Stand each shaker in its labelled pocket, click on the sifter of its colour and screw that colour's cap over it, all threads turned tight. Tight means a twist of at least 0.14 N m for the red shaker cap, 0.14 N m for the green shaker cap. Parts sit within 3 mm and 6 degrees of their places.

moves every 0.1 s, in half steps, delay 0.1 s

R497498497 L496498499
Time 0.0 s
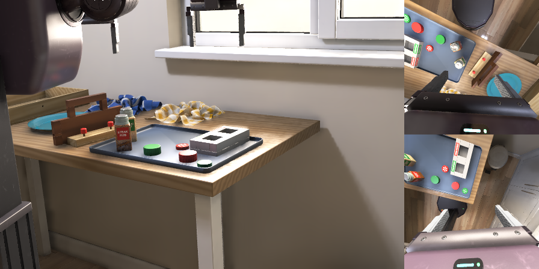C515 R507535575500600500597500476110e508448500 L421543636500600500403500524110e353462605

B500500496
B501498486
B503496473
R501500498 B504495460
L503500497 B505494449
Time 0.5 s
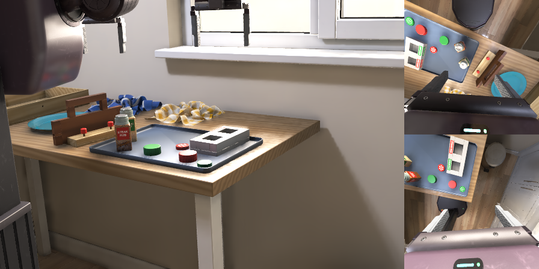C515 R511534569500600500596500471110e509448495 L429542635500600500404500530110e358462607

B506492440
B507491433
B507490429
B507490426
B507490427
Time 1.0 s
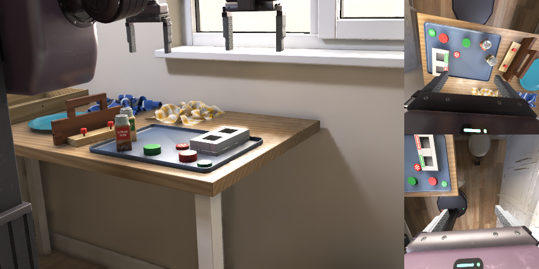C515 R527535544500600500587500451110e508448472 L461543627500600500413500550110e387462616

B507491430
B506492435
B505493443
B505494453
B504495464
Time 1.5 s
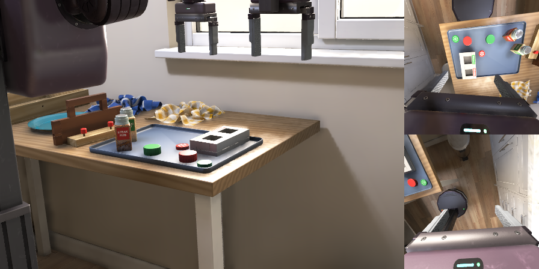C515 R537535511500600500571500430110e500448446 L494543608500600500429500570110e420462616

B502497477
B501499490
hold
hold
hold
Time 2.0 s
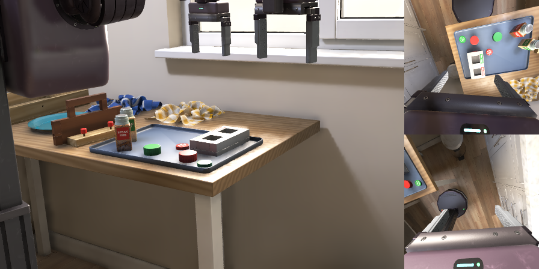C515 R538535502500600500566500425110e496448440 L503543601500600500434500576110e430462615

hold
hold
L479508505500512500493e484492507
L454518512500528500477e466484517
L426530520500550500500e445488532
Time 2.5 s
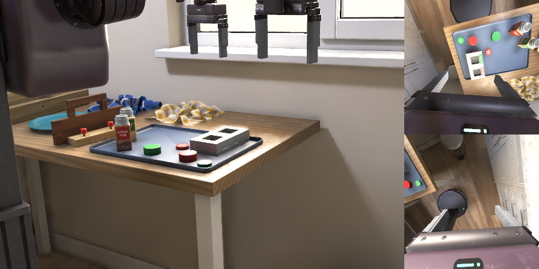C515 R539535501500600500566500425110e496448440 L500544602500600500440500580110e429461616

L406540526500572500466e430496541
L397546527500588500500e425500539
L398546525500598500484e424500535
L401544524500602500500e426502529
L403544522499602502500e427520534
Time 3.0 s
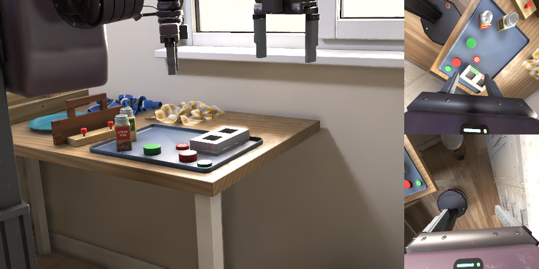C515 R538534502500600500566500425110e496448440 L475556609500600500513500599060e409459626

L403544524499602502500e423542539
L400546525500602500500e415546536
L400546525500596500500e413552530
L403546524500586500500e415550519
L421544521502568501500e429542511
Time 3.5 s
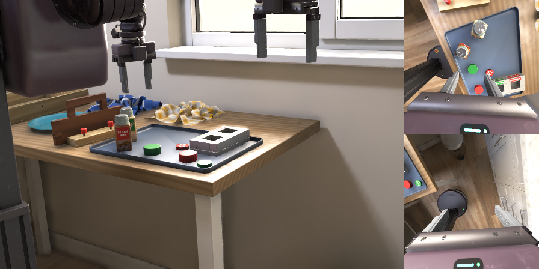C515 R538535502500600500566500425110e496448440 L449569615500600500587500549060e385469635

L443540514502550501500e450542508
L467534507502528501500e476538508
L487528501500512500500e493524506
L498514499e503508503
Le508502501
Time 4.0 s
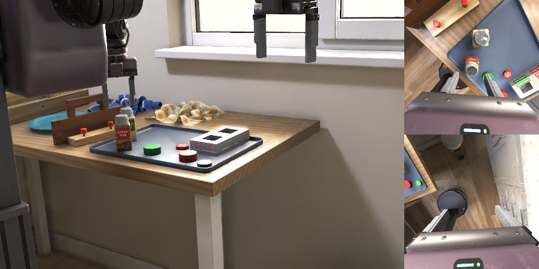C515 R538535502500600500566500425110e496448440 L438578618500600500598500518060e372480637

L498498499
hold
hold
hold
hold
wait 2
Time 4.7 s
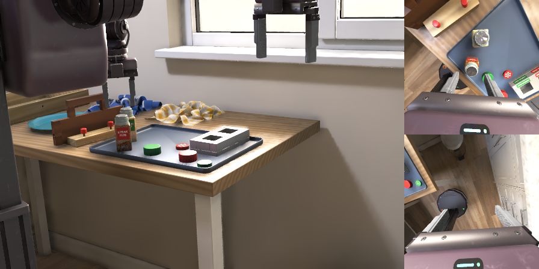C515 R538535502500600500566500425110e496448440 L438578619500600500598500518060e373480638

L497498497
hold
hold
hold
L497516501e505514504
L497536501e510530508
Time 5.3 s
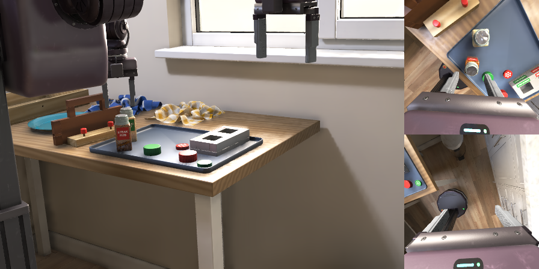C515 R538535502500600500566500425110e496448440 L438578618500600500598500518060e373480638

L496554500e511544511
L496564500e518544509
L496562499e519540507
L498552499500500500500e512538507
L498536499e507532505
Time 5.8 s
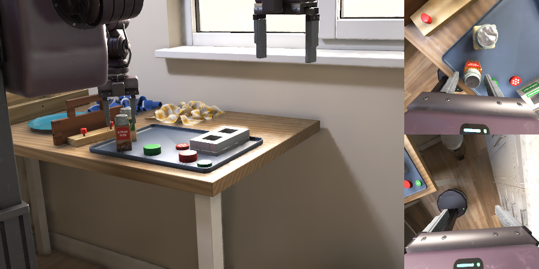C515 R538535502500600500566500425110e496448440 L438593618500600500598500518060e375490640

L498524499e506522502
hold
L498502499
L499498497500500500460
L499498497500500500460
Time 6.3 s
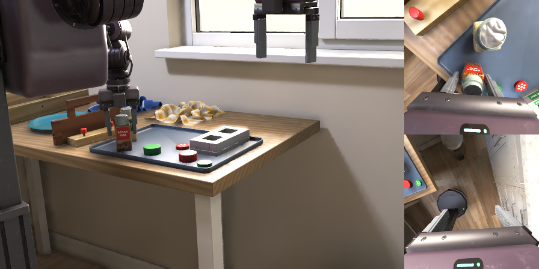C515 R538535502500600500566500425110e496448440 L438599619500600500598500518060e376495641

L498498499500500500460
hold
L498500499500500500460
L498500499500500500490
L498500499500500500490
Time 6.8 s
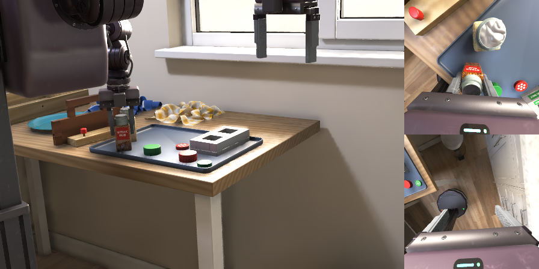C515 R538535502500600500566500425110e496448440 L438599619500600500598500518044e376495641

L498500499501500498490
hold
hold
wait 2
L501478498500502500500
L511456500500506500500
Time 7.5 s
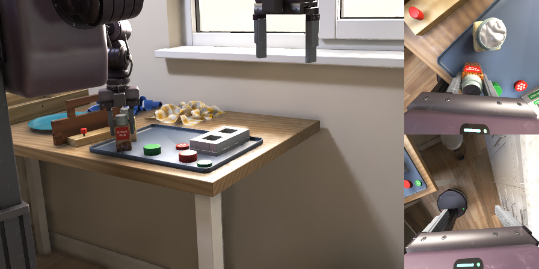C515 R538535502500600500566500425110e496448440 L438599619500600500598500518044e376495641

L546448503498514499500
L581450506496522499500
L609462508496532499500
L623476509494538498500e610476493
L627486511493540497500
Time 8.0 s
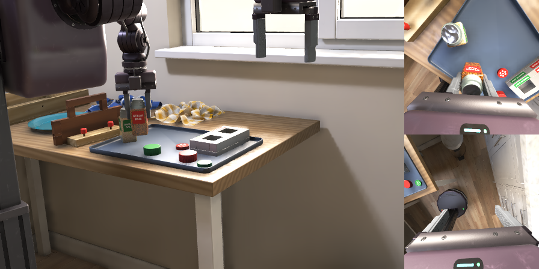C515 R538535502500600500566500425110e496448440 L454587620500600497600500501044e388490641

L624486512493542495500
L623486509494544493500
L623488509494542493500
L619490510494538493500
L612492511496532494500e606504436
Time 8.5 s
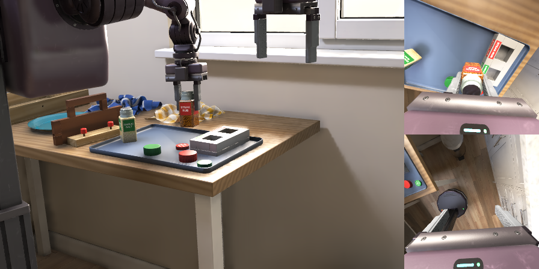C515 R538535502500600500566500425110e496448440 L489584623501599490592495462044e419488633

L592498512498524495500
L569502510500518496500
L538510506500510496500
L516514504499504497500
L501512503
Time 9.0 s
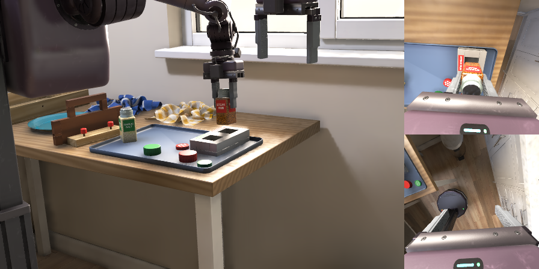C515 R539535501500600500566500425110e496448440 L513585625502599487582491443044e440491619

L497502503
hold
hold
hold
hold
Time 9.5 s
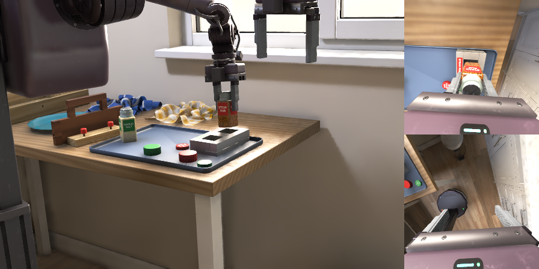C515 R538535502500600500566500425110e496448440 L513587625502599486582490443044e441492618

hold
hold
hold
L492498499
L491498501
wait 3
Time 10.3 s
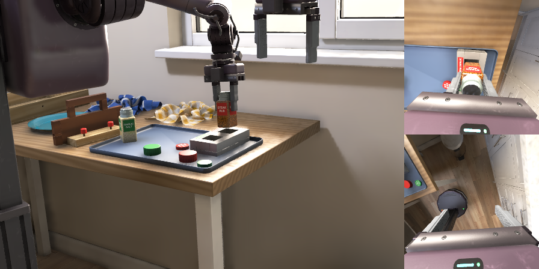C515 R538535502500600500566500425110e496448440 L513587625502599486582490443044e441492618

L498504499
L498508499
L496510500
L496506500
L494502504
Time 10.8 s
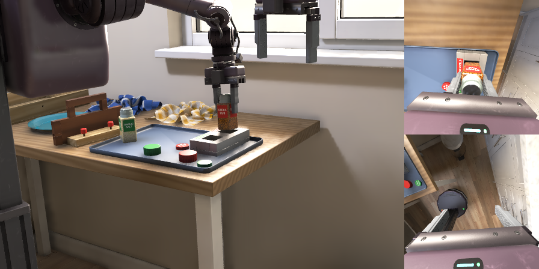C515 R538535502500600500566500425110e496448440 L513589626502599486582490443044e441493618

L495500509
L495500507502500501500
L495500502506500500500
L496506499513500501500
L497510497516500502500
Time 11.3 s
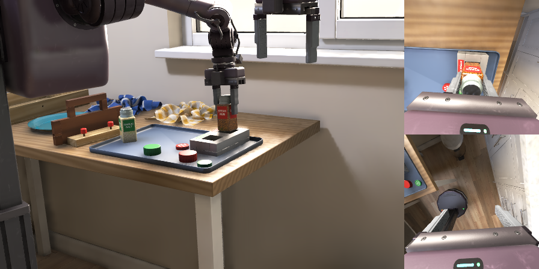C515 R538535501500600500566500425110e496448440 L513589626502599488582492443044e442494618

L498512495516500502500
L498512495514500501500
L497514497508500501500
L496514499
L496512499
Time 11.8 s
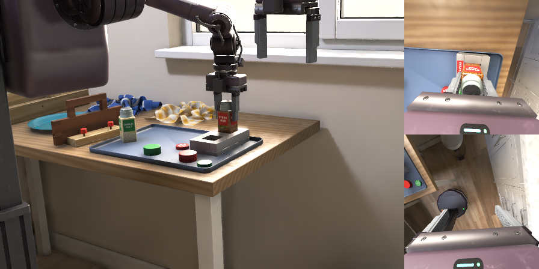C515 R538535502500600500566500425110e496448440 L513594625500600500582500442044e444494616

L496510499
L496506499
L496502499
hold
L496502499500500500500
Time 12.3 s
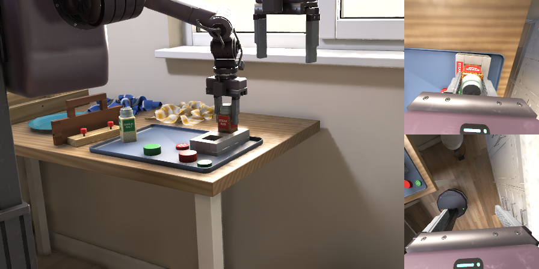C515 R538535502500600500566500425110e496448440 L513596625500600500582500442044e444496615

hold
hold
L496502499500500500512
hold
hold
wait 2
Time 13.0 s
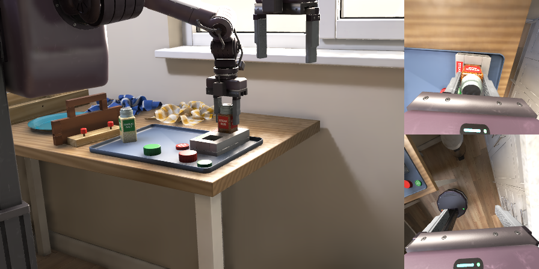C515 R538535502500600500566500425110e496448440 L513596625499600500582501442055e445496615

hold
L496486500
L496466500
L496442500
L494420498
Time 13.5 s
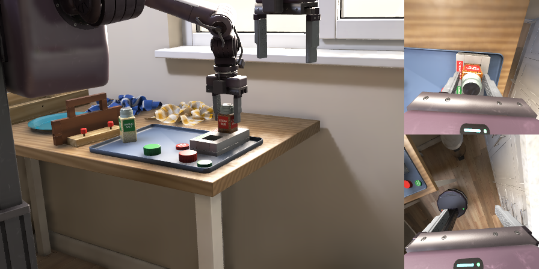C515 R538535502500600500566500425110e496448440 L513593625499600500582501442056e444494615

L480416501500504500500
L457432507500510500500
L427458517500516500503
L399480523498520499500e416464555
L385494526498524499504
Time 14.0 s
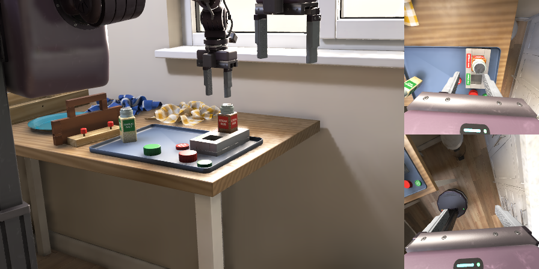C515 R538535501500600500566500425110e496448440 L505575626500600501577501437056e433481623

L381500524500528500500
L382502521499530502500
L384500521499530502500
L385500524500530500500
L384500523500528500500e389514521
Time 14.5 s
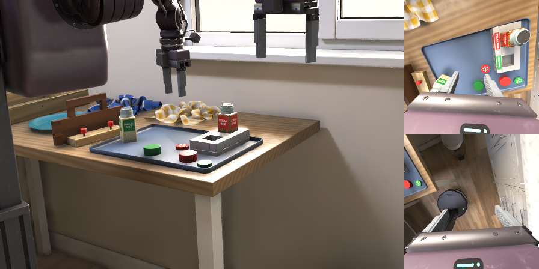C515 R538535502500600500566500425110e496448440 L476575633500600500561500420060e404476635

L386502522500526500500
L392502524499522502500
L407504519499518502500
L427512512500514500500
L451518509500508500500
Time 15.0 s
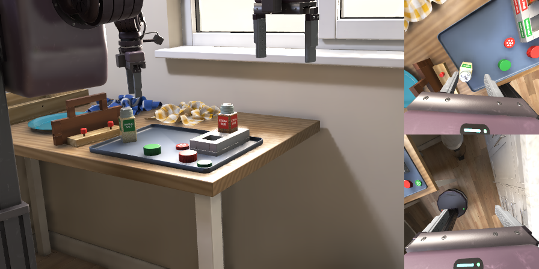C515 R538535502500600500566500425110e496448440 L446575639500600500539500408060e374480638

L477522504
L494520500501502503500
hold
hold
hold
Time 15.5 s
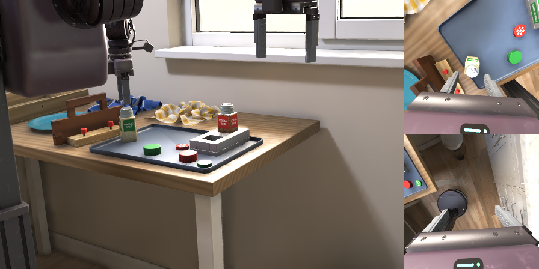C515 R538535502500600500566500425110e496448440 L438580641500600500534500406060e369483638

hold
hold
hold
hold
hold
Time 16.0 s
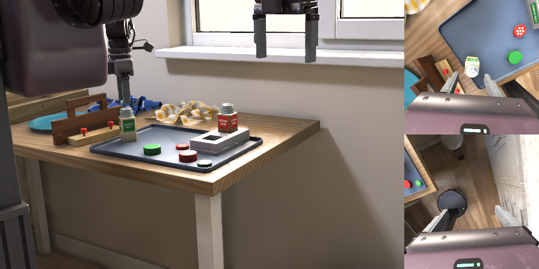C515 R538535502500600500566500425110e496448440 L437580641500600500534501406060e369483638

hold
L501500498
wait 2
L499498497
hold
L498502499
L498524499e500524506
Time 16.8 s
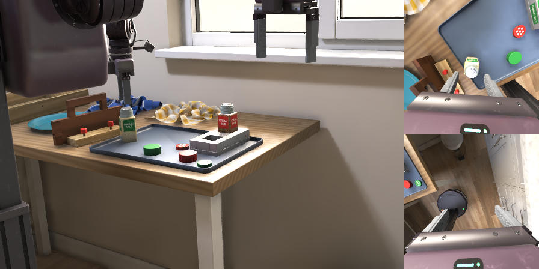C515 R538535502500600500566500425110e496448440 L438580641500600500534500406060e370483638

L499548497e509538510
L498566499e515540510
L500570500501500498500e516540508
L498558499e509536505
L499536497e509522504
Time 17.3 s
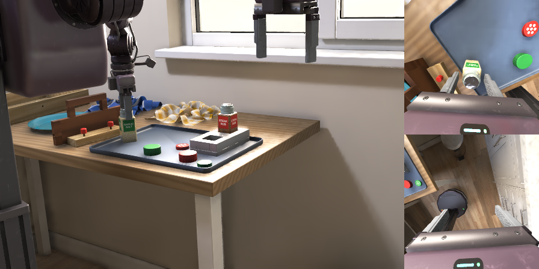C515 R538535502500600500566500425110e496448440 L438594641500600500534500406060e372492640

L499516497e506508502
Le502504501
hold
L498498499498500499460
L498498499500500500460
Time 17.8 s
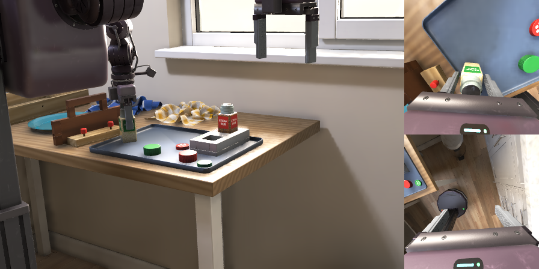C515 R538535502500600500566500425110e496448440 L438599641500600501534500406060e372495640

L498498499500500500460
hold
L498498499500500500460
L499498497500500500490
L499498497500500500490
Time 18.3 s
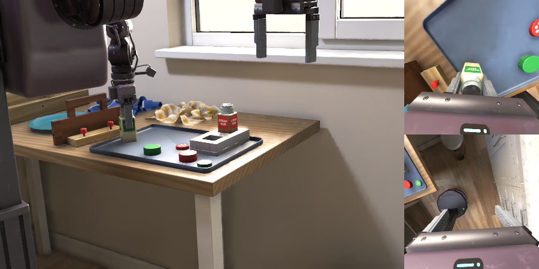C515 R538535502500600500566500425110e496448440 L438599641500600500534500406044e372495640

L499498497500500500490
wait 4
L499478497500498500500
L507456494501496498500
L536448480501490496500
L566450463501482496500
L591462454500476496500e583480509
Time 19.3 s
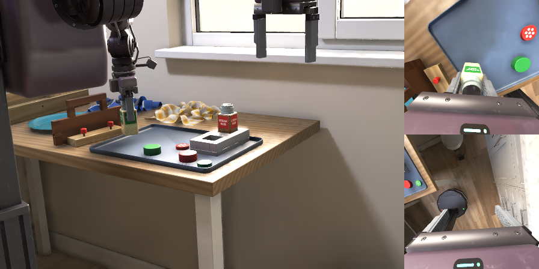C515 R538534502500600500566500425110e496448440 L441592639502600500537500407044e372494640

L605474446500472494500e597486505
L608482443501468492500e599494500
L606486443499466491500e597496493
L604488442497466490500
L603486444499468491500
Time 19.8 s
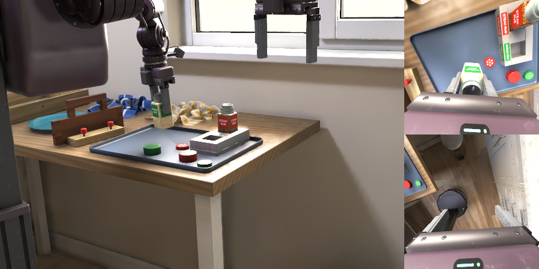C515 R538535502500600500566500425110e496448440 L469585625507600502561497421044e397490640

L598488446499472491500
L592492450498474493500
L576498459498480495500
L557504469498488495500
L533512483500494496500
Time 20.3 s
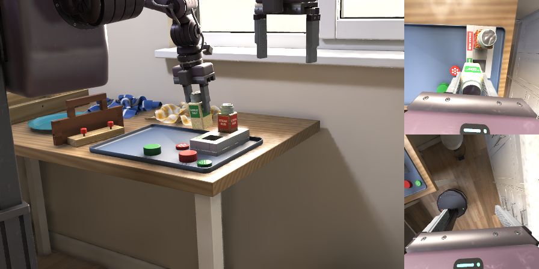C515 R538535502500600500566500425110e496448440 L496584611512599503579492439044e421493633

L511516494501496498500
L498510499
hold
hold
hold
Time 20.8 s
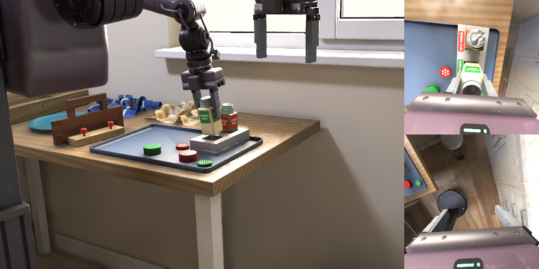C515 R538535502500600500566500425110e496448440 L501587608514599503581490442044e425495631

hold
hold
hold
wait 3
L495498502
hold
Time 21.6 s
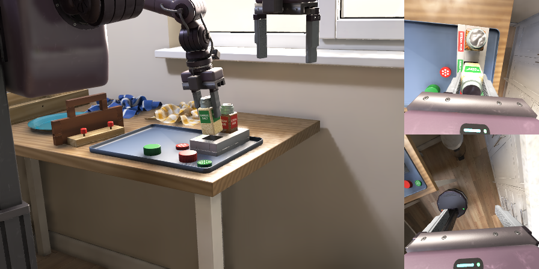C515 R538535502500600500566500425110e496448440 L501587608514599503581490442044e425495631

hold
hold
L498504499
L499510497
L498512499501500498500
L496508500
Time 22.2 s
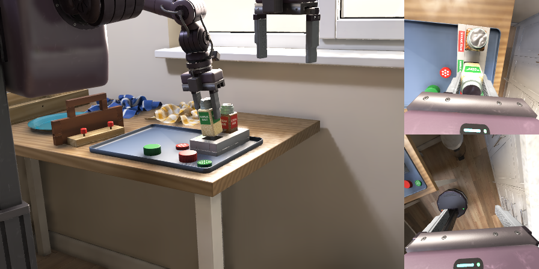C515 R538535502500600500566500425110e496448440 L501588608514599503581490442044e425496631

L492502499
L488500498
L490500498499500502500
L494502500498500506500
L497506501498500512500
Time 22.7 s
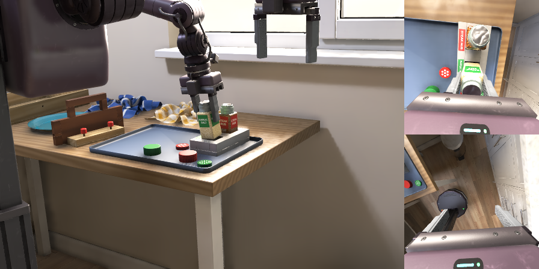C515 R538535502500600500566500425110e496448440 L500589608514599503581490442044e424497632

L499510502498500516500
L501514503498500516500
L501514503499500514500
L501514503
L499512502
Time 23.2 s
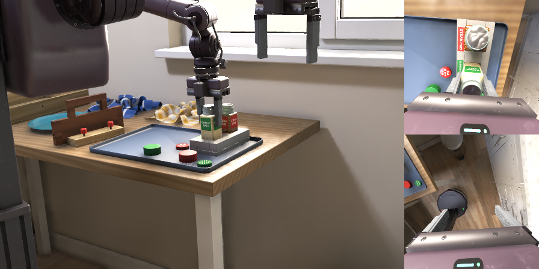C515 R538535502500600500566500425110e496448440 L501593608502600500581499442044e432498626

L498512499
L498510499
L498506499e508498495
L497502501
hold
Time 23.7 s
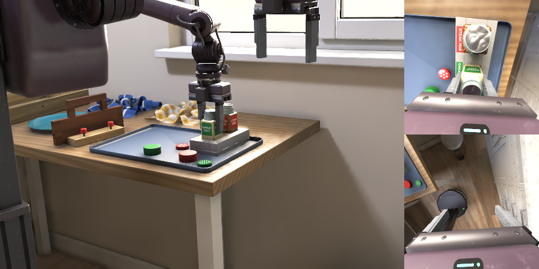C515 R538535502500600500566500425110e496448440 L501596609501600500582500442044e434499625

L496502500500500500500
hold
hold
L496502499500500500512
hold
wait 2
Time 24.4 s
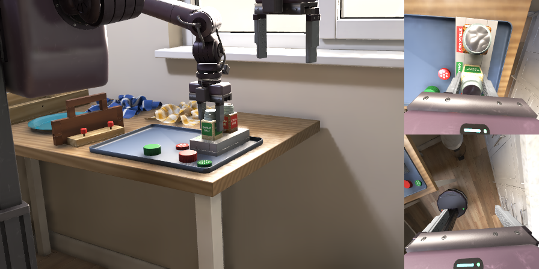C515 R538535502500600500566500425110e496448440 L502596609500600500582500442044e434499625

hold
L497500501
L497488501
L496466500
L496442499e499452497
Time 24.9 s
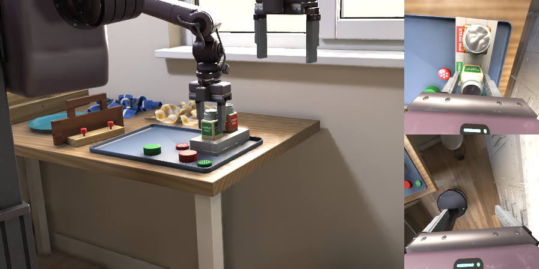C515 R538535502500600500566500425110e496448440 L502595609500600500582500442056e434499625

L497422501e494438498
L486422503500508500497e487442501
L467438508500520500497e472452511
L441470518500536500500
L416504527500550500500
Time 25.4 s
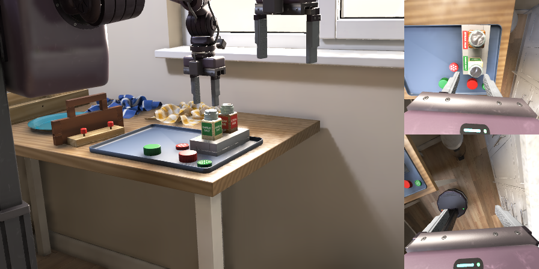C515 R538535501500600500566500425110e496448440 L497577610501600501575500434056e430484626

L414538529499558502500
L434568521499560502500
L459580512500552500500
L480574503500538500500
L491558501500524500500
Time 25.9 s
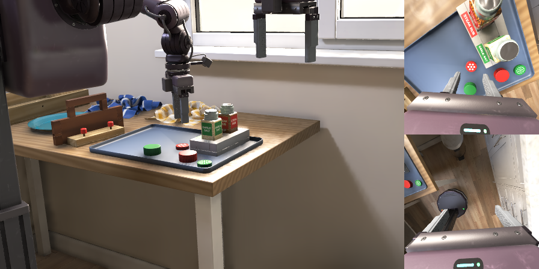C515 R538535502500600500566500425110e496448440 L480592616500600500533500406053e417487634

L496540500500512500497
L497522501
hold
L496500499
hold
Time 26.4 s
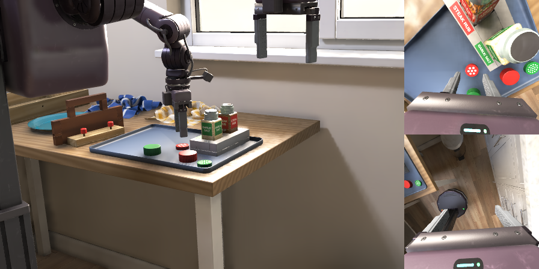C515 R538535502500600500566500425110e496448440 L480600616500600500525500403052e419491634

hold
hold
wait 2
L498522499
L498544499
L497546501
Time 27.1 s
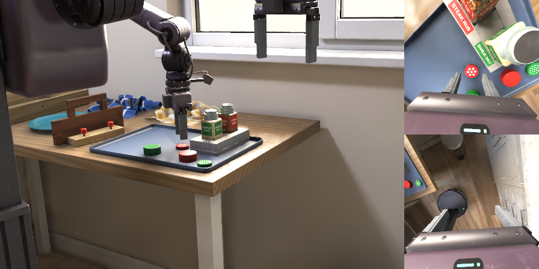C515 R538535502500600500566500425110e496448440 L480602615500600500525500403050e419493634

L499532502e513516494
L498516499e514506492
L496504499
hold
L496498500500500500460
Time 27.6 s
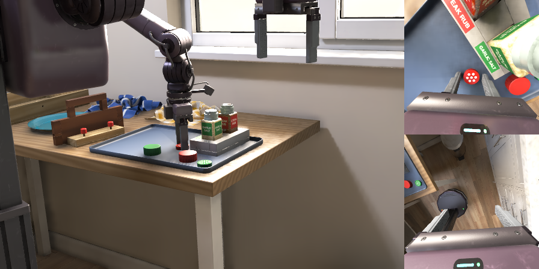C515 R538535502500600500566500425110e496448440 L480609615500600500525500403050e422496633

L498498499500500500460
L500500500500500500460
L497500501
L496498500500500500462
hold
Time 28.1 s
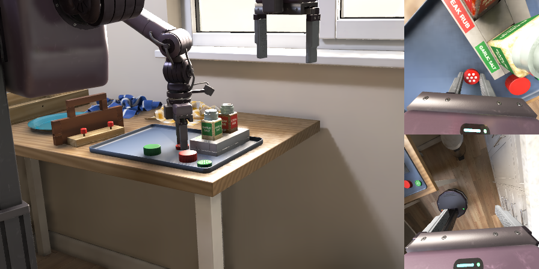C515 R538535502500600500566500425110e496448440 L480609615500600500525500403037e422496633

hold
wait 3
L498478499
L498454499
L502426501499500502500
L509406504498500506500
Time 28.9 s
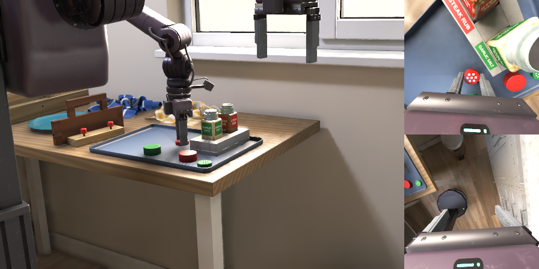C515 R538535502500600500566500425110e496448440 L480605615500600500525500403037e420493633

L525398508497500507500
L544404515498500510500
L567424520498500510500
L585446525498500510500
L591466525499500508500
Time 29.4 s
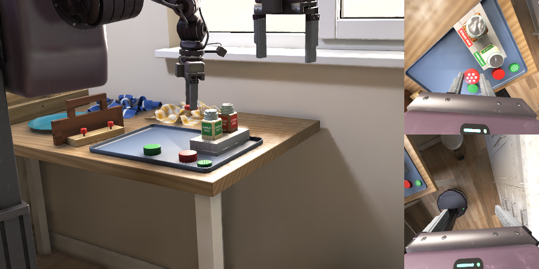C515 R538535502500600500566500425110e496448440 L488582618494600498525500403037e427482628

L585484525500500506500e604514403
L569494522499500504500e589524404
L553498518500500500500e570542414
L531508510e543542444
L511514504
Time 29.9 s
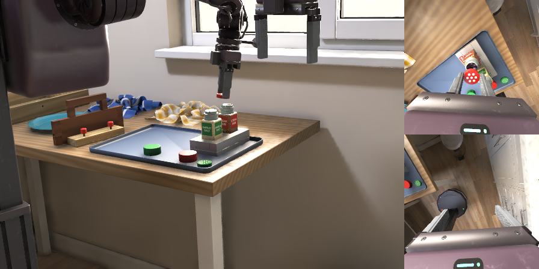C515 R539535501500600500566500425110e496448440 L512576625486599496525500403037e450487605

L499510504
L493504502500500500500
L494500500
hold
L494498498
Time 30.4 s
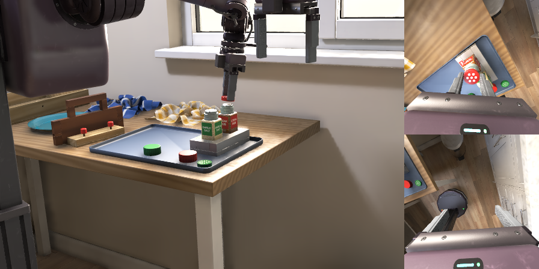C515 R538535502500600500566500425110e496448440 L514578625487599496525500403037e453490602

hold
hold
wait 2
L492500499
hold
L492498499
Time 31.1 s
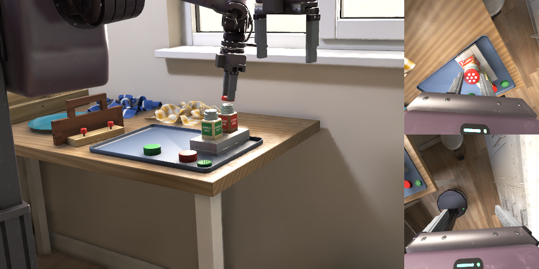C515 R538535502500600500566500425110e496448440 L514578625487599497525500403037e453490602

hold
hold
hold
L492506499
L493512497
L493512497
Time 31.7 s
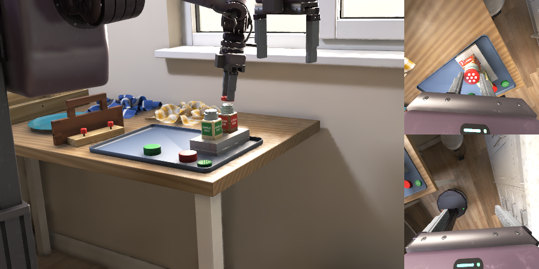C515 R538535502500600500566500425110e496448440 L514579625487599497525500403037e452490603

L494508500
L492506499
L488504498
L486508499502500494500
L489506500503500486500
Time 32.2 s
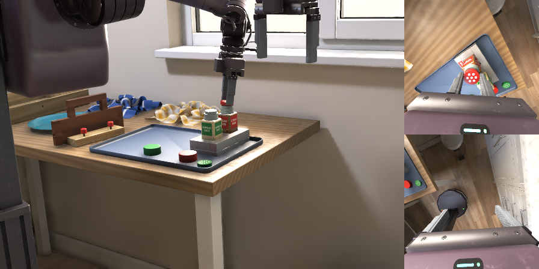C515 R538535502500600500566500425110e496448440 L513581625487599497525500403037e452491604

L494502500505500483500
L496504500505500483500
L498510499502500490500
L496518499
L496526499
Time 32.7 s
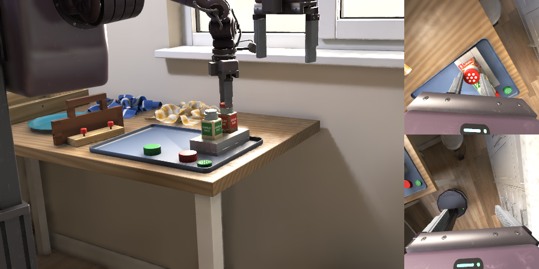C515 R538534502500600500566500425110e496448440 L513583625500600500525500403037e442487616

L494534500
hold
hold
L492516499499500502500
L492502499
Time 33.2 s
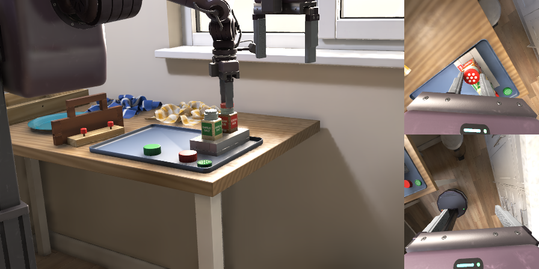C515 R538535501500600500566500425110e497448440 L513583625501600500525500403037e443488616

L492494499
L492488499
L492486499
hold
hold
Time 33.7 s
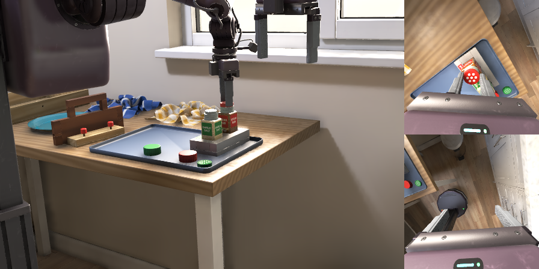C515 R538535502500600500566500425110e496448440 L513582625500600500525500403037e441486617

hold
hold
L496506500
L496512500500500500511
L496508500
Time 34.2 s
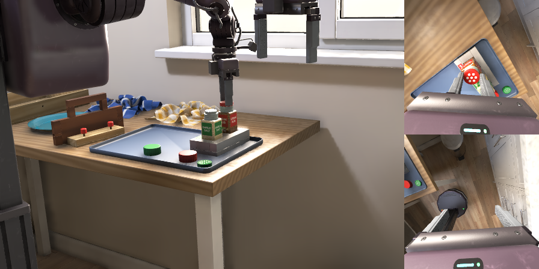C515 R538535502500600500566500425110e496448440 L513582625500600500525500403037e442486616

hold
hold
hold
hold
L496496499
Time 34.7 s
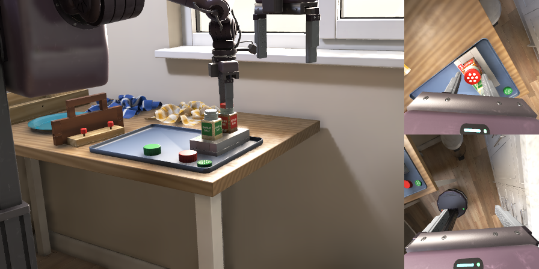C515 R538535502500600500566500425110e496448440 L513583625500600500525500403048e442487616

L495478496
L493462491
L484460468500502500500
L475470439
L467488414500502500500
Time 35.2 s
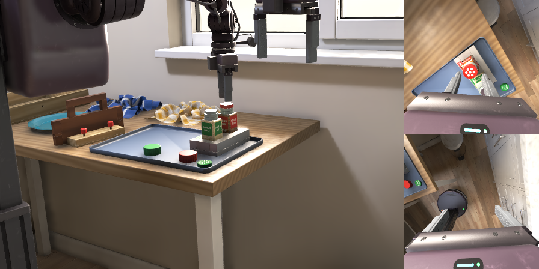C515 R538535502500600500566500425110e496448440 L512578623500600500525500403048e440483617

L462506399500504500503
L460514394500504500500
L462518395500504500500
L463526397
L463536402500504500503
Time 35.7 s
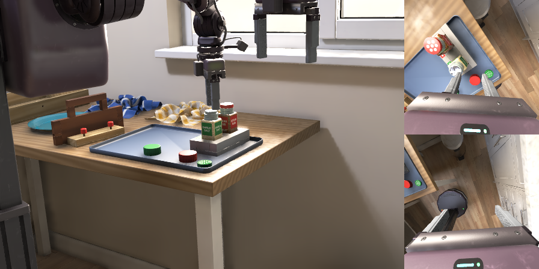C515 R538535502500600500566500425110e496448440 L502578595500600501522501402048e437482620

L470556422
L479572444497504501500
L486574469
L492564488
L495546496
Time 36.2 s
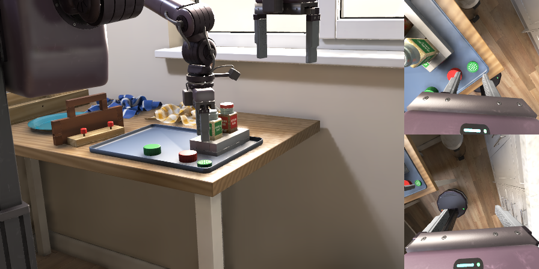C515 R538535501500600500566500425110e496448440 L496594576499600500519500402051e443492616

L496530499501500498500
L496514499
L497504501
hold
hold
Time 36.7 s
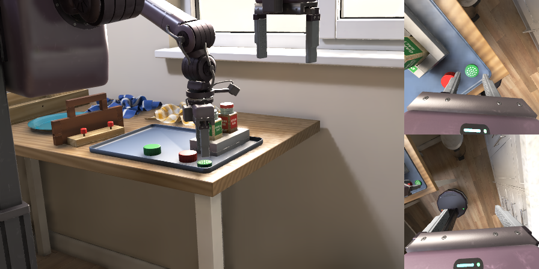C515 R538535501500600500566500425110e496448440 L496602576500600500519500402051e444496615

hold
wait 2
L500496500
hold
L500498500
hold
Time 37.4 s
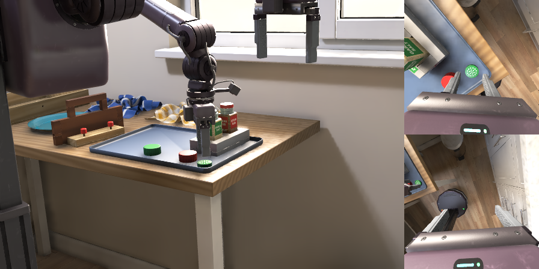C515 R538535502500600500566500425110e496448440 L496602576500600500519500402051e444496615

hold
L496518500
L496534500
L496534499
L498526499
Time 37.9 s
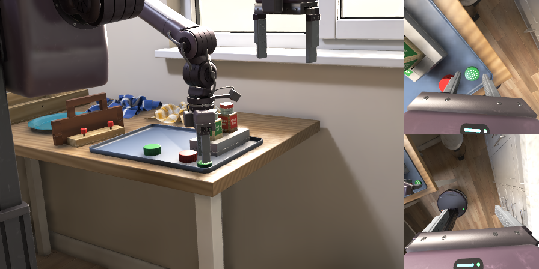C515 R538535502500600500566500425110e496448440 L496607576500600500519500402051e445499614

L497514501
hold
hold
L498498499500500500460
L498500499500500500460
L498500499500500500460
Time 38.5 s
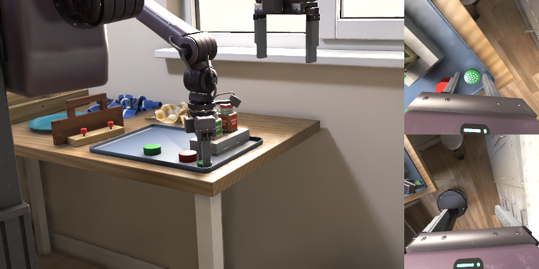C515 R538535502500600500566500425110e496448440 L496609576500600500519500402051e445501614

hold
L496498500
L496498500500500500462
hold
hold
hold
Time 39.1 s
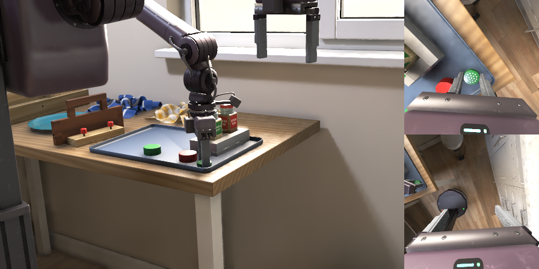C515 R538535502500600500566500425110e496448440 L496609576499600500519500402037e446501614

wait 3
L497474501
L497444503
L498414516499500504500
L501396530497500507500
L506396556498500510500
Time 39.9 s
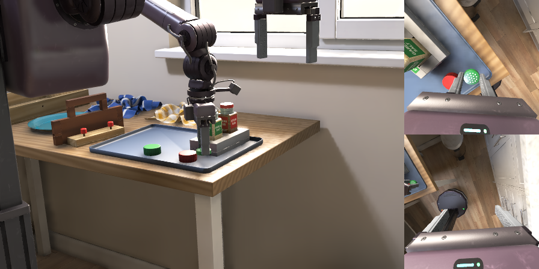C515 R538535502500600500566500425110e496448440 L496599577499600500519500402037e443495616

L510406579498500512500e487440499
L515424594498500512500e494438487
L515444598498500510500e501452481
L513468587500500506500
L511492571500500504500
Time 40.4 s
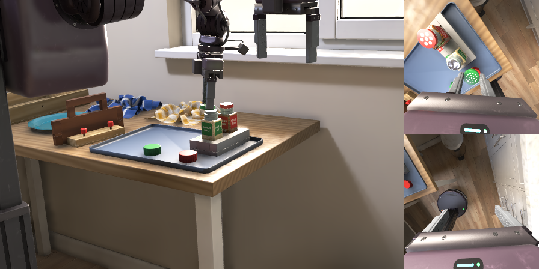C515 R538535502500600500566500425110e496448440 L500576599489599497519500402037e440479616

L506514541
L501524515
L497518503
L496504500500500500500
hold
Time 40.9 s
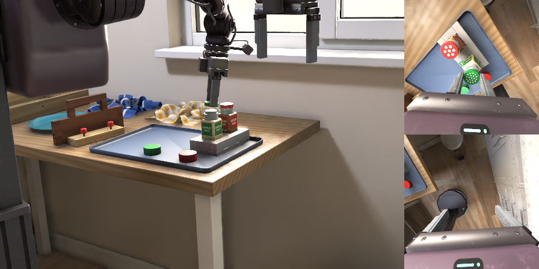C515 R538535502500600500566500425110e496448440 L502578609487599498519500402037e441481615

hold
hold
L496506499
L496514499
L496512499
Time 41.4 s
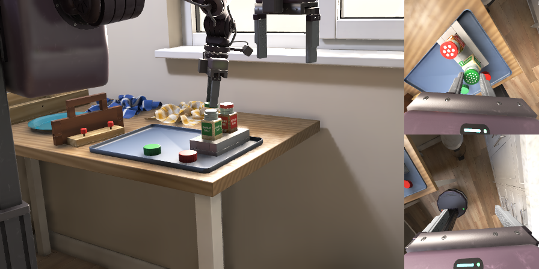C515 R538535502500600500566500425110e496448440 L502579609486599497519500402037e442481615

L496508500
L494504500
L490502498
L492502499502500494500
L494504500503500486500
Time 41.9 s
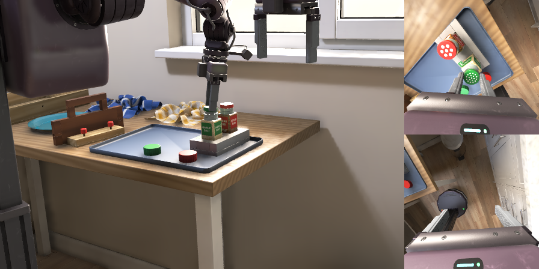C515 R538535502500600500566500425110e496448440 L501581608487599498519500402037e441482615

L496506500503500482500
L497506501503500482500
L497510501
L498518499
L496526499500500500500
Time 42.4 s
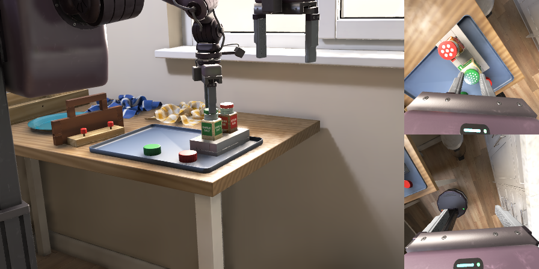C515 R538534502500600500566500425110e496448440 L502583609500600500519500402037e435482622

L496534499
L496534500
L494530500
L494516500
L494502500
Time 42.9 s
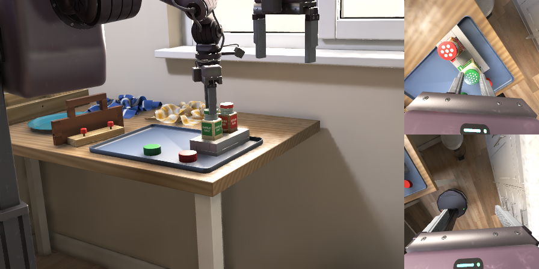C515 R538535501500600500566500425110e497448440 L502583609500600500519500402037e435483622

L494492500
L494486500
L494486498
hold
hold
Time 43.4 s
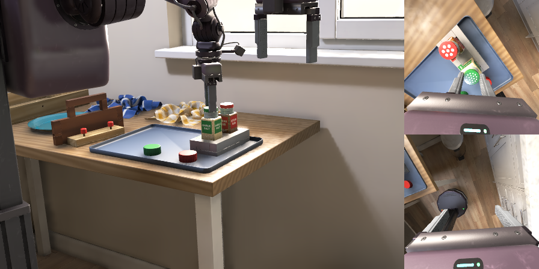C515 R538535502500600500566500425110e496448440 L502581608500600500519500402037e434481622

hold
L497506501
L496512500500500500511
hold
L496500500
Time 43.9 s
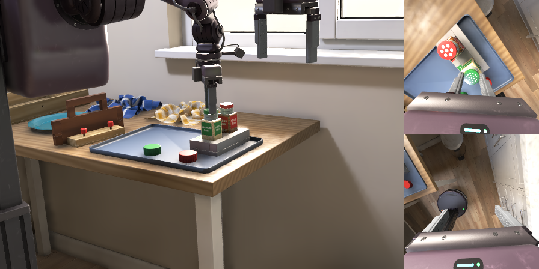C515 R538535502500600500566500425110e496448440 L502583608500600500519500402037e434482622

hold
L498496499
L496476499500492500500
L490460492500480500506
L474470473500454500500
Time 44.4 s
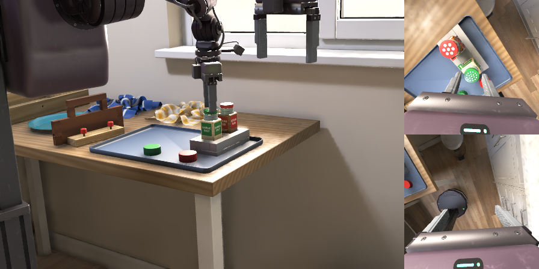C515 R538535502500600500566500425110e496448440 L501580608500600500523500403054e434481622

L457490451500430500506
L450512442500408500500e486524518
L450530442500394500500e492536516
L454546448500390500500e497550514
L460556454500392500500e505538504
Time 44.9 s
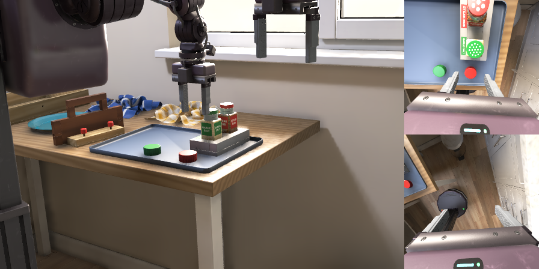C515 R538535502500600500566500425110e496448440 L490582595500600500585500448060e429485627

L472562468500408500500e509532499
L480564479500426500500e509544499
L488552491500452500500e506540500
L494536498500478500500
L497518501500492500500
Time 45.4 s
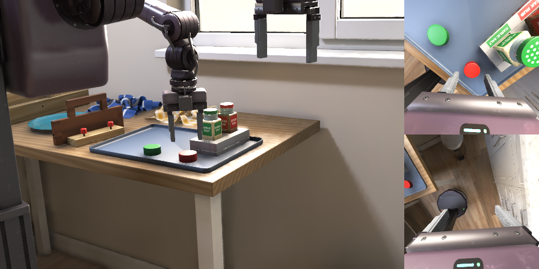C515 R538534502500600500566500425110e496448440 L485597588500600500599500514060e431496627

hold
hold
hold
hold
L498522499
L501546498499500497500
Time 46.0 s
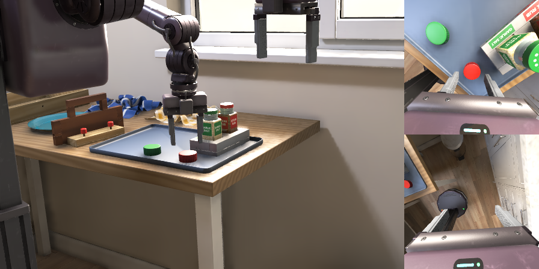C515 R538535502500600500566500425110e496448440 L485599588499600500599501516060e431498627

L499548497
L498534499
L497518501
hold
hold
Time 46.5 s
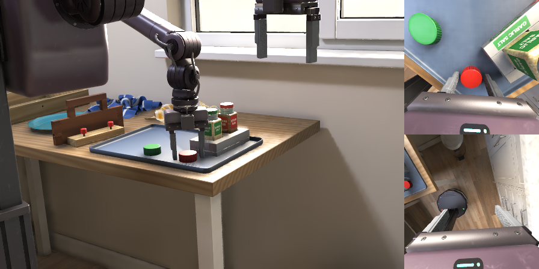C515 R538535502500600500566500425110e496448440 L485609588500600500599500515060e432504626

L496498499500500500482
hold
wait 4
L497498501500500500494
hold
hold
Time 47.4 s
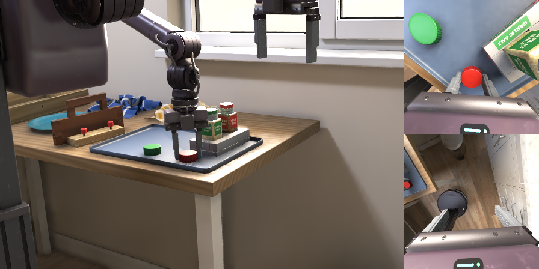C515 R538535502500600500566500425110e496448440 L485609588500600500599500515047e432504626

hold
L496476499500494500500
L497446501500482500500
Re504500506 L502416507500450500500e487462510
L506396511500418500500e490436505
L513396522500400500500e493418497
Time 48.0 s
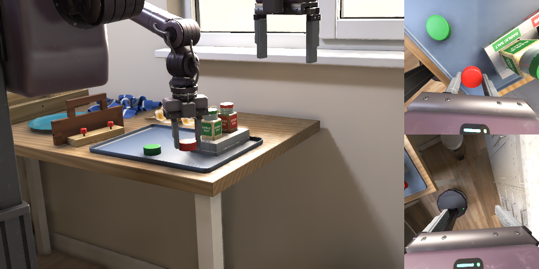C515 R538535502500600500566500425110e496448440 L486598589500600500594500534047e430499628

L523408535500394500500e495424492
L534430550500390500500e501440486
L544452562500390500500e508468486
L552468572500390500500e517484483
L554476577500392500500e524498482
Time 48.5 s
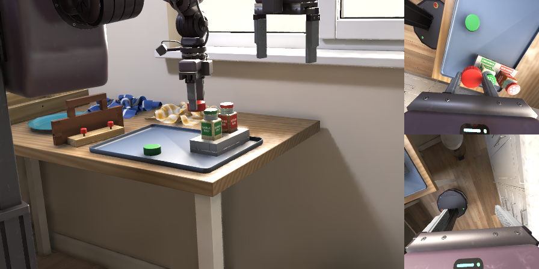C515 R538535501500600500566500425110e496448440 L494576600500600500522500598047e429482626

L556480578501394498500e530502477
L556486578501398498500e537508471
L550498571501416498500e542522469
L538516556501436498500e541534471
L519528533501460498500
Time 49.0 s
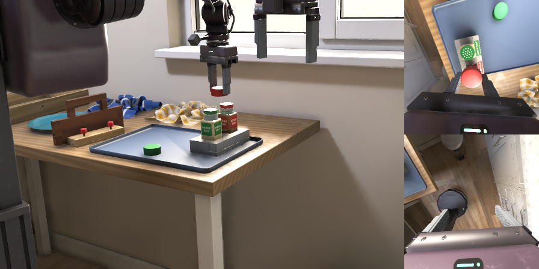C515 R538535502500600500566500425110e496448440 L510572621500600500433500574047e437483620

L504528512501482498500
L497518503501494498500
hold
L496498499500500500500
L496498499
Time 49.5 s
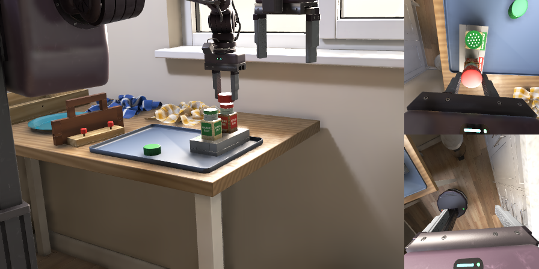C515 R538535502500600500566500425110e496448439 L513578625501600500420500560047e440488618

hold
hold
hold
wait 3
L496498499
hold
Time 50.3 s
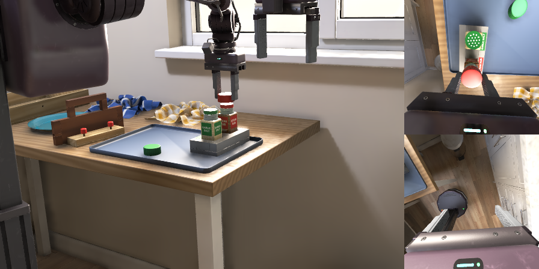C515 R538535502500600500566500425110e496448440 L513578625500600500420500560047e440488618

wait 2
L496506500496500505500
L496512500491500507500
L498514499493500506500
L496516499
L494514498
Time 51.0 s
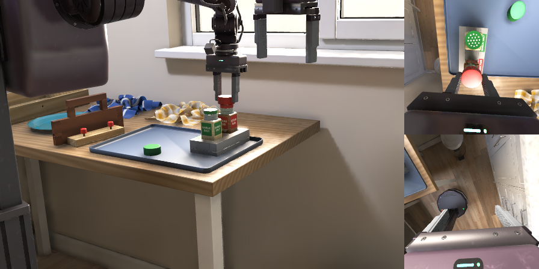C515 R538535502500600500566500425110e496448440 L513580625496600496420500560047e444490615

L494510500
L496506500
L496504499498508499500
L494502498500544500500
L494502498500584500500
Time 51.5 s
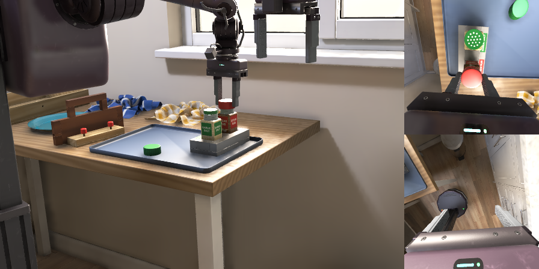C515 R538535502500600500566500425110e496448440 L513583625497600496421500561047e444492614

L496502499499602502500e516482476
L496502499499604502500
L494502498499606502500e510492485
L494504498500606500500e504500495
L494504498500604500500e503504497
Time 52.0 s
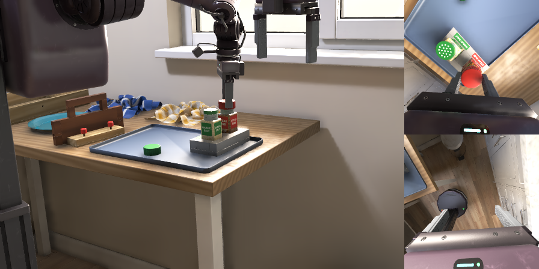C515 R538535501500600500566500425110e496448440 L513583625495600500499500600047e446487611

L494502500501604503500e500504500
L494502500501606503500e496504505
L494504500501606503500e493502508
L494504500502604501500
L494504500502604501500e493498508
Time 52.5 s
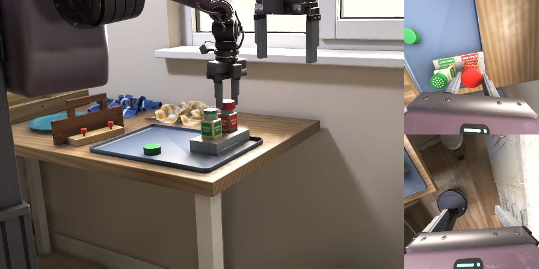C515 R538535502500600500566500425110e496448440 L513583624497600505583500556047e444486613

L494504500502606501500e491506512
L494504500500606500500
L494502500500604500500e493498508
L494502500502604501500e492504510
L494504500500604500500
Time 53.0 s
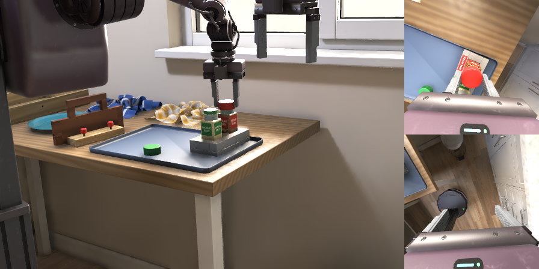C515 R538535502500600500566500425110e496448440 L513583624503600505592499461047e441484617

L494504500500606500500e496502505
L494504500500606500500e498510506
L494504500500606500500e498510506
L496504500500604500500e502508501
L496504500499604502500e506508496
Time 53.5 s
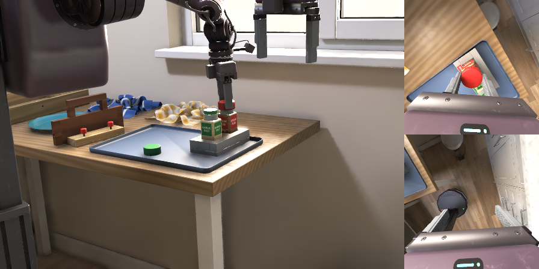C515 R538535502500600500566500425110e496448440 L513583624506600501517500401047e438484619

L496504500500604500500e508510495
L496502500500604500500e508512495
L496502500500606500500e512514492
L496502500500606500500
L496502500500604500500
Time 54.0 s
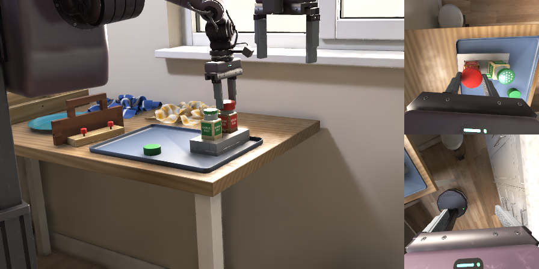C515 R538535502500600500566500425110e496448440 L513584625504600496427500432047e439485618

L496502500500598500500
L496502500500562500500
hold
hold
hold
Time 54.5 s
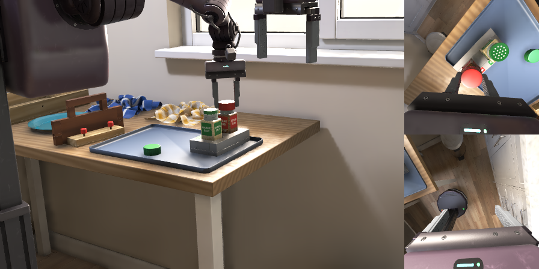C515 R538535501500600500566500425110e496448440 L513584625500600494400500492047e442482614

L496502500500500500510
hold
hold
hold
hold
hold
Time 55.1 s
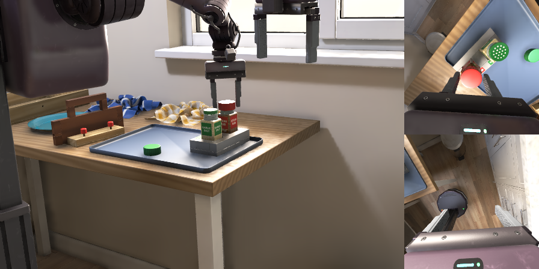C515 R538535502500600500566500425110e496448440 L513584625500600494400500492057e442482614

L496498499500476500500
L496498499501434503500
L496498500502404505500
L496498500500396504500
L496498499500396504500
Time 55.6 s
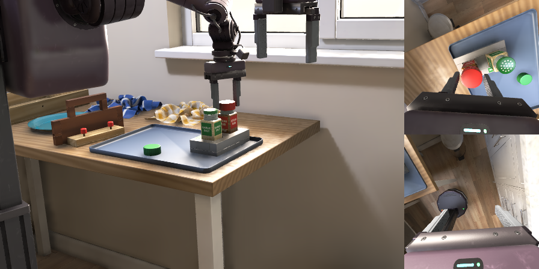C515 R538535502500600500566500425110e496448440 L513584625500600495418498443057e442485615

L496498500500396504500
L496498499500398504500
L496498499500398504500
L496498499501398503500
L496498500503396503500e506516496
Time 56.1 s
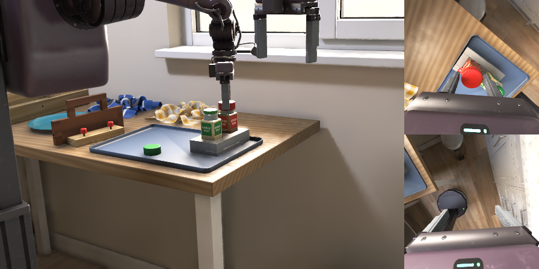C515 R538535502500600500566500425110e496448440 L513584625500600496503496400057e441492618

L496500500503396503500e507504494
L496498499501396503500e507500492
L496498499501396503500
L498496499502396501500e504500495
L494500498502396501500e505496493
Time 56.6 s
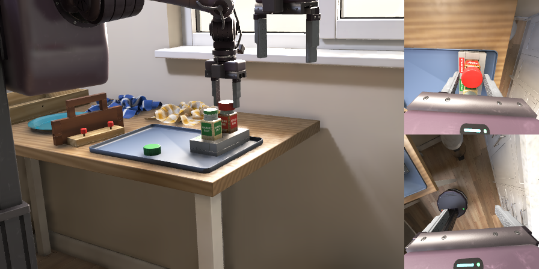C515 R538535502500600500566500425110e496448440 L513584625500600498585499448057e441494618

L496496500502396501500
L496498499500396500500e504504495
Re506498507 L496500499500396500500e507498492
L496496499502396501500e507500494
L496498500502396501500e507502494
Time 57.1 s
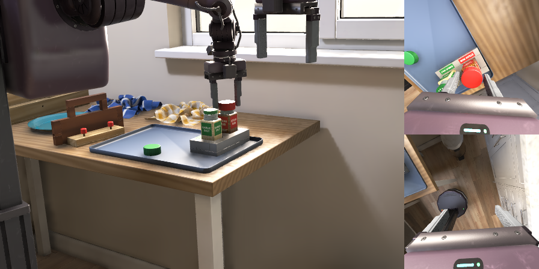C515 R538535502500600500566500425110e496449440 L513584625500600499594500533057e441493618

L496500500500420500486
L498498499500462500500
hold
hold
L494498500
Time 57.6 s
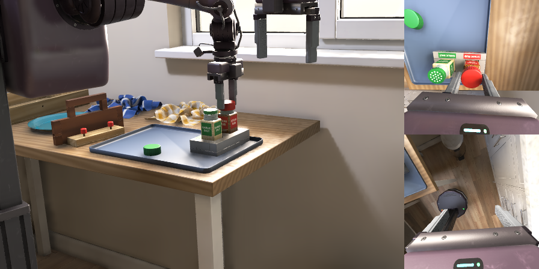C515 R538535502500600500566500425110e496448440 L513584625500600500562500579047e441494618

hold
L494498500500524500494
L496498500500568500500e509484488
L496498500500598500500
L496498499500606500500
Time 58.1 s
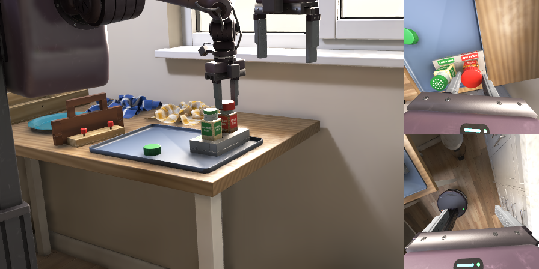C515 R538535502500600500566500425110e496448440 L513584625500600500584500554047e441492618

L496498499500608500500
L496498500500608500500
L494498500500608500500
L494498500500608500500e507498492
L494498500502608501500e506508496
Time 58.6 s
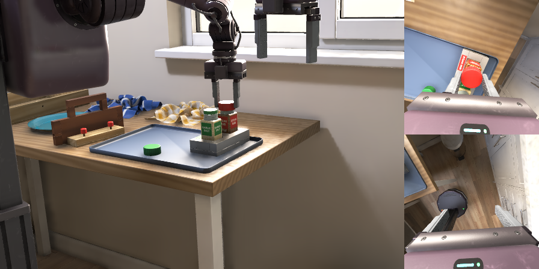C515 R538535502500600500566500425110e496448440 L513584625500600500590500455047e442485616

L496498500500608500500e506508496
L496498500500608500500e507506494
L496498499500606500500e507506494
L496498499502608501500e507502492
L496498499500608500500e507500492
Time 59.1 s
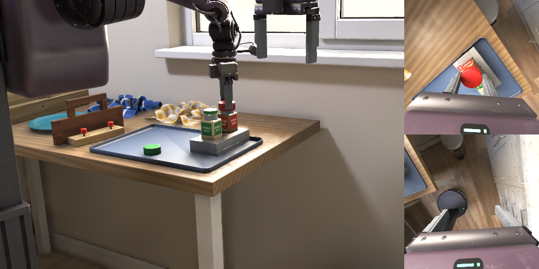C515 R538535502500600500566500425110e496448440 L513584625500600500519500402047e442486616

L494498500500608500500e507504494
L494498500500608500500e506508496
L496498500500608500500e506508496
L496498500499608502500e507502492
L496498499500608500500
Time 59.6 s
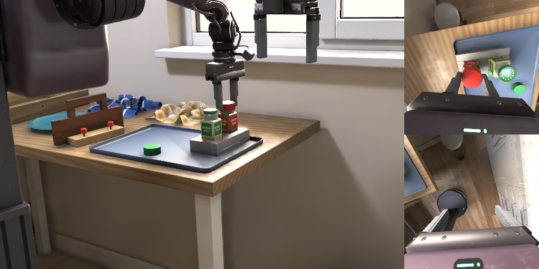C515 R538535502500600500566500425110e496448440 L513584625501600500425500433047e442486616

L494498498502608501500
L494496498502588501500
L494496498500554500500
L494498498500528500500
hold
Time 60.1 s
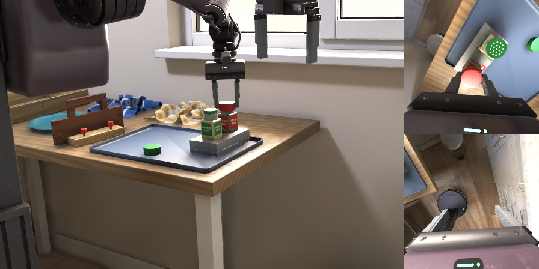C515 R538535502500600500566500425110e496448440 L513584625500600500400500507047e443481614

hold
hold
L495498496499506502510
hold
hold
hold
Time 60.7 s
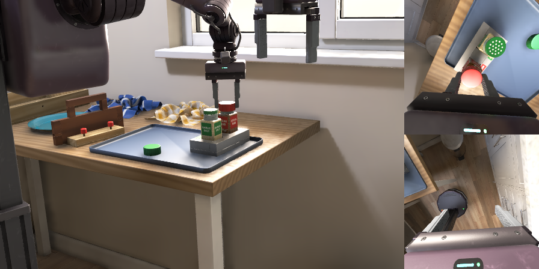C515 R538535502500600500566500425110e496448439 L513584625500600501401500511047e443481613

L496498500
hold
L497486501
L496466500499496497500
L484450496499478497500
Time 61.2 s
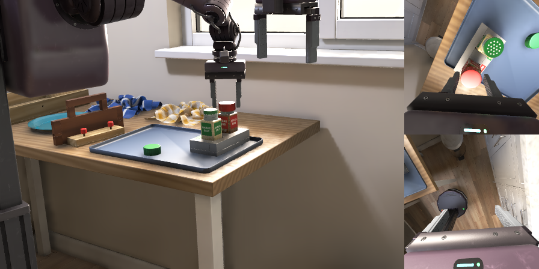C515 R538535502500600500566500425110e496448440 L513583624499600500401499513057e443481613

L461446489500448500500
L443462482500422500503
L428488476500406500500
L421508476499398502500
L427518478498396499500
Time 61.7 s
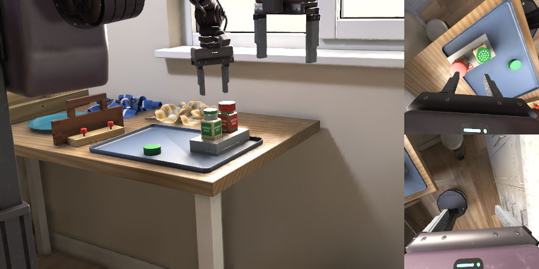C515 R538535501500600500566500425110e496448440 L504573621501600501405501468057e431475622

L433522478498394499500
L434524476500394500500
L436524477500394500500
L437526480500396500500
L437528480498396499500e462532522
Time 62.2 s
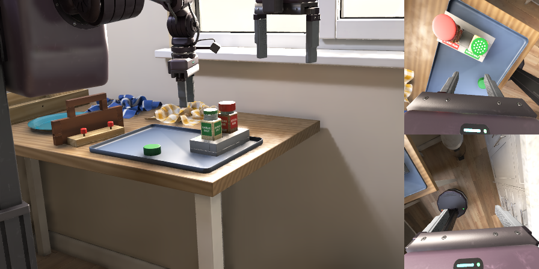C515 R538535502500600500566500425110e496448440 L485579615500600501475501403060e417483634

L435530479498396499500e460530519
L433534478500396500500e461534517
L433538478500400500500e459536516
L439542480498410499500e466536510
L450546485498424499500
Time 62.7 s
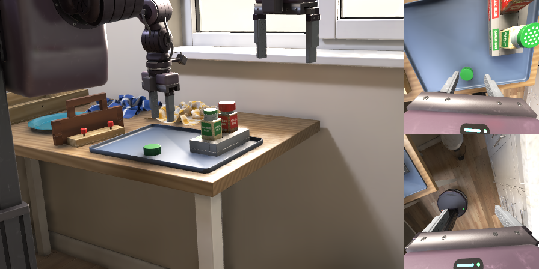C515 R538535502500600500566500425110e496448440 L466588609500600501573500432060e405493639

L466544489499446502500
L483534493499472502500
L494522498500490500500
hold
L498502499
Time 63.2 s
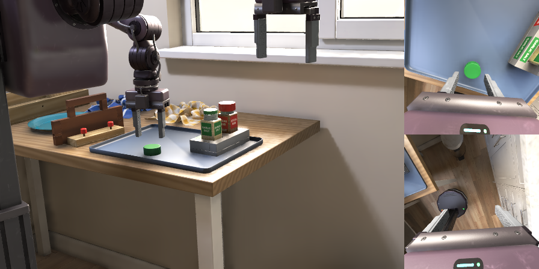C515 R538535502500600500566500425110e496448440 L459599607500600500595500469060e401500640

hold
hold
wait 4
L500498500
hold
hold
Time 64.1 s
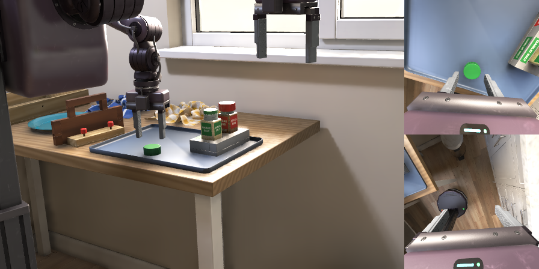C515 R538535502500600500566500425110e496448440 L459599607500600500595500469060e401500640

hold
L498524499
L500546500
L500546500
L498534499
L498518499
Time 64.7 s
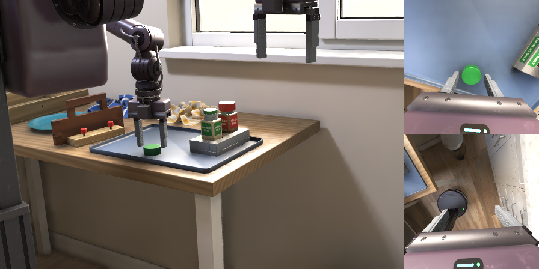C515 R538535502500600500566500425110e496448440 L460606607500600500595500469060e403504640

hold
L496500499
L496500499500500500483
hold
hold
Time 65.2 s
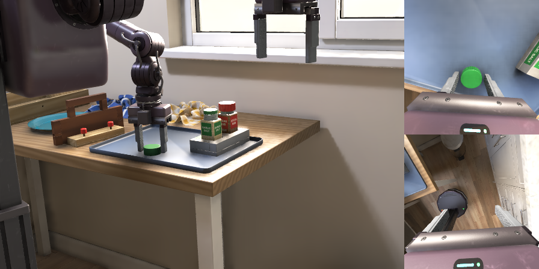C515 R538535502500600500566500425110e496448440 L460609607500600500595500469060e403505640

hold
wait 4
L498498499500500500495
hold
hold
hold
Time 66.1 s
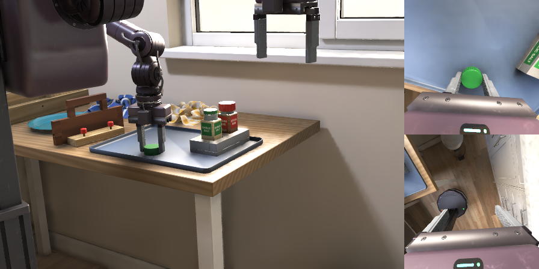C515 R538535502500600500566500425110e496448440 L460609606500600500595500469046e403505640

L497478501501494498500
L502454501501480498500
L513436501500450500500e504474500
L525428501499422502500e515472499
Re502500505 L539432500500406500500e528462494
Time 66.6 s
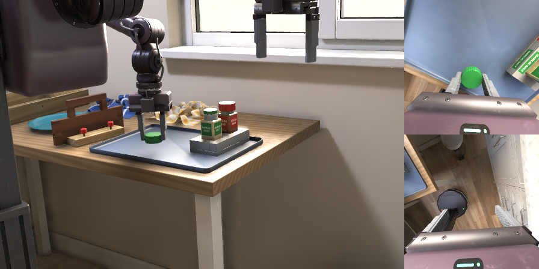C515 R538534502500600500566500425110e496448440 L462598607500600500600500495046e402502640

L545444500500400500500e544444485
L549452502500398500500e545442483
L551458503498398499500e545452479
L551462503498398499500e542470480
L552464503500398500500e543474478
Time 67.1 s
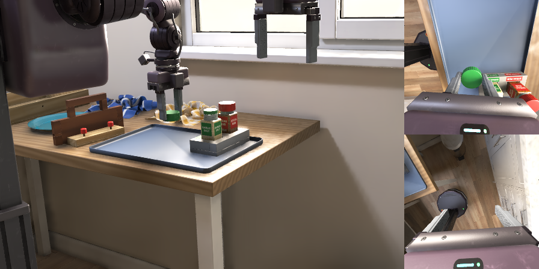C515 R538535502500600500566500425110e496448440 L476584607500600500562500579046e412488636

L555466502501398498500e544474474
L557466503501398498500e545476472
L559468502498402499500e545488472
L559474502498410499500e549488468
L555488502501424498500e547496469
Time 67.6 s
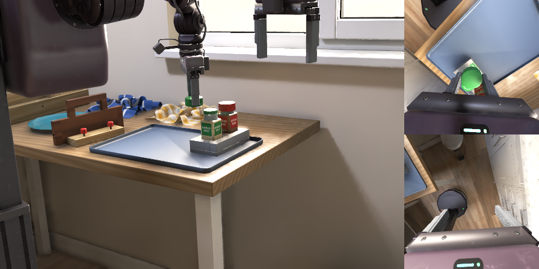C515 R538535502500600500566500425110e496448440 L490576608500600500480500598046e424482630

L548498504501440498500e542510474
L527514502500462500500
L508520501501482498500
L497516501501492498500
L496504500
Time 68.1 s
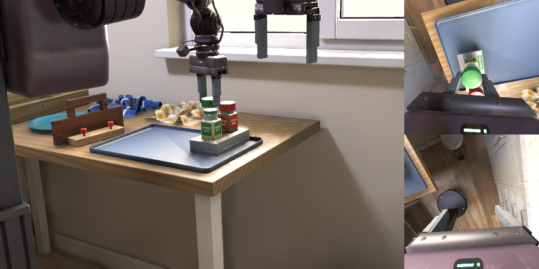C515 R538535502500600500566500425110e496448440 L501578608500600500437500577046e432484624

hold
hold
hold
hold
hold
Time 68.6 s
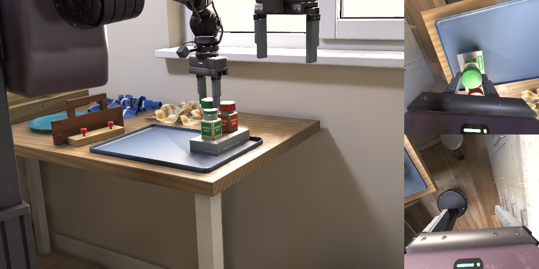C515 R538535502500600500566500425110e496448440 L501578608501600501436500577046e432484625

hold
hold
L496498500
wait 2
L497504501
L497510501
L496516499497500501500
L496516499
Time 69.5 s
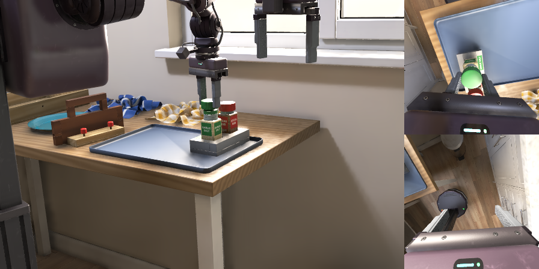C515 R538535502500600500566500425110e496448440 L501579608501600501436500577046e432485625

L497514501500500500500
L497510501
L496506499
L496504500500508500500
L496502500500544500500
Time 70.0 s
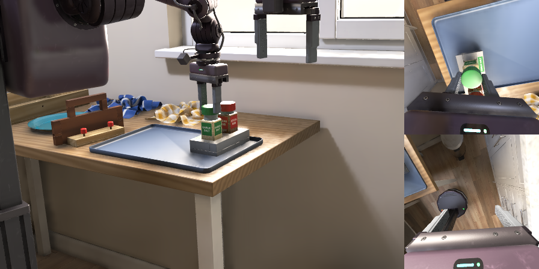C515 R538535502500600500566500425110e496448440 L501583608500600500436500577046e433487625

L496502500500584500500e509480488
L496502500500602500500
L496502500500606500500
L496502500500606500500e509470482
L496502500500606500500
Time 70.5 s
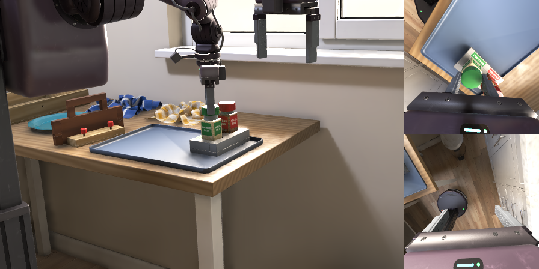C515 R538535501500600500566500425110e496448440 L501583608500600500504500600046e434482623

L496502500500604500500
L496502500500604500500e505492491
L496502500500606500500e503500497
L495502502500606500500e506502496
L496502500500604500500e505504498
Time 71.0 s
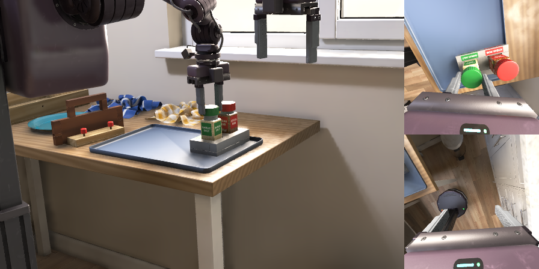C515 R538535501500600500566500425110e496448440 L501583608500600500581500559046e435477620

L496502500500604500500e504512501
L496502500500606500500
L496502500500606500500e507500494
L496502500502604501500e504508500
L496502500500604500500e505506498
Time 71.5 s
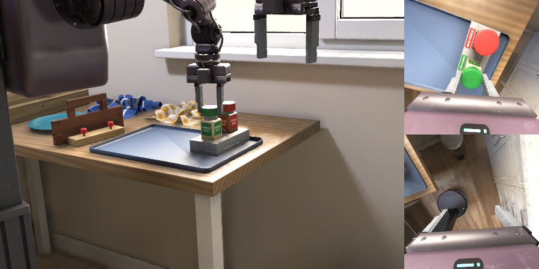C515 R538535502500600500566500425110e496448440 L501583608500600500589500455046e435477619

L495502502500604500500e503502497
L496502500500604500500e504508500
L496502500500606500500e505504498
L496502500500606500500e506502496
L496502500500606500500e505506498
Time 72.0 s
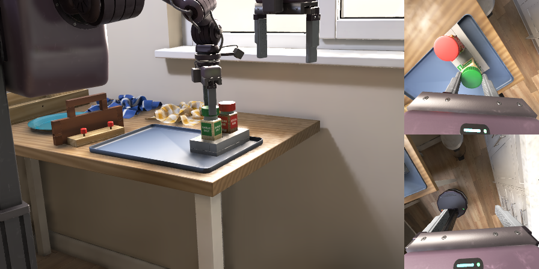C515 R538535502500600500566500425110e496448440 L501584608500600500510500401046e435477619

L496502500500604500500e506504496
L496502500500604500500e505506498
L496502500500606500500e504508500
L496502500500606500500e504508500
L496502500500604500500e506502496
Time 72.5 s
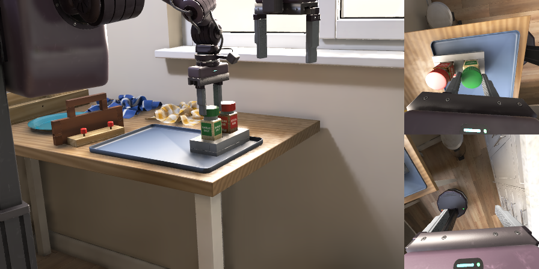C515 R538535502500600500566500425110e496448440 L501584608500600500422500438046e435477619

L496502500500604500500
L496502500500598500500
L496500500500560500500
L496500500500520500500
hold
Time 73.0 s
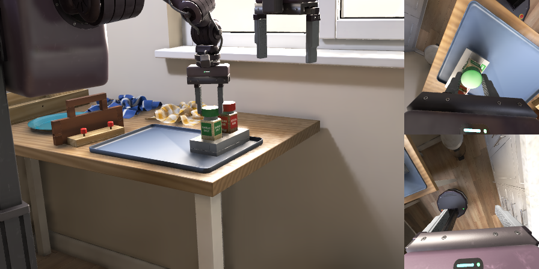C515 R538535501500600500566500425110e496448440 L501584608500600500402500518046e436474617

hold
L496500500500500500511
hold
hold
hold
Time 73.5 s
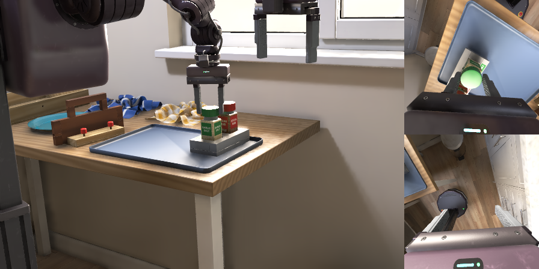C515 R538535502500600500566500425110e496448440 L501584608500600500402500520057e436474617

L498498499500492500500
L498498499500456500500
L498498499500418500500
L497500501500400500500
L497500501500396500500
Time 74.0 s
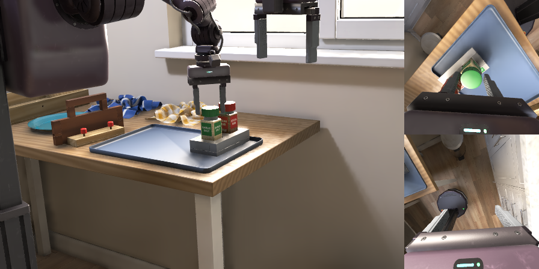C515 R538535502500600500566500425110e496448440 L501584608500600500403500478057e436476619

L497500501501396498500
L496498500500396500500
L496498499500396500500
L498498499500396500500
L497500501500396500500
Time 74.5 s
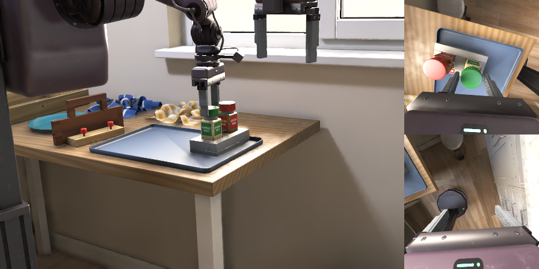C515 R538535502500600500566500425110e496448440 L501584608500600500457500410057e434484623

L496500500500396500500
L496498500500398500500e502512501
L496498500500396500500e503500497
L498498499500396500500e503500497
L498498499500398500500e503506499
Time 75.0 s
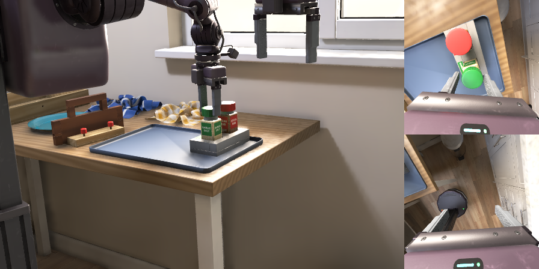C515 R538535502500600500566500425110e496448440 L501584609500600500560500420057e433489625

L498498499500398500500e506502496
L496500500500396500500e506502496
L496500500500396500500e503498497
L496500499500396500500
L498498499500396500500e506502496
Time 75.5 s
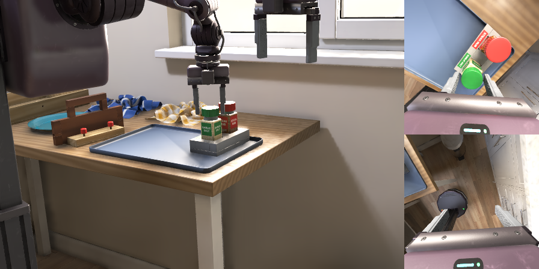C515 R538535502500600500566500425110e496448440 L501584609500600500600500505057e433489625

L497500501500402500500
L497498501501440498500
L496500500500480500500
hold
L496498499500500500485
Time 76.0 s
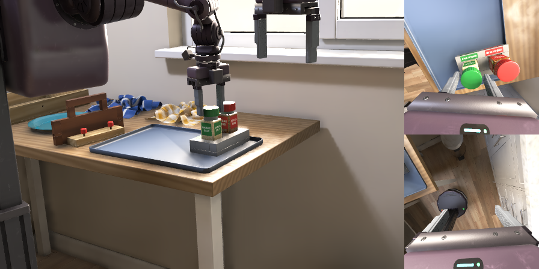C515 R538535502500600500566500425110e496448440 L501584609500600500581500558057e433491625

hold
hold
hold
hold
hold
L497498501500508500495e504492495
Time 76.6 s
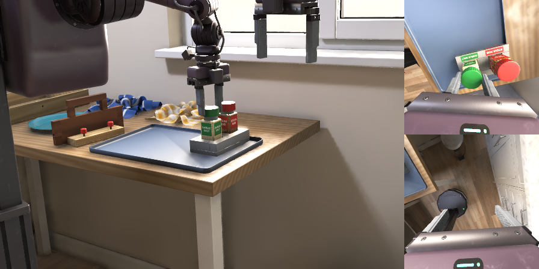C515 R538535502500600500566500425110e496448440 L501584608500600500581500558046e433491625

L497498501500546500500e505484493
L497500501501586498500
L496500500501602498500
L496498500500606500500e507472488
L497498501500606500500
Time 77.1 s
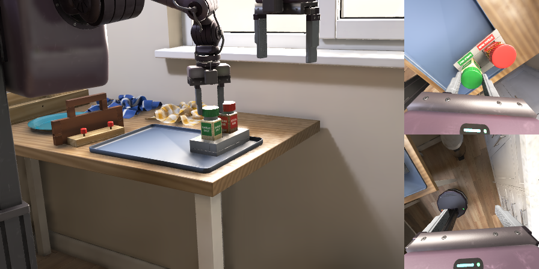C515 R538535502500600500566500425110e496448440 L501584608500600500600500508046e433487624

L496498500502606501500
L496498499503608499500
L496498500500608500500e510470480
L496498500500606500500e511480483
L496498500500606500500e507496492
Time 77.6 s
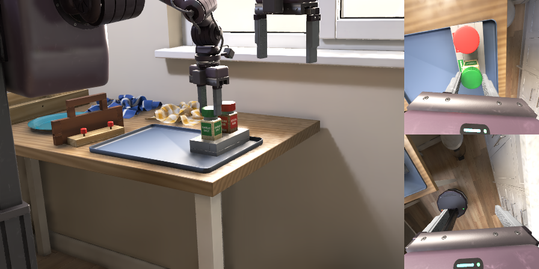C515 R538535502500600500566500425110e496448440 L501584608500600500567500426046e435479620

L496498500500606500500e506502496
L496498500500608500500e505504498
L496498500502608501500e507500494
L496498500502606501500e507500494
L496498500500606500500e505506498
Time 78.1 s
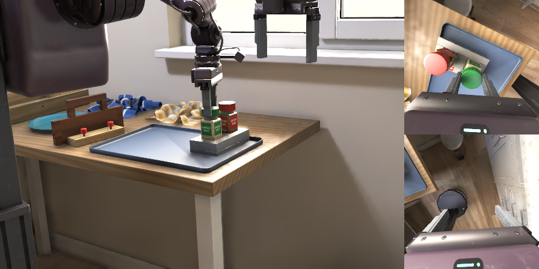C515 R538535502500600500566500425110e496448440 L501584608500600500463500407046e435478620

L497498501500606500500e506502496
L497498501500608500500e507498492
L496498500502608501500
L496498500502608501500
L496498500502600501500
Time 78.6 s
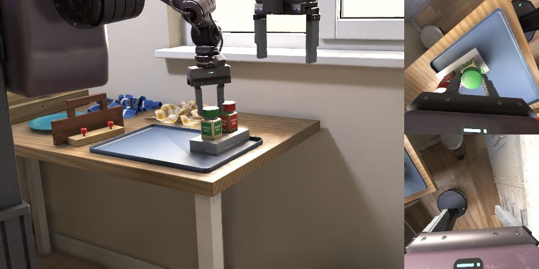C515 R538535502500600500566500425110e496448440 L501585608501600500402501483046e436476618

L496498500500570500500
L494498498499540502500
hold
hold
hold
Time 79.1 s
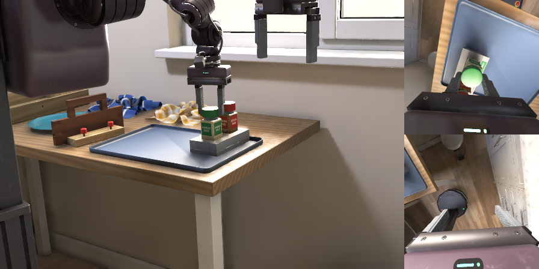C515 R538535502500600500566500425110e496448440 L502585609501600500406500534047e437472615

hold
L493498495499504502510
hold
hold
hold
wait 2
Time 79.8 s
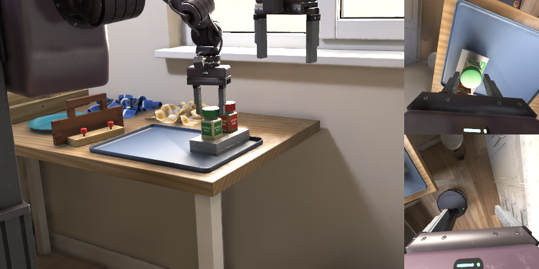C515 R538535502500600500566500425110e496448440 L501585609500600500407500536057e437472615

L497494501
L497476501
L496450499498494499513
L489424489499474497500
L481412484500456500500
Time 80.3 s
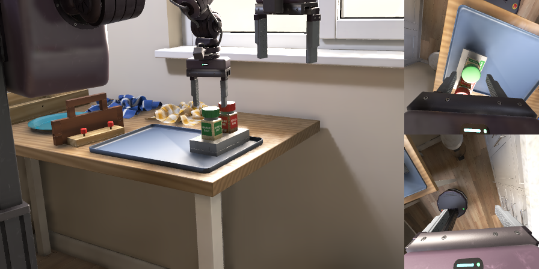C515 R539535502500600500566500425110e496448440 L501577608500600500405500532070e435469615

L479420481500456500500
L482438485500466500500
L487464490500478500500
L491488495499490502500
L495498496499496502500
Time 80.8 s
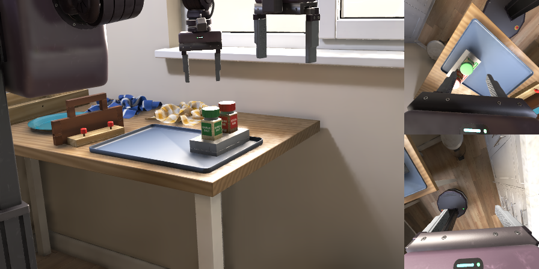C515 R538535501500600500566500425110e496448440 L497561604501600500400501502070e427460616

hold
hold
hold
hold
hold
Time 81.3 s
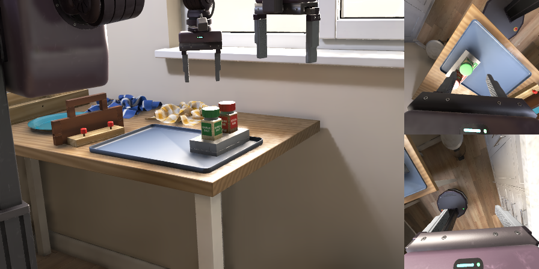C515 R538535502500600500566500425110e496448440 L497561604500600500400500500070e428460616

hold
hold
hold
hold
hold
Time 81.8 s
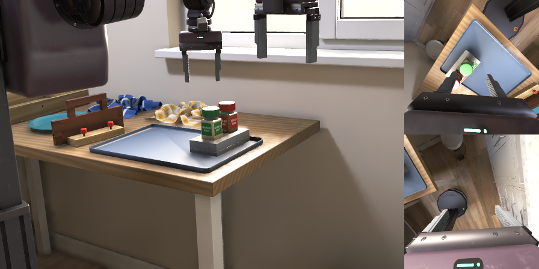C515 R538535502500600500566500425110e496448440 L497561604500600500400500500070e428460616

hold
hold
hold
hold
hold
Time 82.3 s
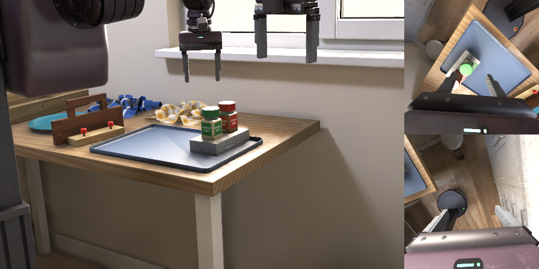C515 R538535502500600500566500425110e496448440 L497561604500600500400500500070e428460616

done
